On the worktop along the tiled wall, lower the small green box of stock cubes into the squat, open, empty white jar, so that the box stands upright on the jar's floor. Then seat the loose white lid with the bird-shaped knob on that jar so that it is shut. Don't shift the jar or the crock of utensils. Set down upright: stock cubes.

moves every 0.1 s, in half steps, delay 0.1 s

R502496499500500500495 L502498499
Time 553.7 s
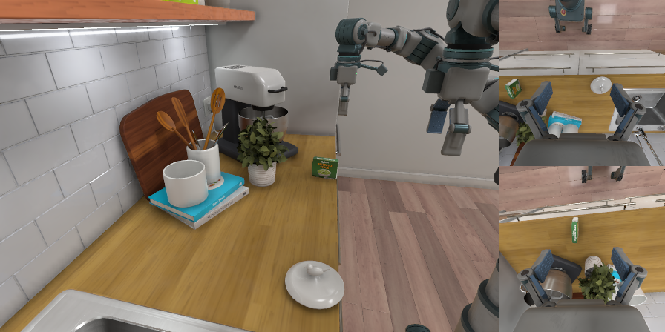C527 R572559461500600500469501405096e643519497 L586548367500600499468499405096e574508290

R502504499501500502500
R501516502502502507486
R504532507505504514500
R505548512509506521480
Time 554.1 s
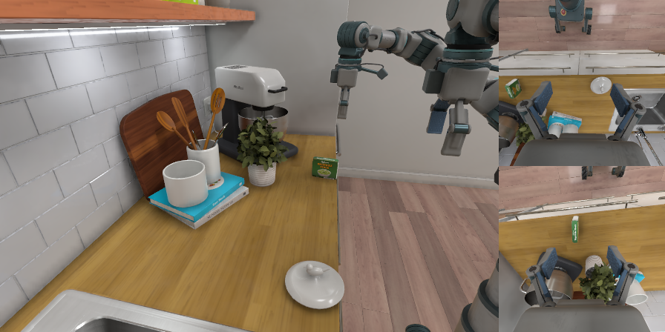C527 R572563462495600503467501406080e645521499 L586548367500600499468499405096e574508290

R504564516510508527500
R503576519511510532484
R501580519510508527500e531536524
R496578516509506521500e518530517
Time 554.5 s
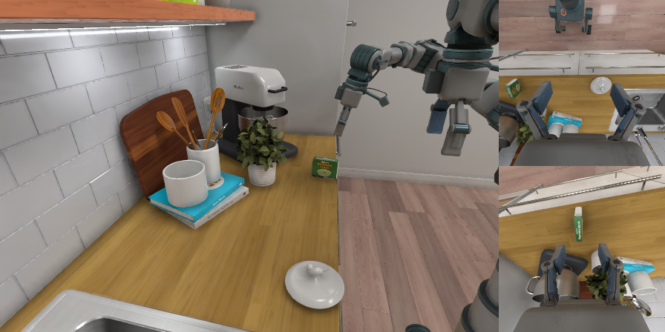C527 R572580466475596511461500408056e653529505 L586548367500600499468499405096e574508290

R491562510505504514500
R490542506502502507500
R493522502
hold
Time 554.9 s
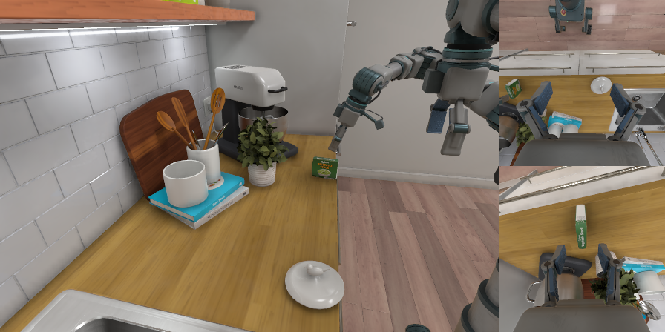C527 R570591469469594514460500409056e653533507 L586548367500600499468499405096e574508290

hold
R503496497
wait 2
R503494495
hold
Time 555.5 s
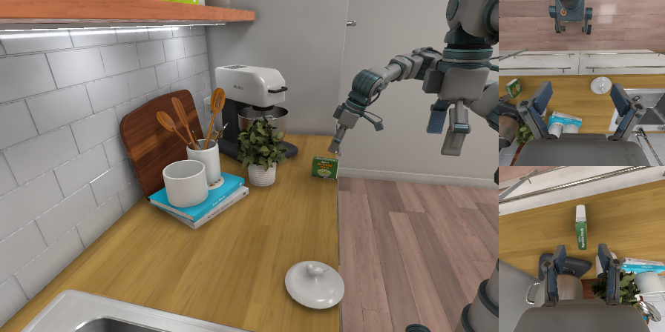C527 R570591469469594514459500409056e654533507 L586548367500600499468499405096e574508290

hold
hold
R496510501500498500497
R489524503500498500493
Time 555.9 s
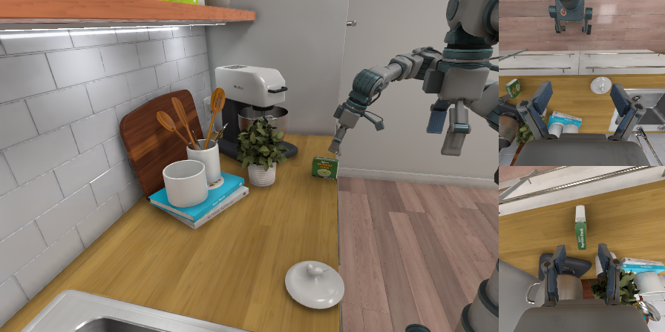C527 R570591468469594514460500408056e653533507 L586548367500600499468499405096e574508290

R486538505
R484546506500498500496
R484548506
R484542504500500502497
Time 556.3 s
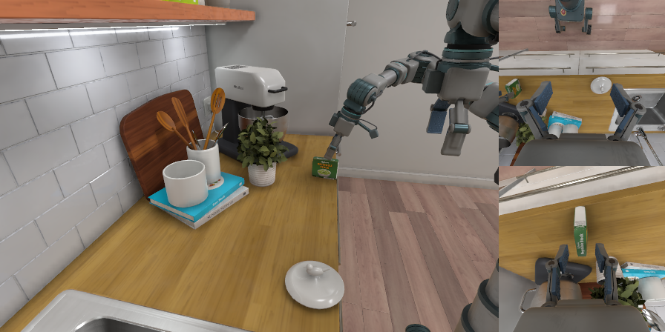C527 R567601470469594513461500408045e650537507 L586548367500600499468499405096e574508290

R489534503e483508496
R491526502
R496512501
L501498496
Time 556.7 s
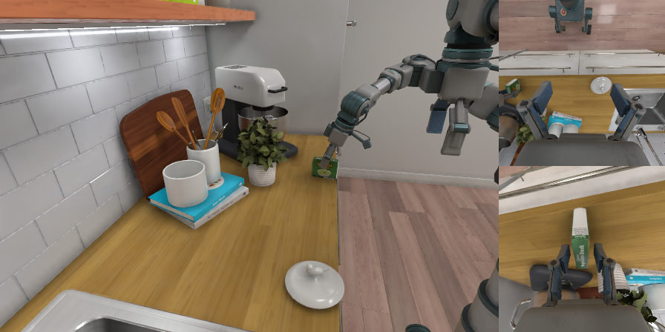C527 R564608471468594513461500408042e648539506 L586548367500600499468499405096e574508290

hold
R503496497502500500480
hold
hold
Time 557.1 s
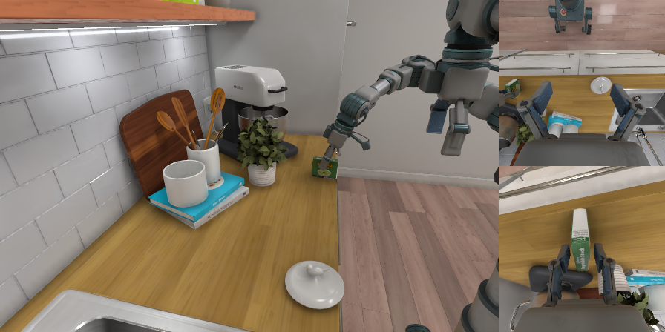C527 R564608471468594513461500408038e648539506 L586548367500600499468499405096e574508290

hold
hold
hold
R500482498
R500464498500502500500
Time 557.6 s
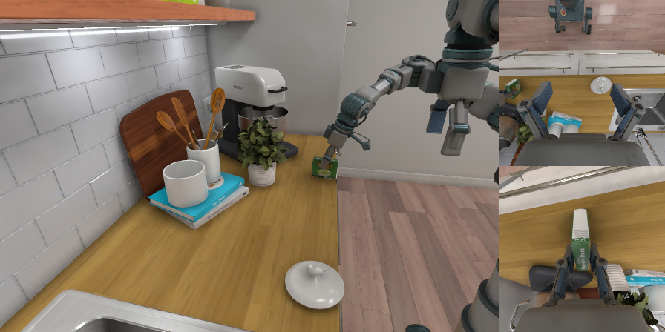C527 R564608471468594514461500408024e648539506 L586548367500600499468499405096e574508290

R500442494500508500500
R500426485500516500500
R499426479500526500500
R496438476500532500500
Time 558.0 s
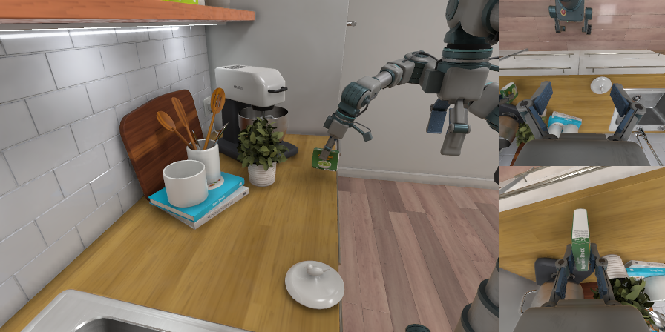C527 R564596470469594516453500412024e647533505 L586548367500600499468499405096e574508290

R496450476500536500500e466466473
R496456474500536500500e466464471
R496460474500536500500
R496460474500536500500
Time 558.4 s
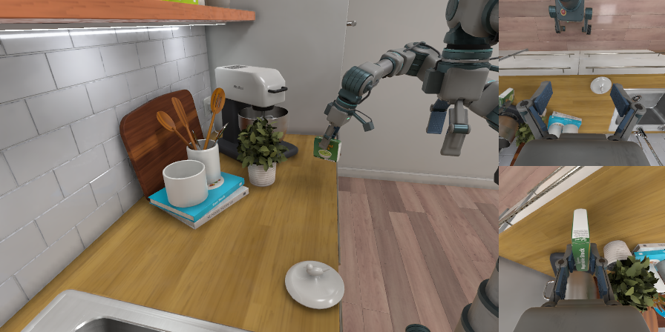C527 R563585465475594523431500428024e640526499 L586548367500600499468499405096e574508290

R498460475500536498500
R498462477500536498500
R498464477500534500500
R497466479500530500500
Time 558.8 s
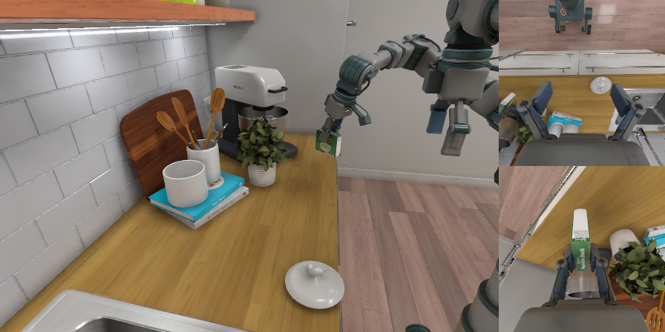C527 R562578460483594529414500449024e634520493 L586548367500600499468499405096e574508290

R500474484500522500500
R501484490500514500500
hold
R500494498
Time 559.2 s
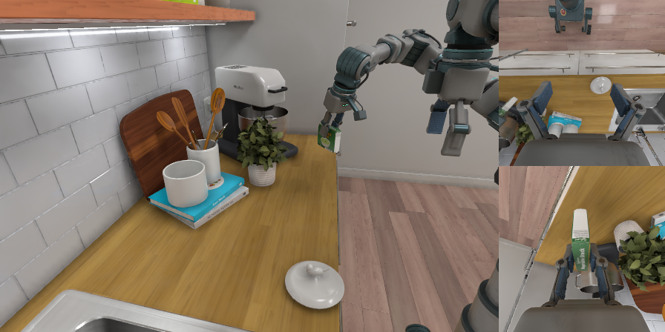C527 R561573457488594532407500463024e631518490 L586548367500600499468499405096e574508290

R502496499
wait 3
R502496500
hold
R502496500
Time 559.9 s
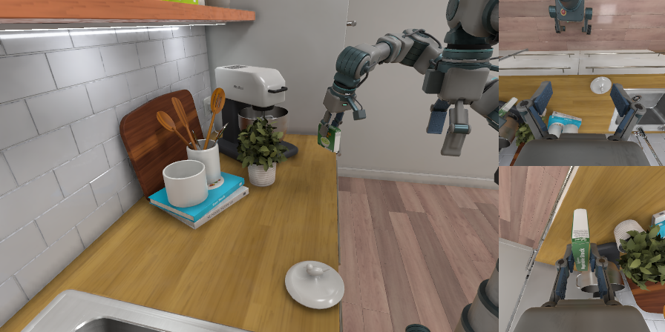C527 R561573457488594531407500463024e632518490 L586548367500600499468499405096e574508290

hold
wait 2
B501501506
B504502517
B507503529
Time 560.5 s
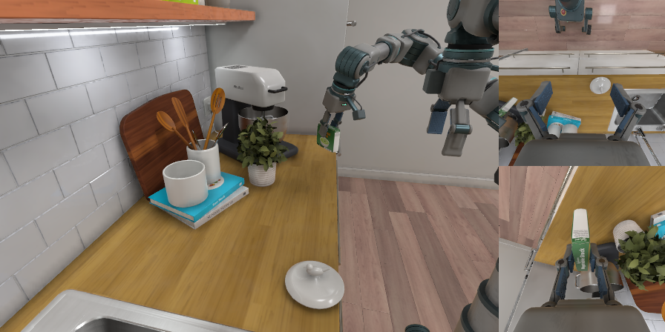C527 R559573455487594531408500461024e628518489 L586548365500600499470499405096e575508288

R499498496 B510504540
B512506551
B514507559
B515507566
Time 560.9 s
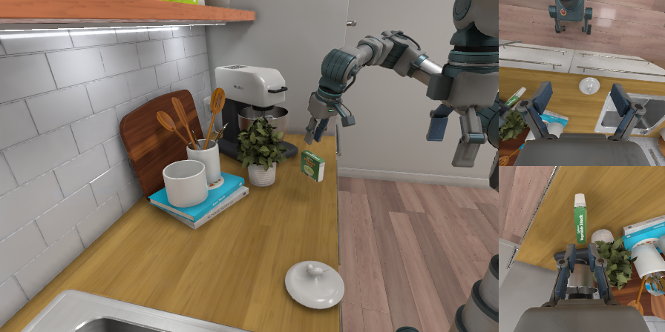C527 R541574437482594529415500447022e605518481 L582548353500600499485499401096e583508274

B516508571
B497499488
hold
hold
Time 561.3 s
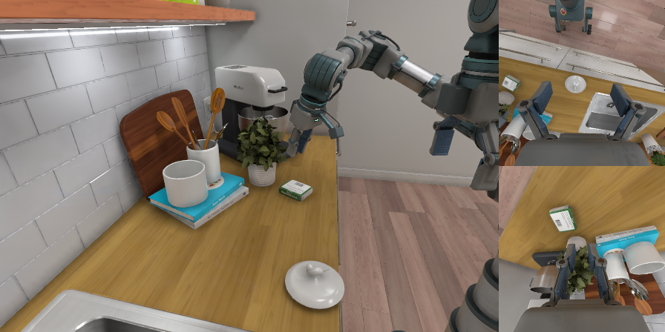C527 R536574430483594530417502445022e601518479 L578550346501600500488501401096e584508272

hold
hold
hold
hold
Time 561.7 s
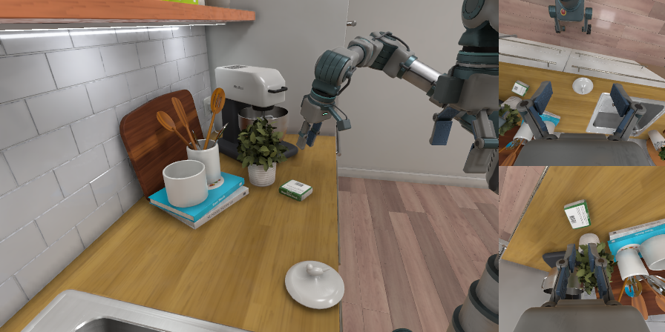C527 R538574434482594528417500445022e601518479 L581549351500600499488499401096e585508272

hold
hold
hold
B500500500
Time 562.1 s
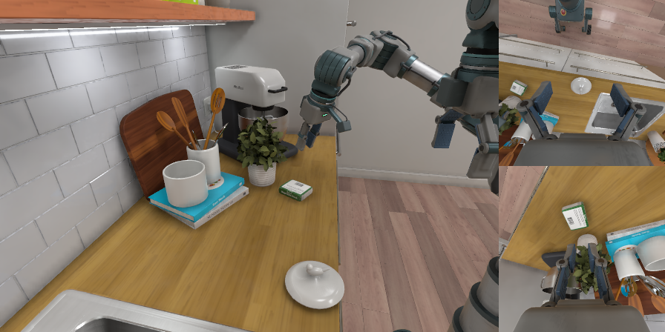C527 R538573432481594528417500445022e601518479 L581548349500600499488499401096e585508272

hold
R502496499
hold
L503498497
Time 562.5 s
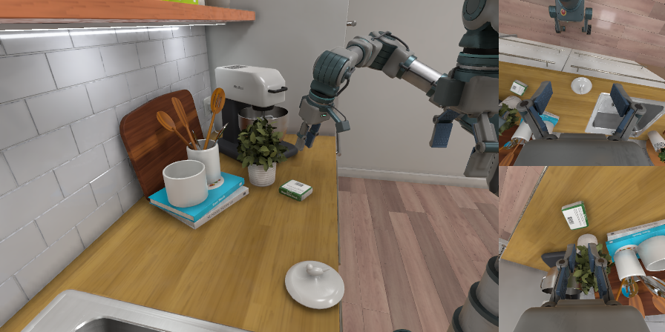C527 R538573433481594528417500445022e601518479 L581548350500600499488499401096e585508272

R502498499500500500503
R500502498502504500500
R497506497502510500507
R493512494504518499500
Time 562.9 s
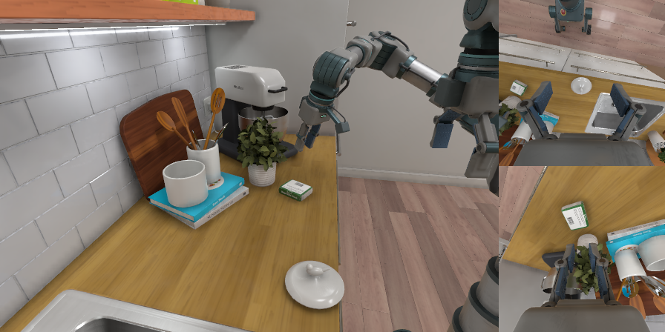C527 R538574432482594530415500448031e600518478 L581549349500600499488499401096e585508272

R489518493506524500509
R486522490508528500500
R484524490510532501510
R484526490511532499500
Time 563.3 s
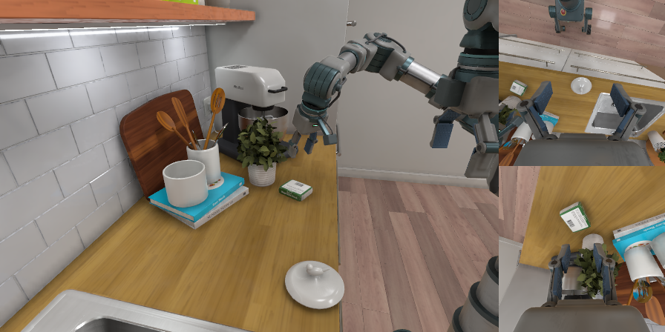C527 R534580431490592538406504467048e593519470 L581549349500600499488499401096e585508272

R482526489508532500511
R484526492508534500500
R484526492508534500511
R484526490508532500500
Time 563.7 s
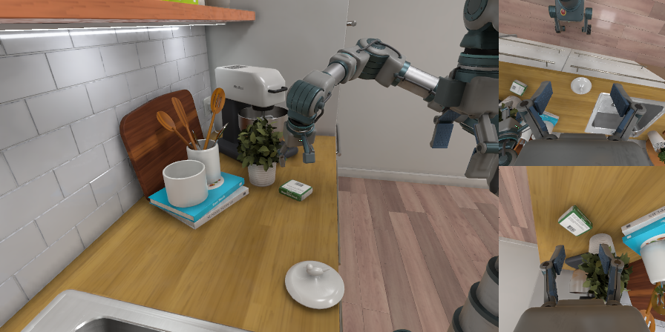C527 R530586429502589545400506493067e586523461 L581549349500600499488499401096e585508272

R484526492510532501510
R484526492510532501500
R486528490508532500508
R487528493508534500500
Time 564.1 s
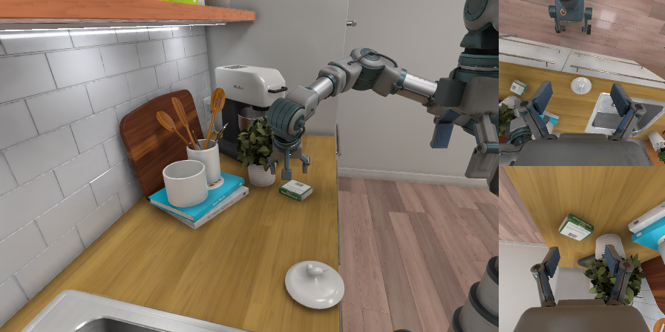C527 R526593426514586549402506518083e579529451 L581549349500600499488499401096e585508272

R486528497508534500508
R489530501508532500500
R491532504510532501506
R496532507511530499500
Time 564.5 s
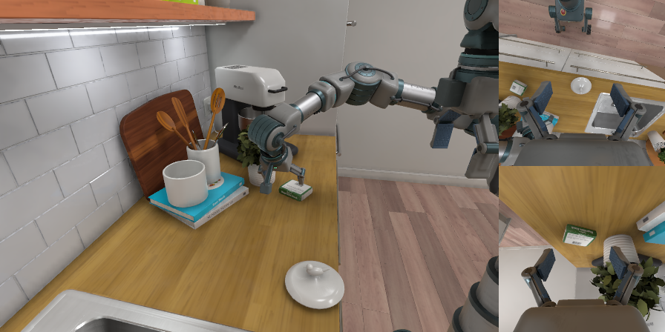C527 R523600426528582550410504543096e575537442 L581549349500600499488499401096e585508272

R498532510508528500500
R502536517508530500500
R504540524508530500500
R507534522506524500500
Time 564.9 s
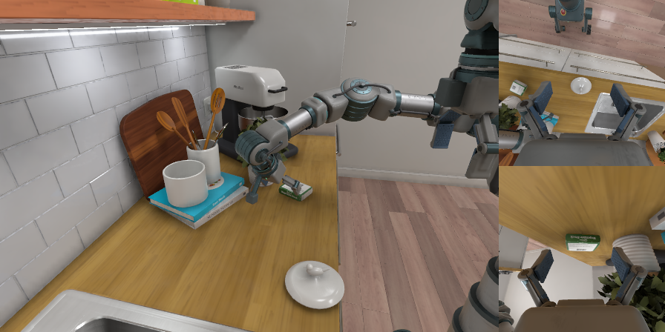C527 R522609429540579547422502563096e572547437 L581549349500600499488499401096e585508272

R506524518504518501500
R506512510
R505502503502502500500
hold
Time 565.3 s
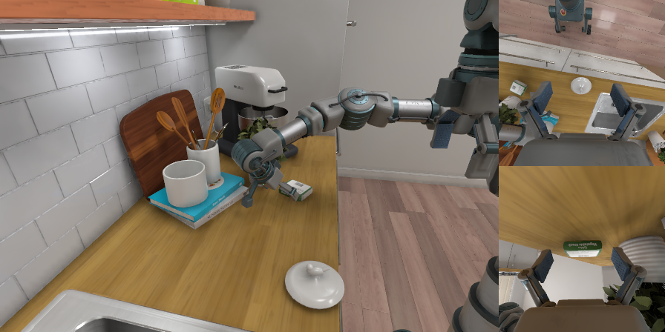C527 R523612432544578546428500569096e572550437 L581549349500600499488499401096e585508271

hold
hold
hold
R505496503
hold
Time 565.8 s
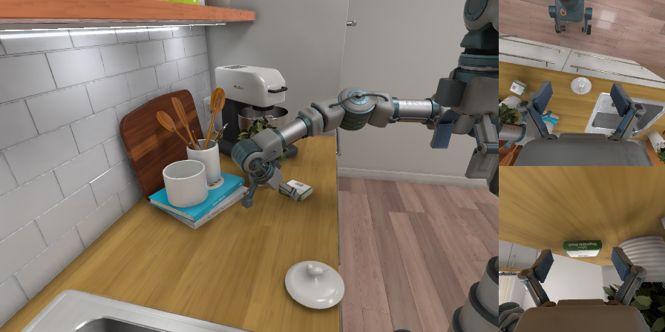C527 R523612432544577546428500569096e572550437 L581549349500600499488499401096e585508271

hold
hold
R510502509
R518508517
R525512523
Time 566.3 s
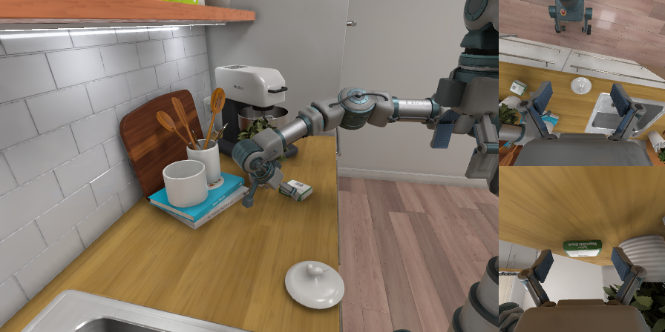C527 R524613433543577546428500569096e572549440 L581549349500600499488499401096e585508271

R527514525e509492531
R527516525498502501500
R527514525
R523508522
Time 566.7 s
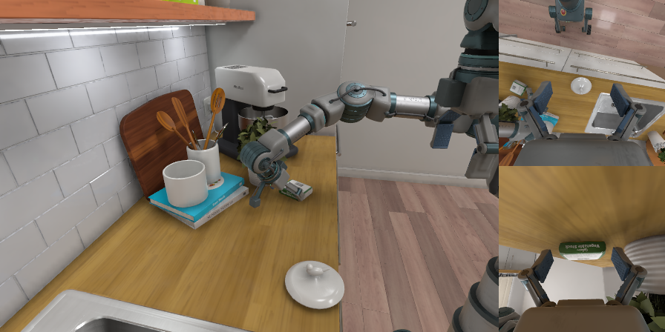C527 R529617438543578545428500569096e574547449 L581549349500600499488499401096e585508272

R522506520500500500500
R520504518
R519502515
R512500509
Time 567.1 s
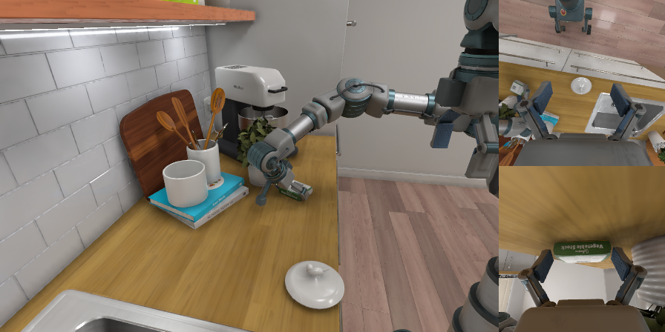C527 R533619442543578545428500569096e576546454 L581549349500600499488499401096e585508272

hold
R502496500
R502496500500500500489
hold
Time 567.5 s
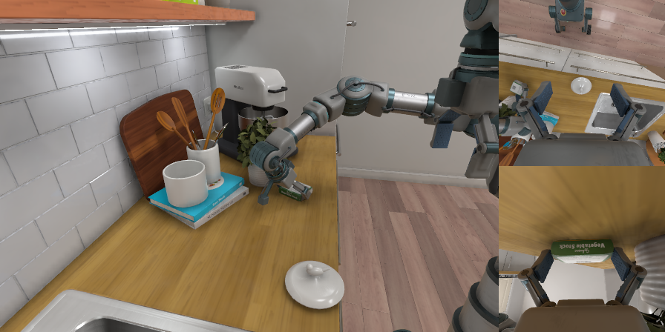C527 R534619443543578545428500569096e577546455 L581549349500600499488499401096e585508272

hold
hold
hold
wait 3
R500498500
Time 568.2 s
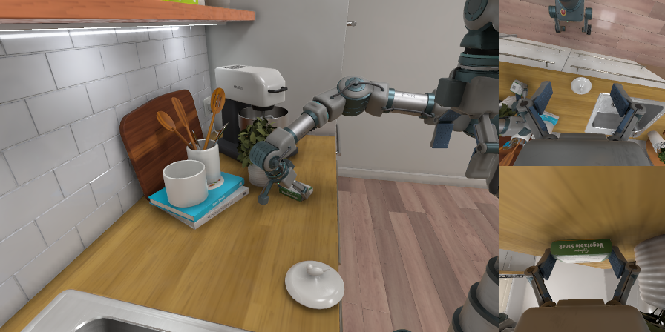C527 R534619443543578545428500569087e577546455 L581549349500600499488499401096e585508272

hold
R502498499
hold
hold
R502488492500500502500
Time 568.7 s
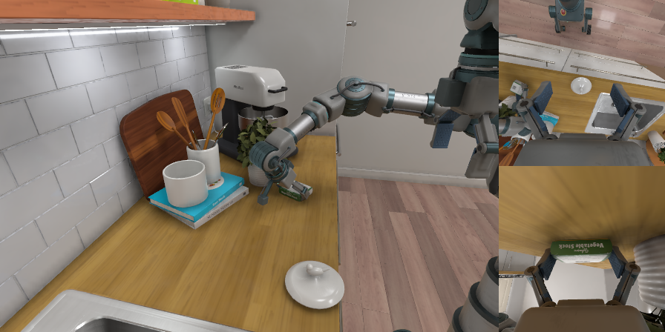C527 R533619443543578545428500569087e576546454 L581549349500600499488499401096e585508272

R501478480499502504500
R503472466498504510500
R503472455495506513500
R505472458493510519500
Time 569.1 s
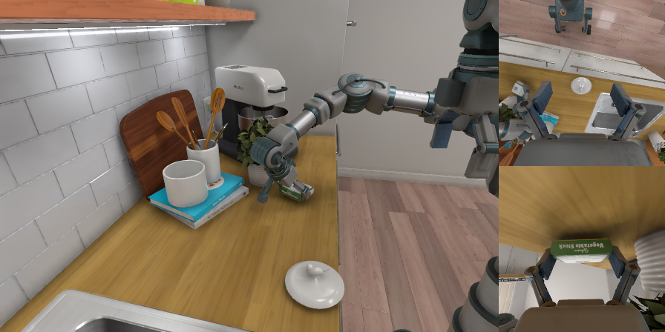C527 R533614436539582542430497571087e577542454 L581549349500600499488499401096e585508272

R503476466492512525500
R502480476489514528500
R501482480488514530500
R500482484488514530500
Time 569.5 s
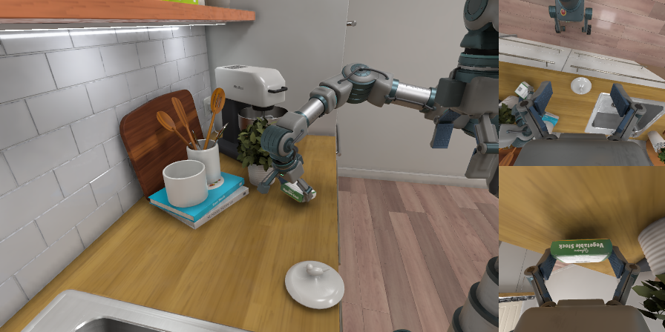C527 R533610430525591533439488578087e581536460 L581549349500600499488499401096e585508272

R500482485488514530500
R500484485488516532500
R502486486488516532500e523478531
R499486487488514530500
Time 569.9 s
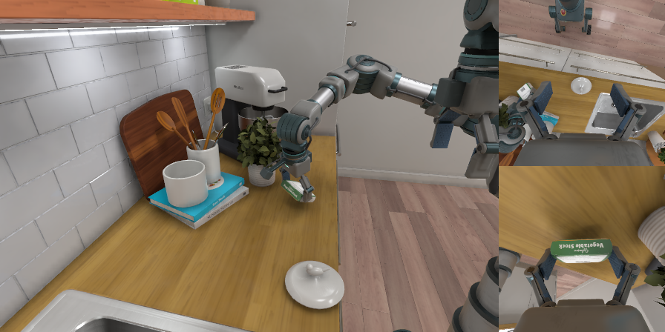C527 R533608426505597522452483586087e586531468 L581549349500600499488499401096e585508272

R499486487488514530500
R499488487488516530500
R497490487490514531500
R497492489491514529500
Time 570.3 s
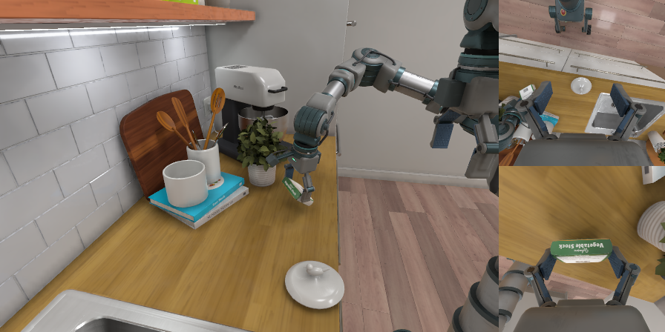C527 R532606424484598515466481592087e591528474 L581549349500600499488499401096e585508271

R499492489489514528500
R499494489489512528500
R497494489490514531500
R495496488490514531500
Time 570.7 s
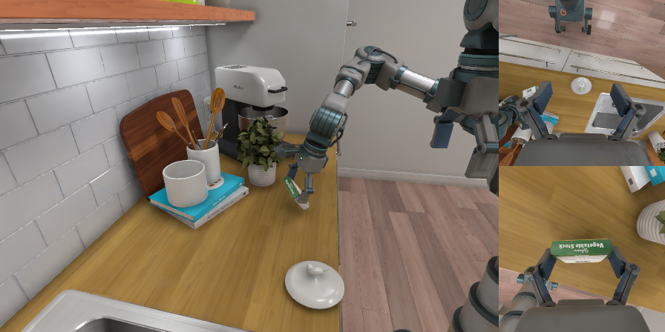C527 R531605421464593510480482596087e595528478 L581549349500600499488499401096e585508271

R497496489488514530500
R496498491488514530500
R494498490490516532500e499510504
R494500490490516532500
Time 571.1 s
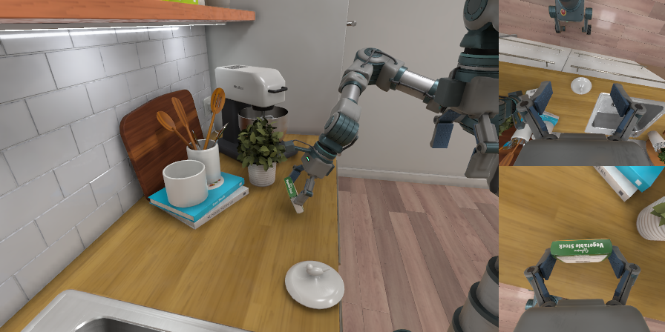C527 R529605419444583507495488599087e596530481 L581549349500600499488499401096e585508271

R497500489490514531500
R496500491488514530500
R496500491488514530500
R496508493492512525500
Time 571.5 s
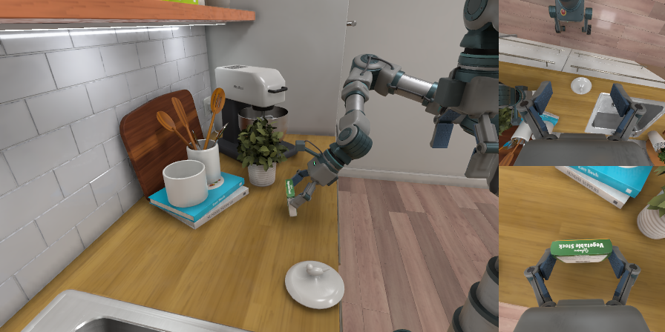C527 R528606417428569507507497600087e594536482 L581549349500600499488499401096e585508272

R498514493495508519500
R501516496498504510500e488518491
R502516499
R502508500
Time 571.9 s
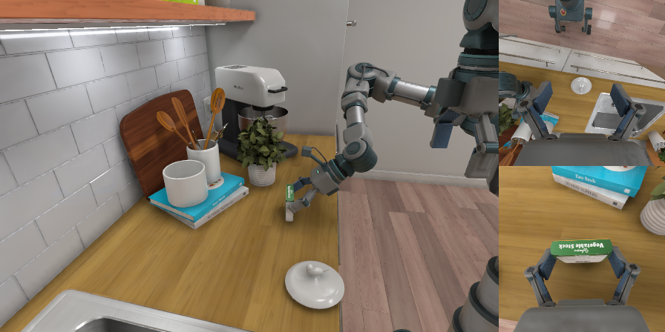C527 R527610416423563509511500599087e592540480 L581549349500600499488499401096e585508272

hold
hold
hold
R502498499500500502509
hold
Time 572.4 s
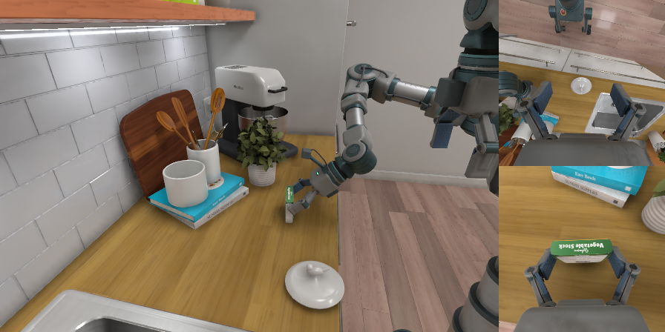C527 R527610416422562509511500599087e592541480 L581549349500600499488499401096e585508272

hold
hold
R506492500
R517484498
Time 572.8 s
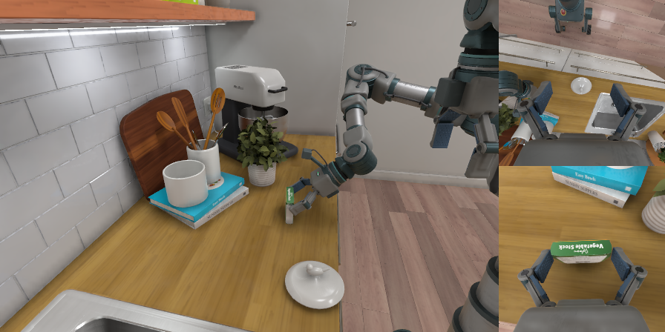C527 R528610416422562508511501599096e592541481 L581549349500600499488499401096e585508272

R530474495
R543466494500498498500
R539464493505494495495e513468505
R524472494509486488500e514460502
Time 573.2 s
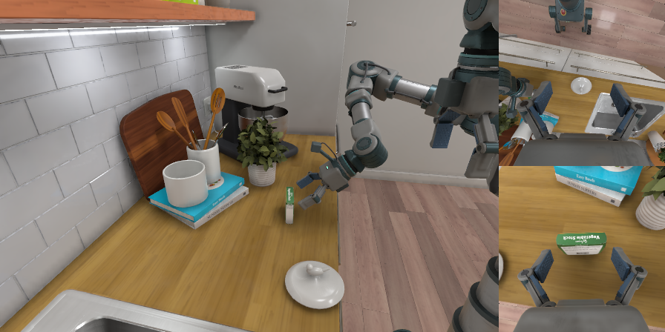C527 R535604415423563508509499600096e595536482 L581549349500600499488499401096e585508272

R510480492513480483493
R503484495515478481500
R499486496516476479500
R497488495516474479500
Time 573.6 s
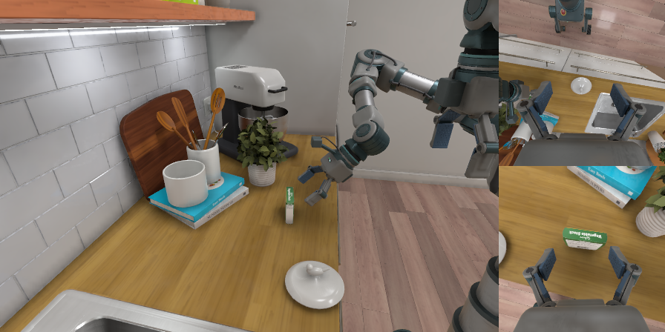C527 R536601414432573503492488599089e597529482 L581549349500600499488499401096e585508272

R497488495516474479496
R495490495515474481500
R495490495515474481497e500472484
R495490497516476479500
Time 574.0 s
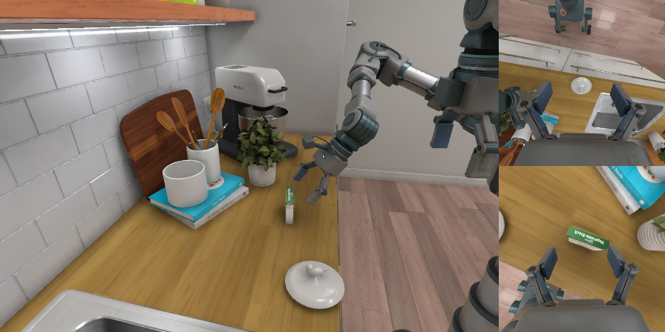C527 R535599413443582500470479593082e598523480 L581549349500600499488499401096e585508272

R495490497516476479500
R495490497515474481497
R495490497515474481494
R495490497517476482500
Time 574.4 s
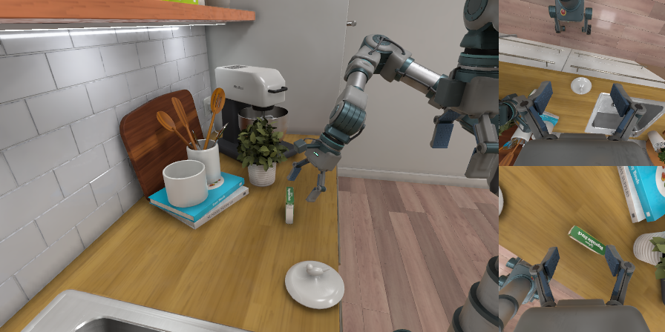C527 R533598412456590501450475583076e597520476 L581549349500600499488499401096e585508272

R494490499517476482500
R495490497516474479500
R495490497516474479495
R495490497517476482500
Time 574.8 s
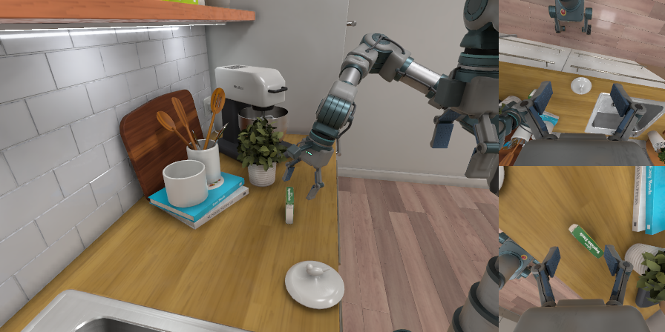C527 R531596412470595505431475568071e594519471 L581549349500600499488499401096e585508272

R494490499515476481497
R497488497516474479500
R496488499515474481500
R494490499515476481497
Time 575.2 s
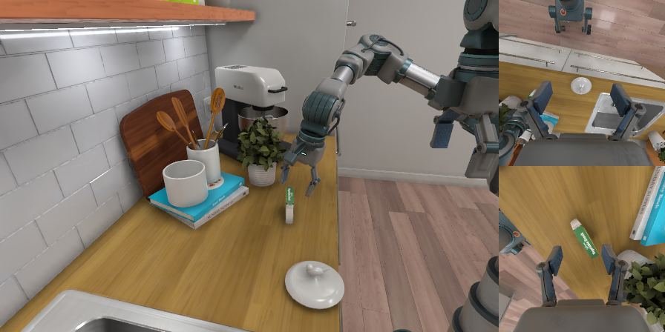C527 R530594411483598512416479550068e589520465 L581549349500600499488499401096e585508272

R494492499517476482494
R494490499517474482500
R494488499515474481500
R494490499515476481500
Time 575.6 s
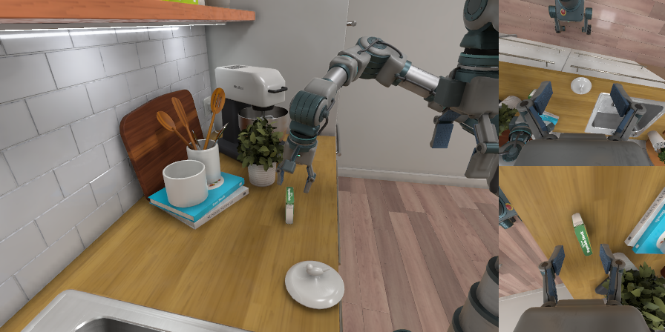C527 R528593411494597522406487531062e585521457 L581549349500600499488499401096e585508272

R494490499515478481495
R496490499515478483500e483502454
R496492499512482486500e487502462
R498492500508488492500e490506475
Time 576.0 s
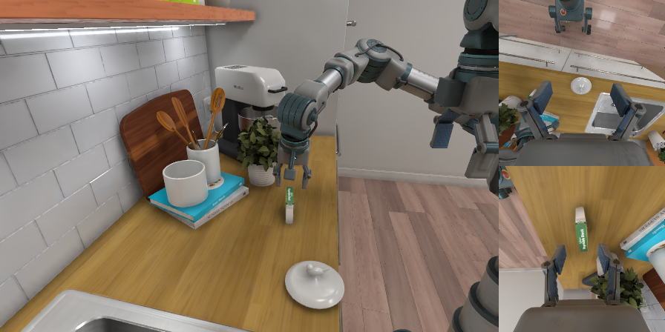C527 R526591410503595532401498515057e582521449 L581549349500600499488499401096e585508272

R501494502505494495500
hold
hold
hold
R502498500
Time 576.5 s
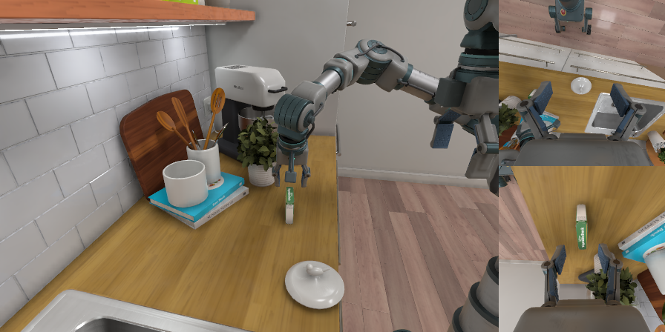C527 R526591410504594534401500512057e581522447 L581549349500600499488499401096e585508271

R503506505500500500497
R504518509
R502532515500500502495
R503542519
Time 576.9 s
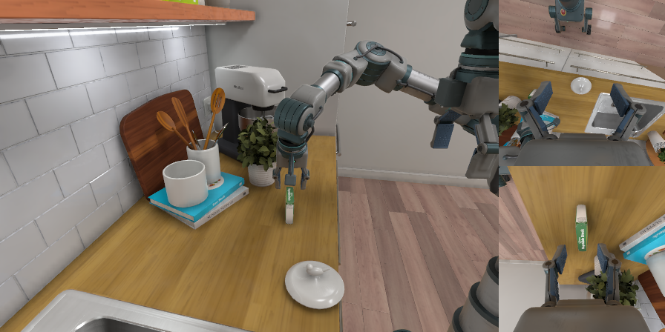C527 R526595412504594534401499512049e581524449 L581549349500600499488499401096e585508271

R505546522500500500496
R503544519
R504540517
R505532514500500500497
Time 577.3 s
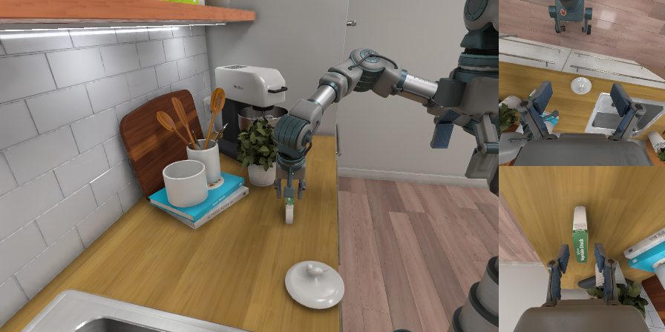C527 R526606416504594534401500512045e580528451 L581549349500600499488499401096e585508271

R504522509
hold
hold
R504496501500500502479
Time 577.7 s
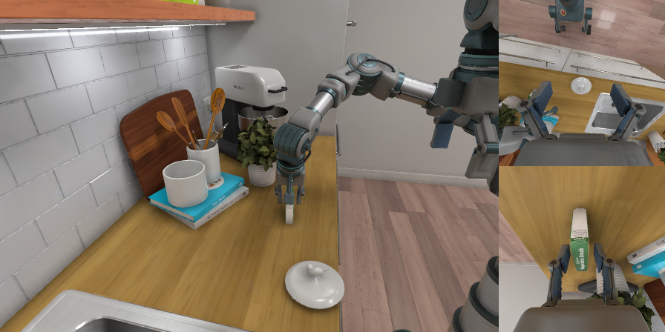C527 R526609417504594534401500512042e579530452 L581549349500600499488499401096e585508271

hold
hold
hold
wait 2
R502484500
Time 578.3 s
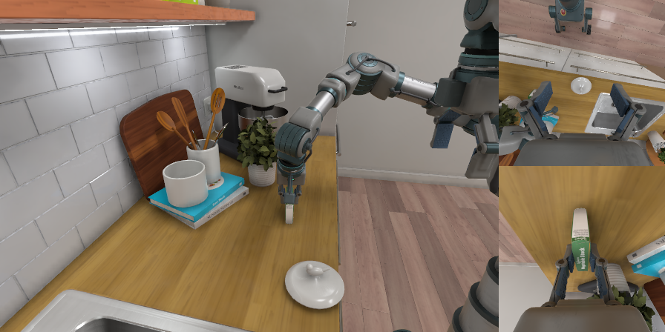C527 R526609417503594534401499512023e579530452 L581549349500600499488499401096e585508271

R502470500
R504448501
R503430503500502500500
R506414508500506500500e515462498
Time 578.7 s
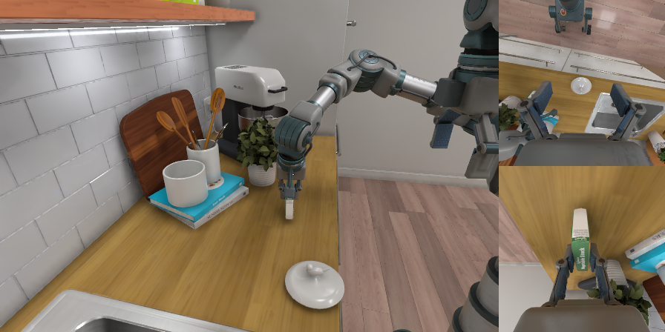C527 R526601417503594534401499512023e581525453 L581549349500600499488499401096e585508271

R507408512500508500500e517460498
R507412512500510500500e516468500
R507426512500510498500e513478499
R506444510500508498500e509482496
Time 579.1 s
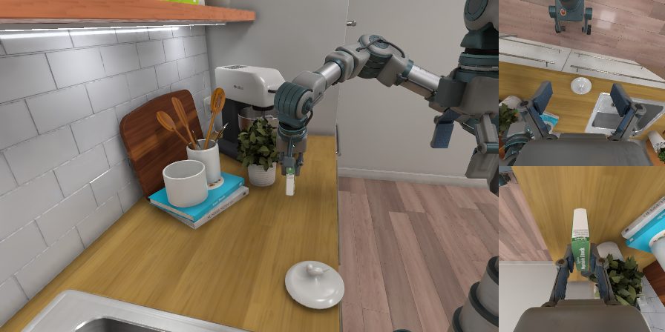C527 R527582420505594534402499518023e586517454 L581549349500600499488499401096e585508271

R506464508500504500500
R503480505
hold
hold
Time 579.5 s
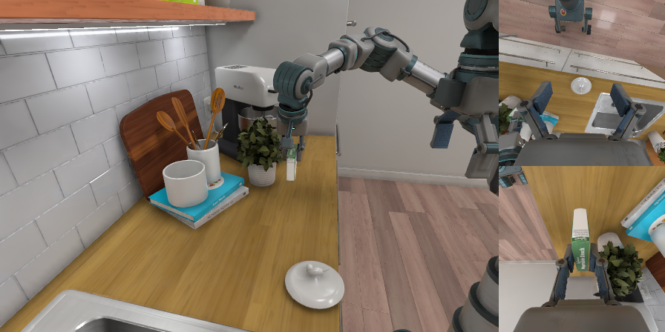C527 R528576421506594533402499521023e587515454 L581549349500600499488499401096e585508271

hold
R504498501 B501500503
B503501513
B506502528
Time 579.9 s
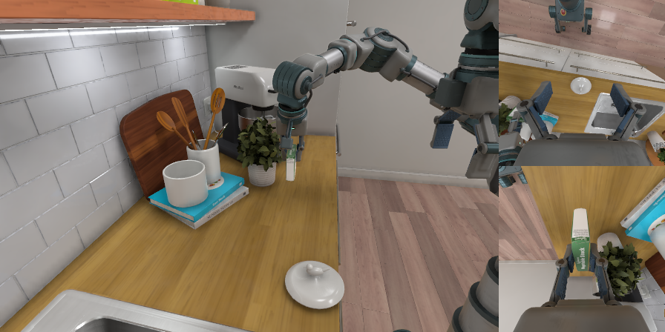C527 R527576419506594533402499519023e585515453 L581548348500600499489499401096e586508270

B509503542
B512504553
B515505562
B516505569
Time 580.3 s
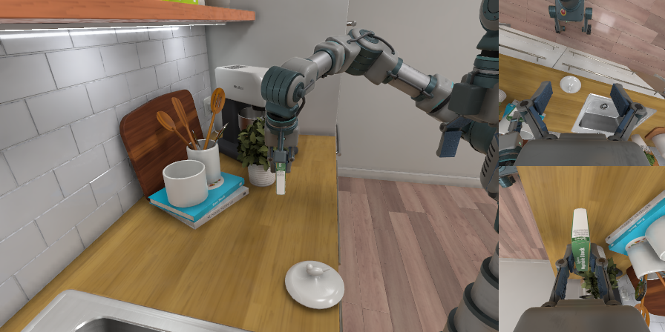C527 R515576397501594534400499504023e567515439 L580549336500600499505499400096e597508259

B516505572
B516505571
B515505567
B514504560
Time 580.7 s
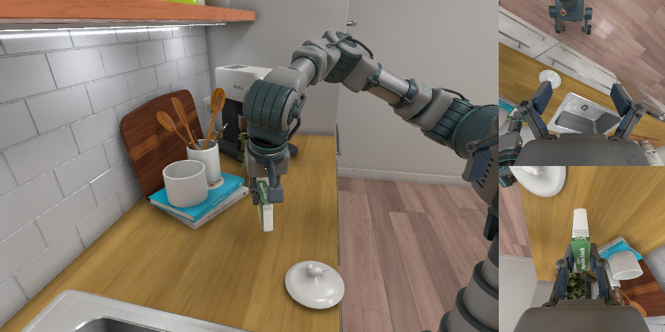C527 R505576363494594534402500482023e547515416 L581549317500600499526499403096e614508247

B511504551
B509503540
L503496505 B506502526
R503496505 B503500511
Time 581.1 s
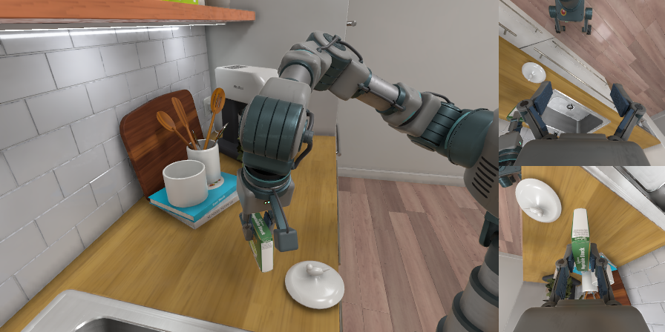C527 R503576343489594533405499470023e538515401 L584549306500600500538500408096e626508241

hold
hold
hold
hold
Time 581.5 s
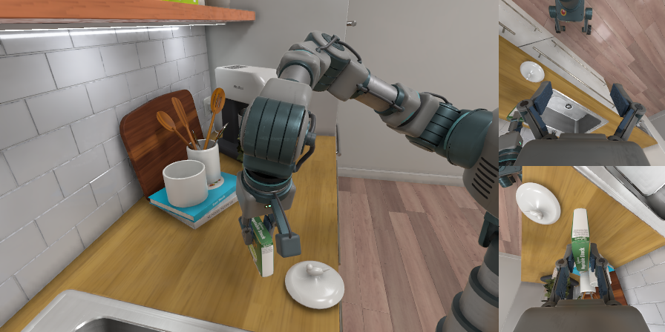C527 R502576344489594532405499470023e537515401 L584548308500600499538499408096e625507242

hold
hold
hold
hold
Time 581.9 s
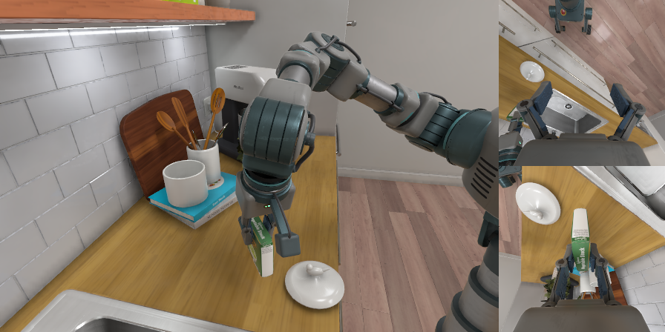C527 R503576343489594532405499470023e538515401 L584549307500600499538499408096e626508241

hold
R495494513
R485492525
R473488543500502500500
R460486558500504500500
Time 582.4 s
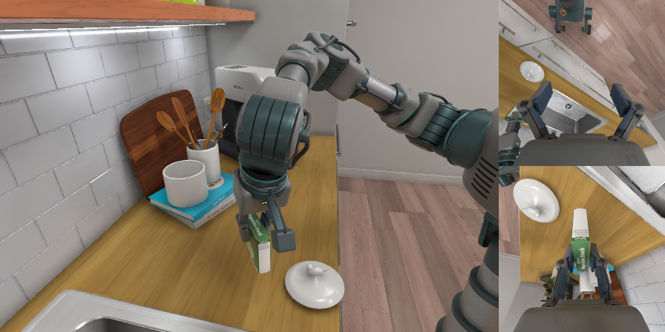C527 R500576347489594532405499470023e537515405 L584549307500600499538499408096e626508241

R451482570500504500500
R447482577500504500500
R444480581
R446480581500502500500e498504532
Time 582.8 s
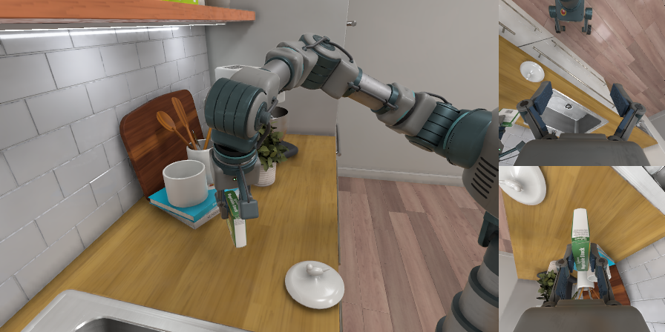C527 R488572362491594533404500473023e536517415 L584549307500600499538499408096e626508241

R447480579500504500500
R445480579500504500500
R445482579502504500500
R445482579501504502500
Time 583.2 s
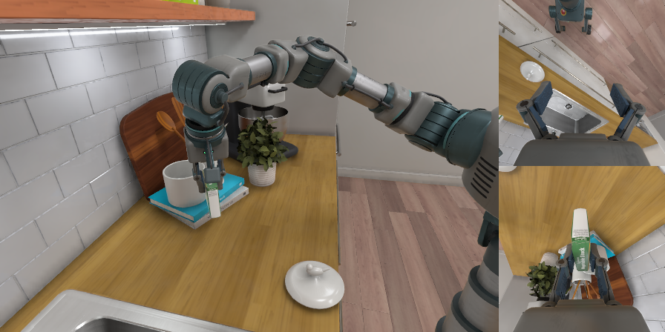C527 R476568379492594533403500476023e536518421 L584548307500600499538499408096e626508241

R445480577500504502500
R447480579
R450484582502502500500
R453488581502504500500
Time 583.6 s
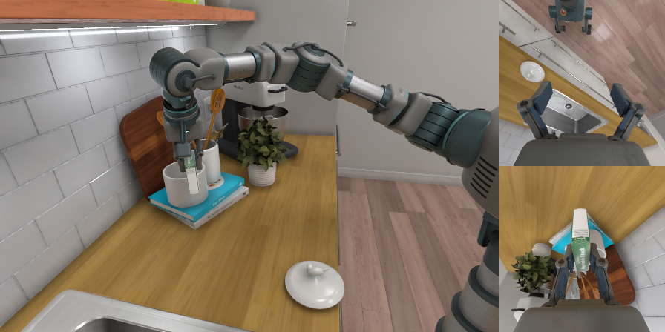C527 R463565397493594533402500478023e534521424 L584548307500600499538499408096e626508241

R464496576
R476504568
R487504550
R496502534
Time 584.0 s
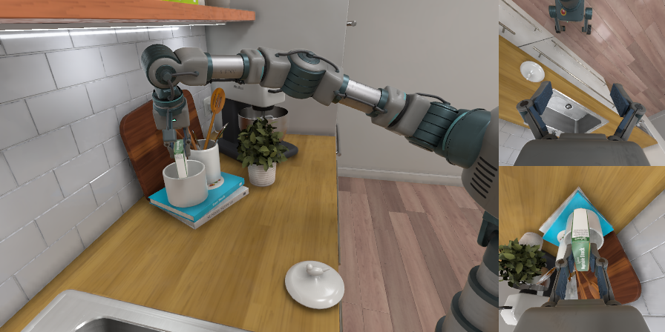C527 R455566413494594533402501480023e533525425 L584548307500600499538499408096e626508241

R500500515
hold
R505496497
hold
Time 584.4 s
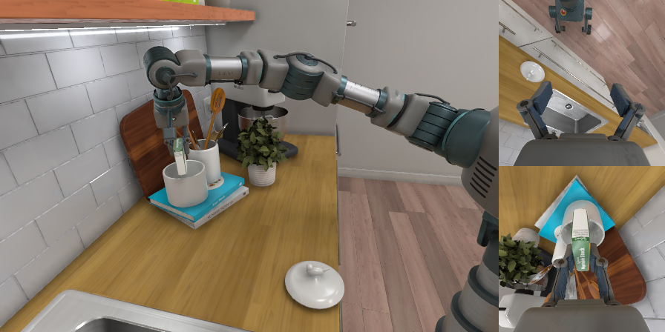C527 R454566416493594533402500480023e533525426 L584548308500600499538499408096e626508241

hold
hold
R507494498
R507494496
hold
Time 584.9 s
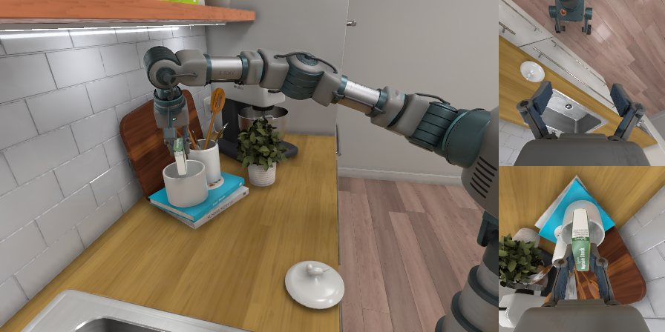C527 R454566416493594533402500480023e533525427 L584548307501600499538499408096e626508241

hold
hold
R503498511
R500502525
R496506540
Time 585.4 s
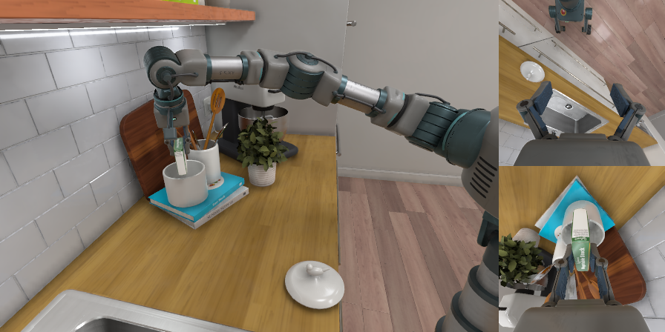C527 R454566418493594533402500480023e533525428 L584548307501600499538499408096e626508241

R494510550
R494520548501500502500
R496530540
R500542523
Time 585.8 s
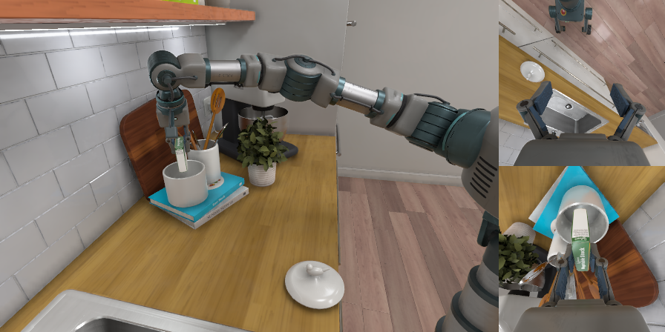C527 R452571428493594534402500480023e533528433 L584548308500600499538499408096e626508241

R502554507
R504558499500500500500
R504558499
R505554497
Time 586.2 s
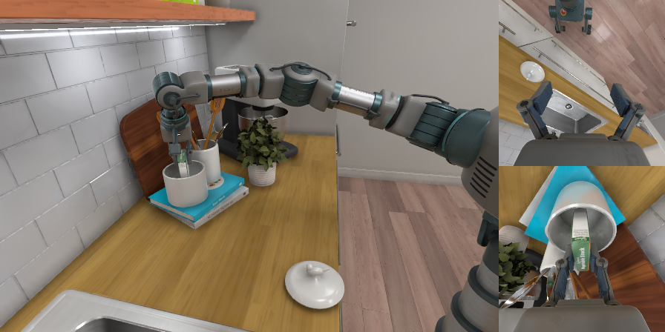C527 R451584430493594534402500480023e533534436 L584548307501600499538499408096e626508241

R504548499
R504534499
R505522497
R505516497
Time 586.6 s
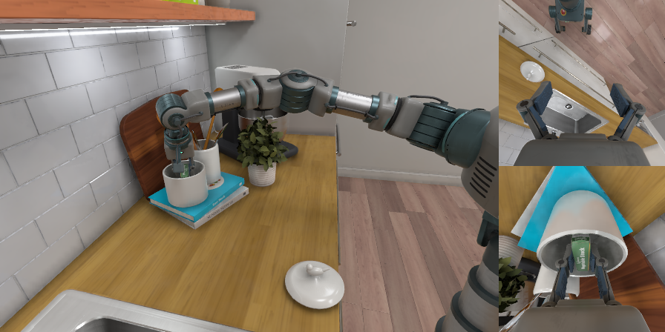C527 R451594430493594534402500480023e532537438 L584548308501600499538499408096e626508241

R504512499
R504506499
hold
hold
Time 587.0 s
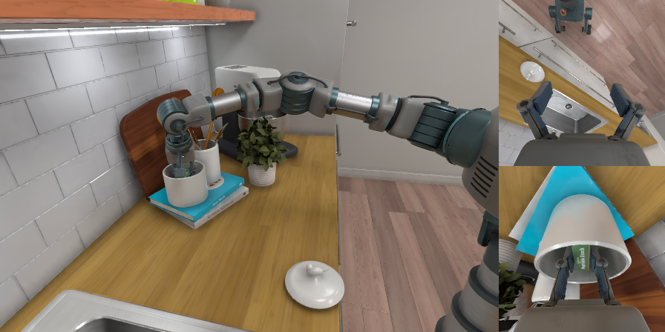C527 R451596430492594534402499480023e532538438 L584548307500600499538499408096e626508241

R502506499500500500514
hold
R502500500
hold
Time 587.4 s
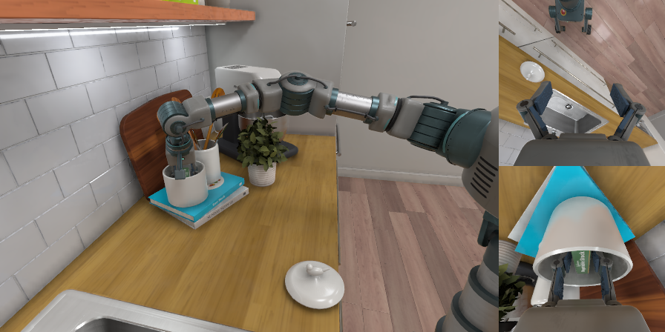C527 R451597430493594534402500480038e532538438 L584549308501600499538499408096e626508241

R504490499
R505478495
R506462491
R508444485
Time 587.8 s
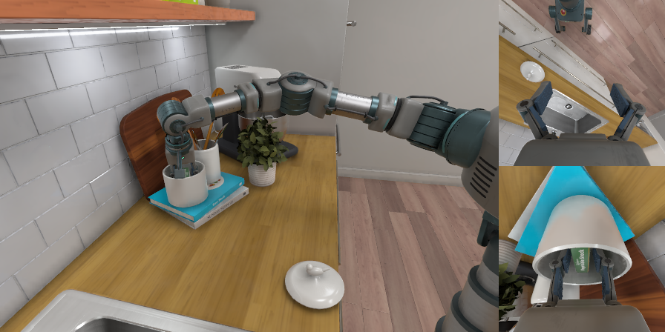C527 R451595430492594534402499480038e532537438 L584548308500600499538499408096e626508241

R508432475
R514436452
R522450429
R536464416500492500500
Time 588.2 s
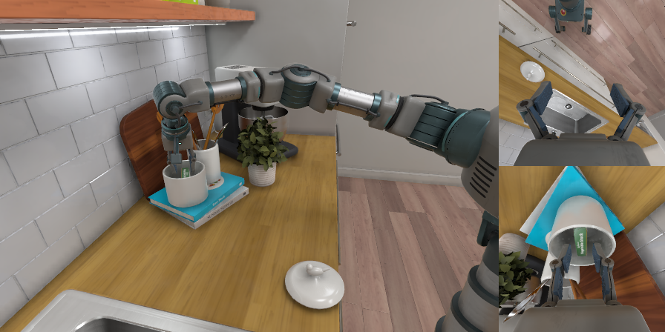C527 R453582422492594533402499480038e533531433 L584548308500600499538499408096e626508241

R553478414500484498500
R571488425500476500500
R582498436500468500503
R587502442499464498500e520484536
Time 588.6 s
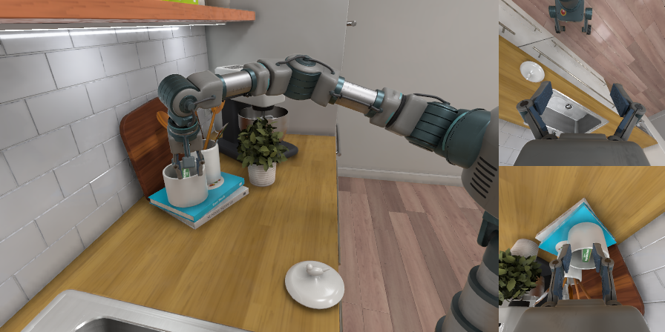C527 R465578404487594533406499466038e536526439 L584549307501600499538499408096e626508241

R587504442499464498500e518484527
R587504442500464498500
R589504442500464498500
R589504442499464498500
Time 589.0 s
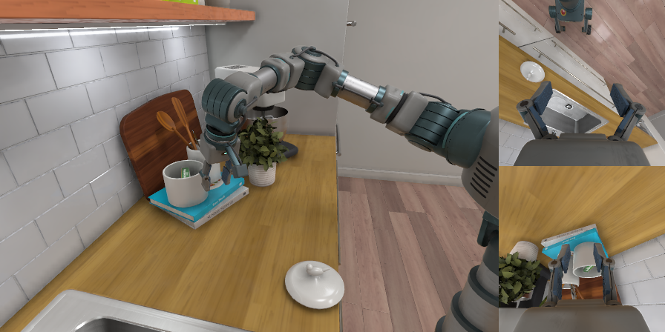C527 R484580392479593528419499441041e540523445 L584548308501600499538499408096e626508241

R587504442499464498500
R587504442500464500503e502488492
R587504442500464500500e502484486
R588504440499464498500e499486481
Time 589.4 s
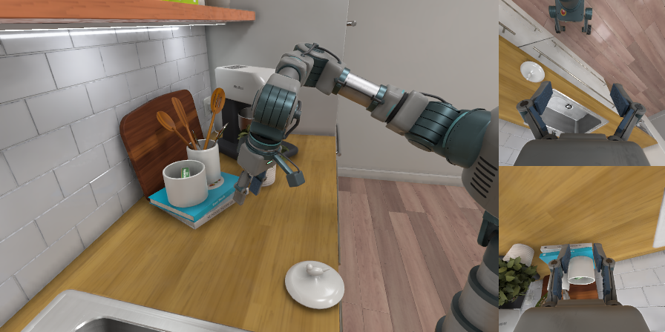C527 R502581379471593522438499422044e541520444 L584548308501600499538499408096e626508241

R588504440499464498500
R589502442500464498500
R589504440500462498500
R588506440499462498500
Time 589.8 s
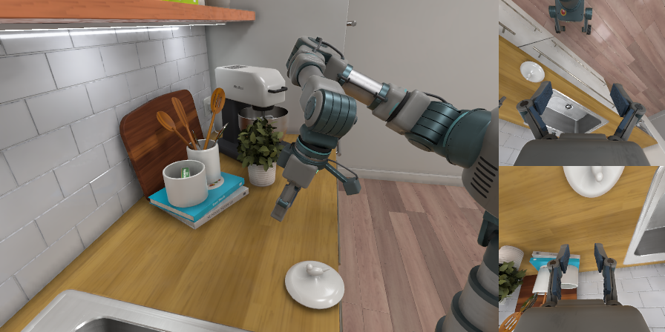C527 R521582367467593514461500408044e540517438 L584548307501600499538499408096e626508241

R585508443499464498503e494486451
R571522450499470498500e492490449
R550536459500474500500
R523538475500484500500
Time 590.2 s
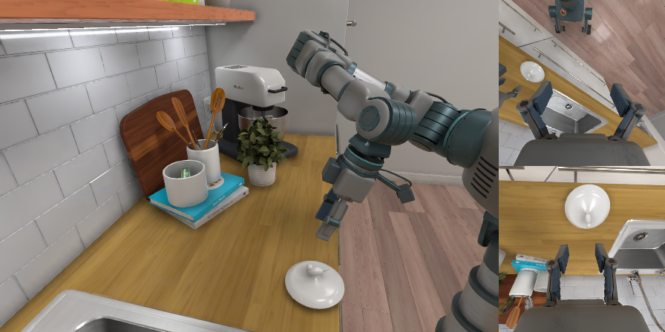C527 R537586355465594505485500401047e538515427 L584548307500600499538499408096e626508241

R504530491499494498500
R498516500
R500504502
hold
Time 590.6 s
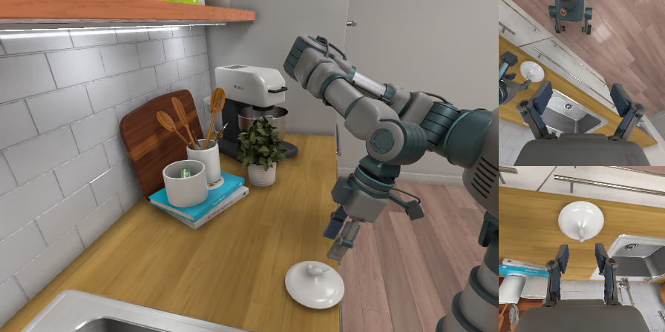C527 R538592353466594503490500400047e537517425 L584549307501600499538499408096e626508241

hold
hold
hold
R501498504
R499498504
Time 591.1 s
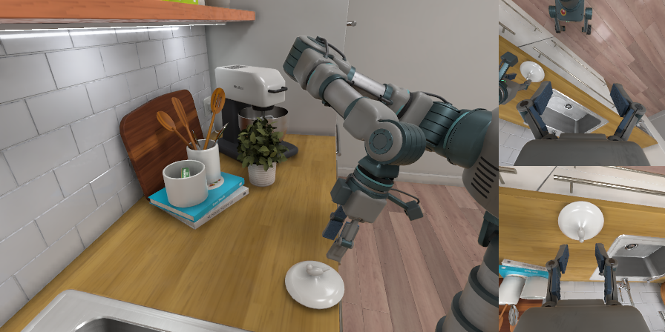C527 R538592353466594503490500400047e537517426 L584548307500600499538499408096e626508241

hold
hold
hold
R498512501500500500497
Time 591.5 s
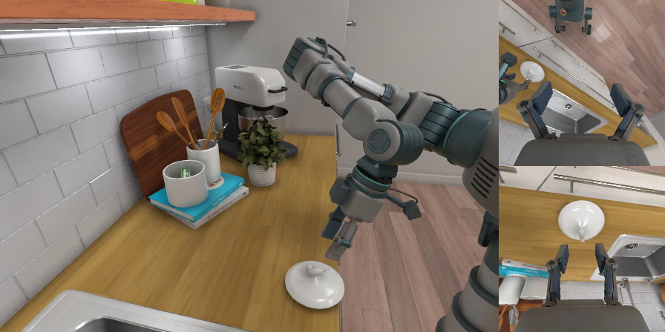C527 R538592353466594503490500400047e537517426 L584548307500600499538499408096e626508241

R493528502500500500495
R487542503
R485550502500500500497
R485548502
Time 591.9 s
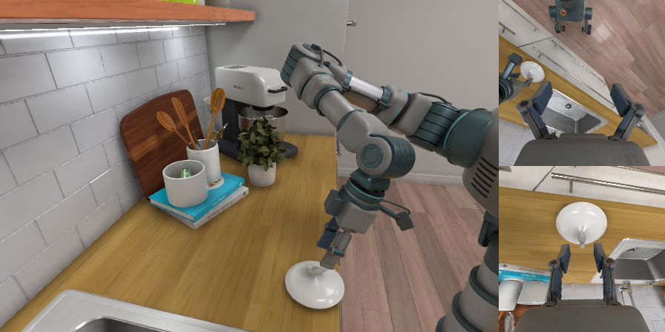C527 R535601354466594504490500400038e534523425 L584548307500600499538499408096e626508241

R487540503e492518492
R489534503e493516494
R491528502
R495514503
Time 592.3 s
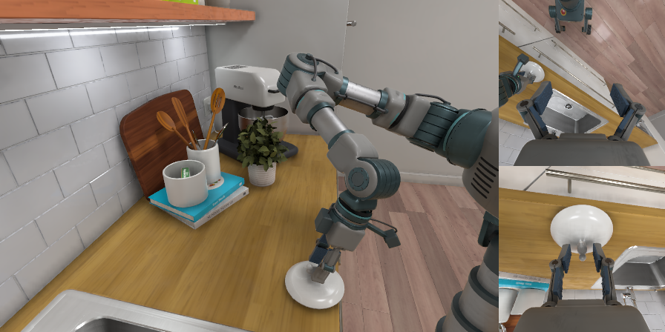C527 R532610354466594504490500400039e532527424 L584548307500600499538499408096e626508241

R500502502500502500497
hold
R504496501500500502462
hold
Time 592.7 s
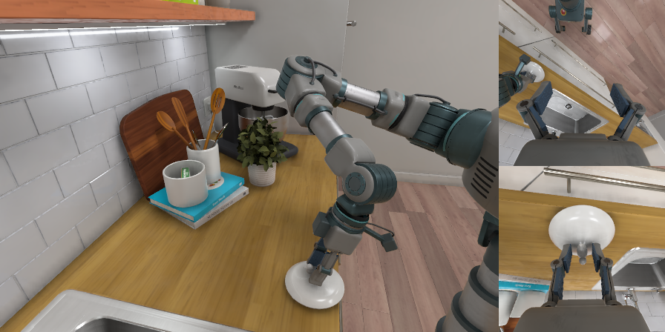C527 R532611354466594504490500401028e532527424 L584548307500600499538499408096e626508241

R502498500500500500500
hold
hold
hold
R502482500
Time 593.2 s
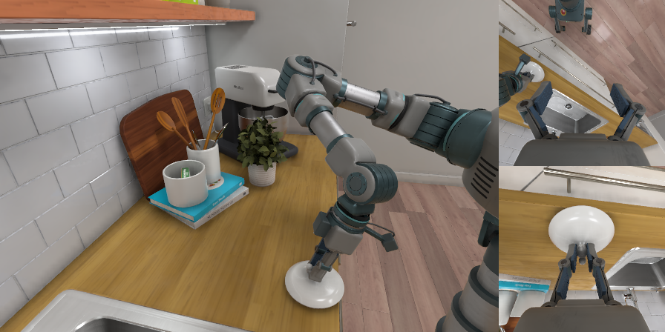C527 R532611354466594504490500401017e532527424 L584548307500600499538499408096e626508241

R500464502
R490440508500506500500
R477424519500512500500
R455432532500524500500
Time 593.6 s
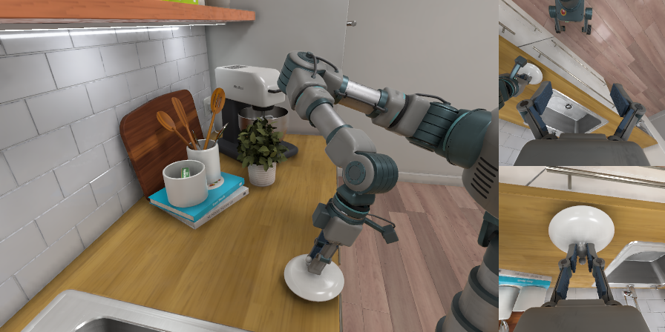C527 R530602355466594505487500401016e535523429 L584548307500600499538499408096e626508241

R435448543500534500500e515488539
R425460551500536500500e512496534
R423462551500536502500e509500529
R425464551501538502500e507500520
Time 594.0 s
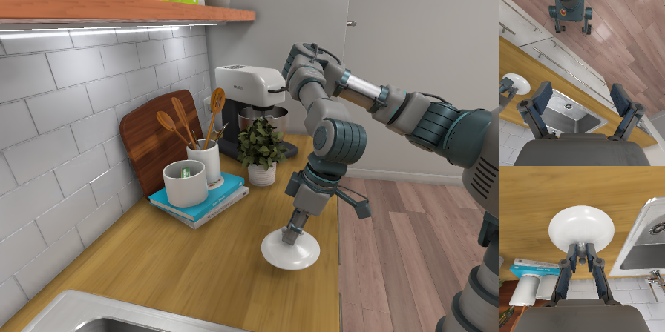C527 R515591365469594512463500407016e538521438 L584548307500600499538499408096e626508241

R428464550501538502500e505500514
R426462549500538502500e502500507
R426462549500538502500e500498500
R426464549502538500500
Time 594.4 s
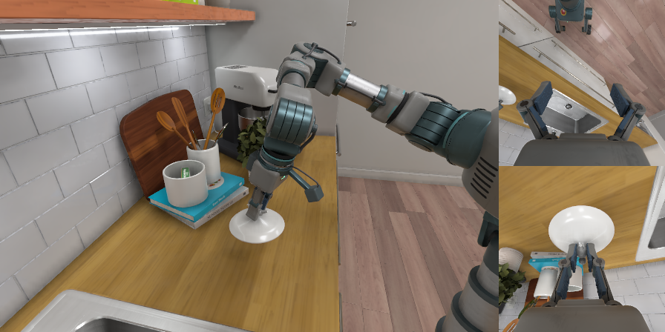C527 R498584376474594521438500422016e539521440 L584548307500600499538499408096e626508241

R426464549501538502500
R426464547501536502500
R426464547501536502500
R426462547501538502500
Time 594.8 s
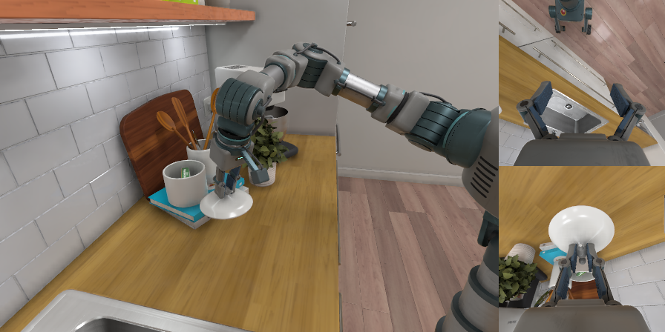C527 R481576386481594528418500442016e538521438 L584549307500600499538499408096e626508241

R426462547501538502500
R428464550501536502500
R428468554501534502500
R441480563501528502500
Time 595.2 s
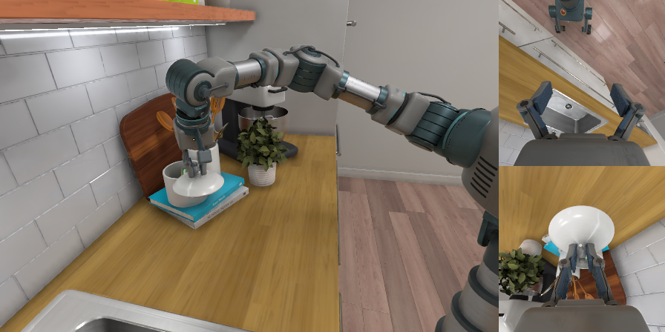C527 R464569398490594532405501468016e534523428 L584548307500600499538499408096e626507241

R456494569503518503500
R477500558503508503500
R492502541
R499500518
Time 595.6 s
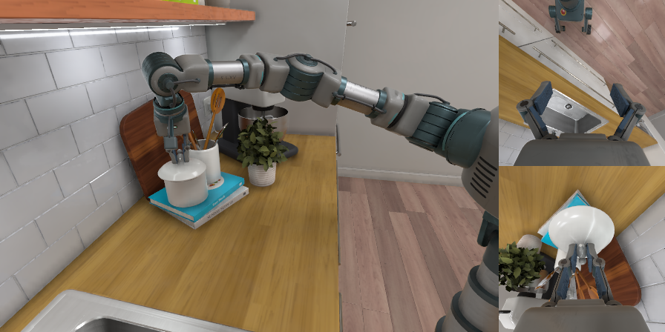C527 R455569411493594533402500480016e533526427 L584548308501600499538499408096e626507241

R503498503500500500500
hold
hold
hold
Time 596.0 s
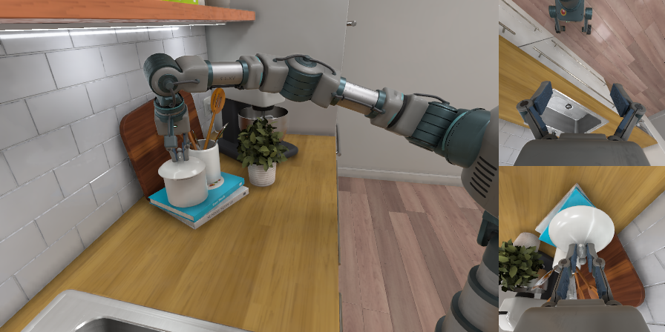C527 R455569413493594533402500480016e533527427 L584548307501600499538499408096e626508241

hold
hold
R507494496
hold
hold
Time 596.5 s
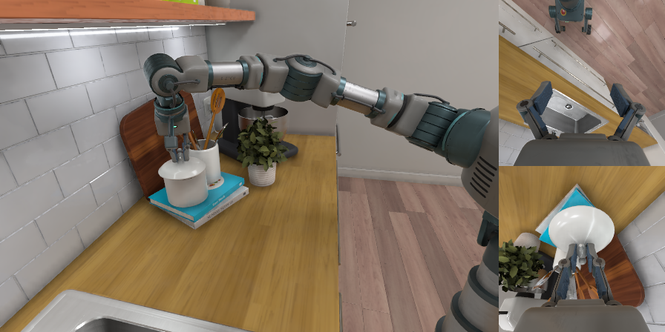C527 R455569412493594533402500479016e533526427 L584548307501600499538499408096e626508241

hold
R501502511
R500508525
R497512536
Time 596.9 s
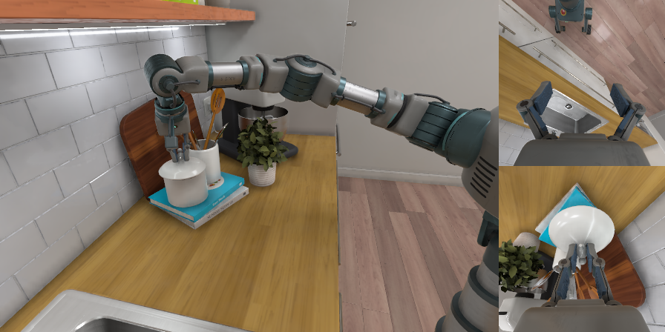C527 R455570415493594533402500479016e533527429 L584548307501600499538499408096e626508241

R495514542
R495510544
R496504540
R497498534
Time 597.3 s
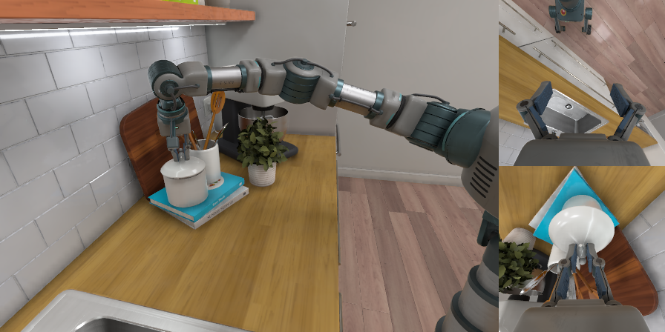C527 R452574424493594533402500479016e533529433 L584548308501600499538499408096e626508241

R499496527
R502494515
hold
hold
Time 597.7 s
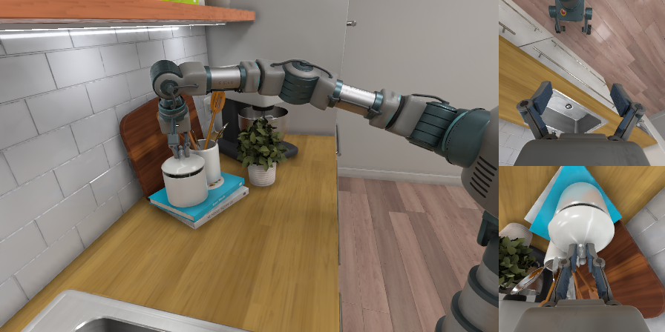C527 R452574428493594533402500479016e533530434 L584548308501600499538499408096e626508241

hold
R505500497502502500500
R505504497
R505506497
R505506497
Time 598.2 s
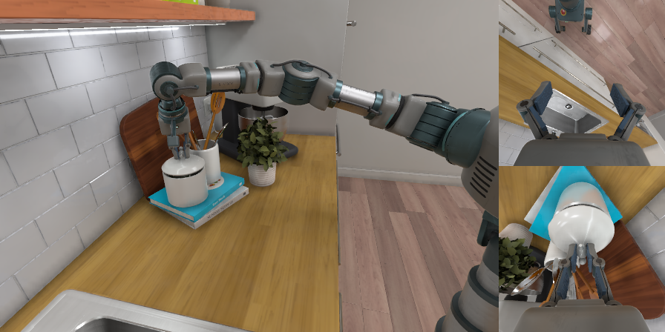C527 R452575428493594534402500480016e533531434 L584548307501600499538499408096e626508241

R505508497
R504506499e498504491
R504502499e498502491
Re498504491
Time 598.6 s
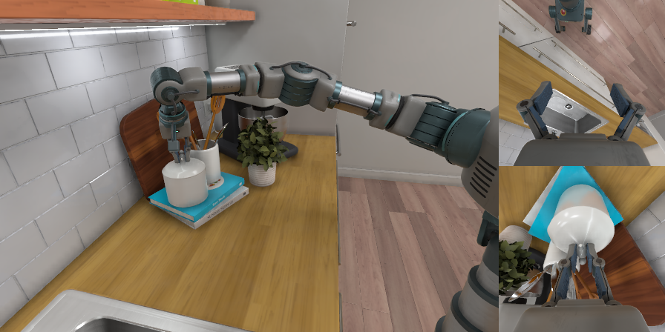C527 R452577428493594534402500480016e533531434 L584548307501600499538499408096e626508241

hold
hold
R504496501
R504496501500500500518
hold
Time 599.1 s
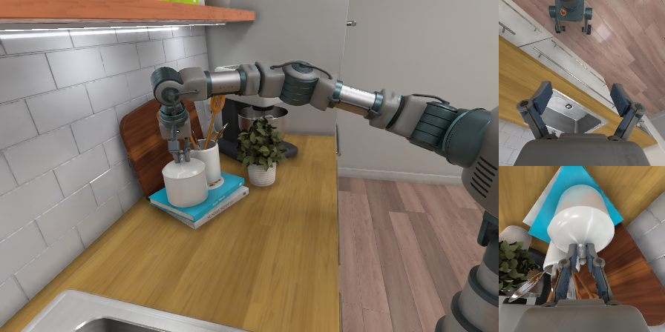C527 R452577428493594534402500480017e533531434 L584548307501600499538499408096e626508241

hold
hold
R505494497
R506484493
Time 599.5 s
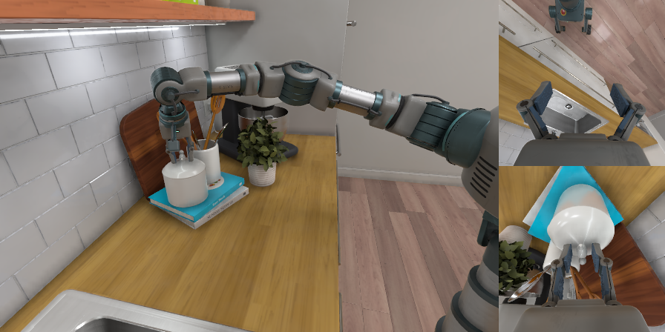C527 R452577428493594534402500480035e533531434 L584548307501600499538499408096e626508241

R507470489
R509458482
R509450471
R514454452
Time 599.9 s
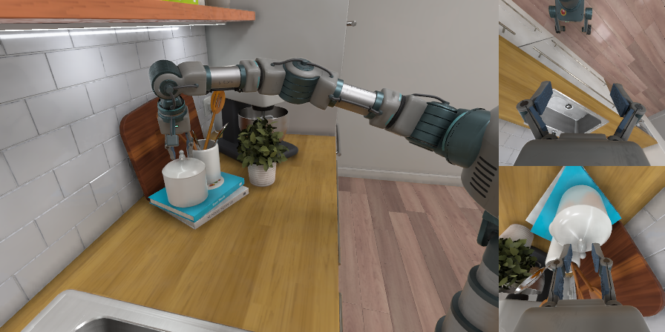C527 R452571425493594534402500480035e533528430 L584548308501600499538499408096e626508241

R517464432500500502520
R521474419
R522480413500500500540
R521484417500500498534
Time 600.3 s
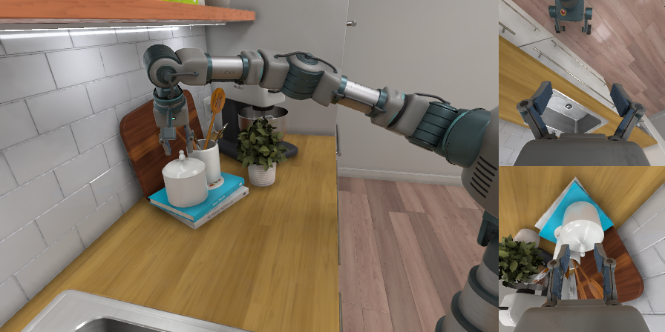C527 R455564410492594534402499480059e533524423 L584548307501600499538499408096e626508241

R519486426500500500527
R514490446
R510492468
R508496485
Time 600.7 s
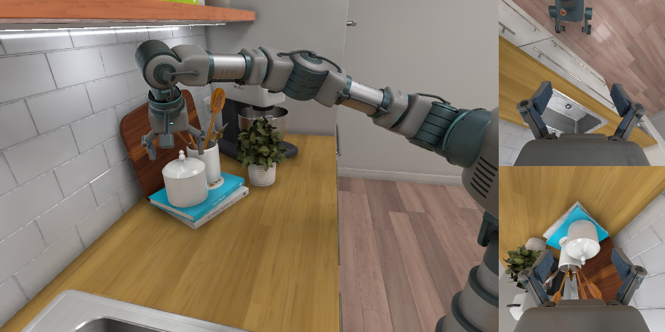C527 R458562396492594534402499480096e533523416 L584549307501600499538499408096e626508241

hold
R504496499
hold
hold
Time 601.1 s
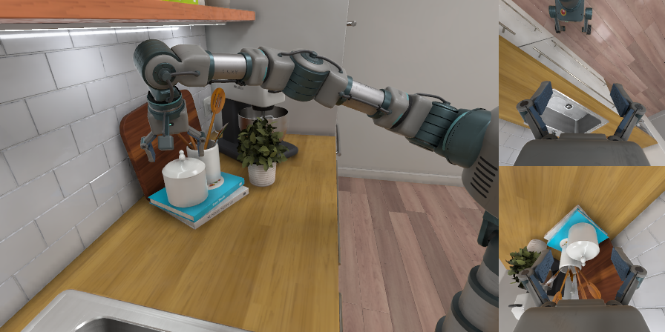C527 R458562395492594534402499480096e533523415 L584548307500600499538499408096e626507241

hold
hold
hold
hold
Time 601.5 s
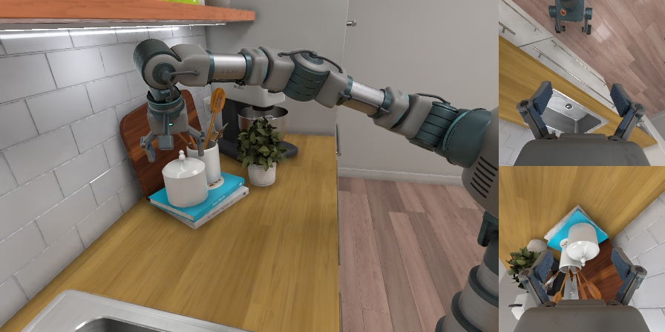C527 R458562395492594534402499480096e533523415 L584548307500600499538499408096e626507241

hold
hold
hold
hold
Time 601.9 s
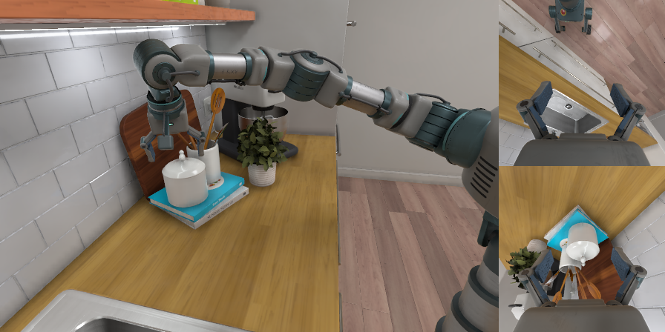C527 R458562395492594534402499480096e533523415 L584548307500600499538499408096e626507241

done
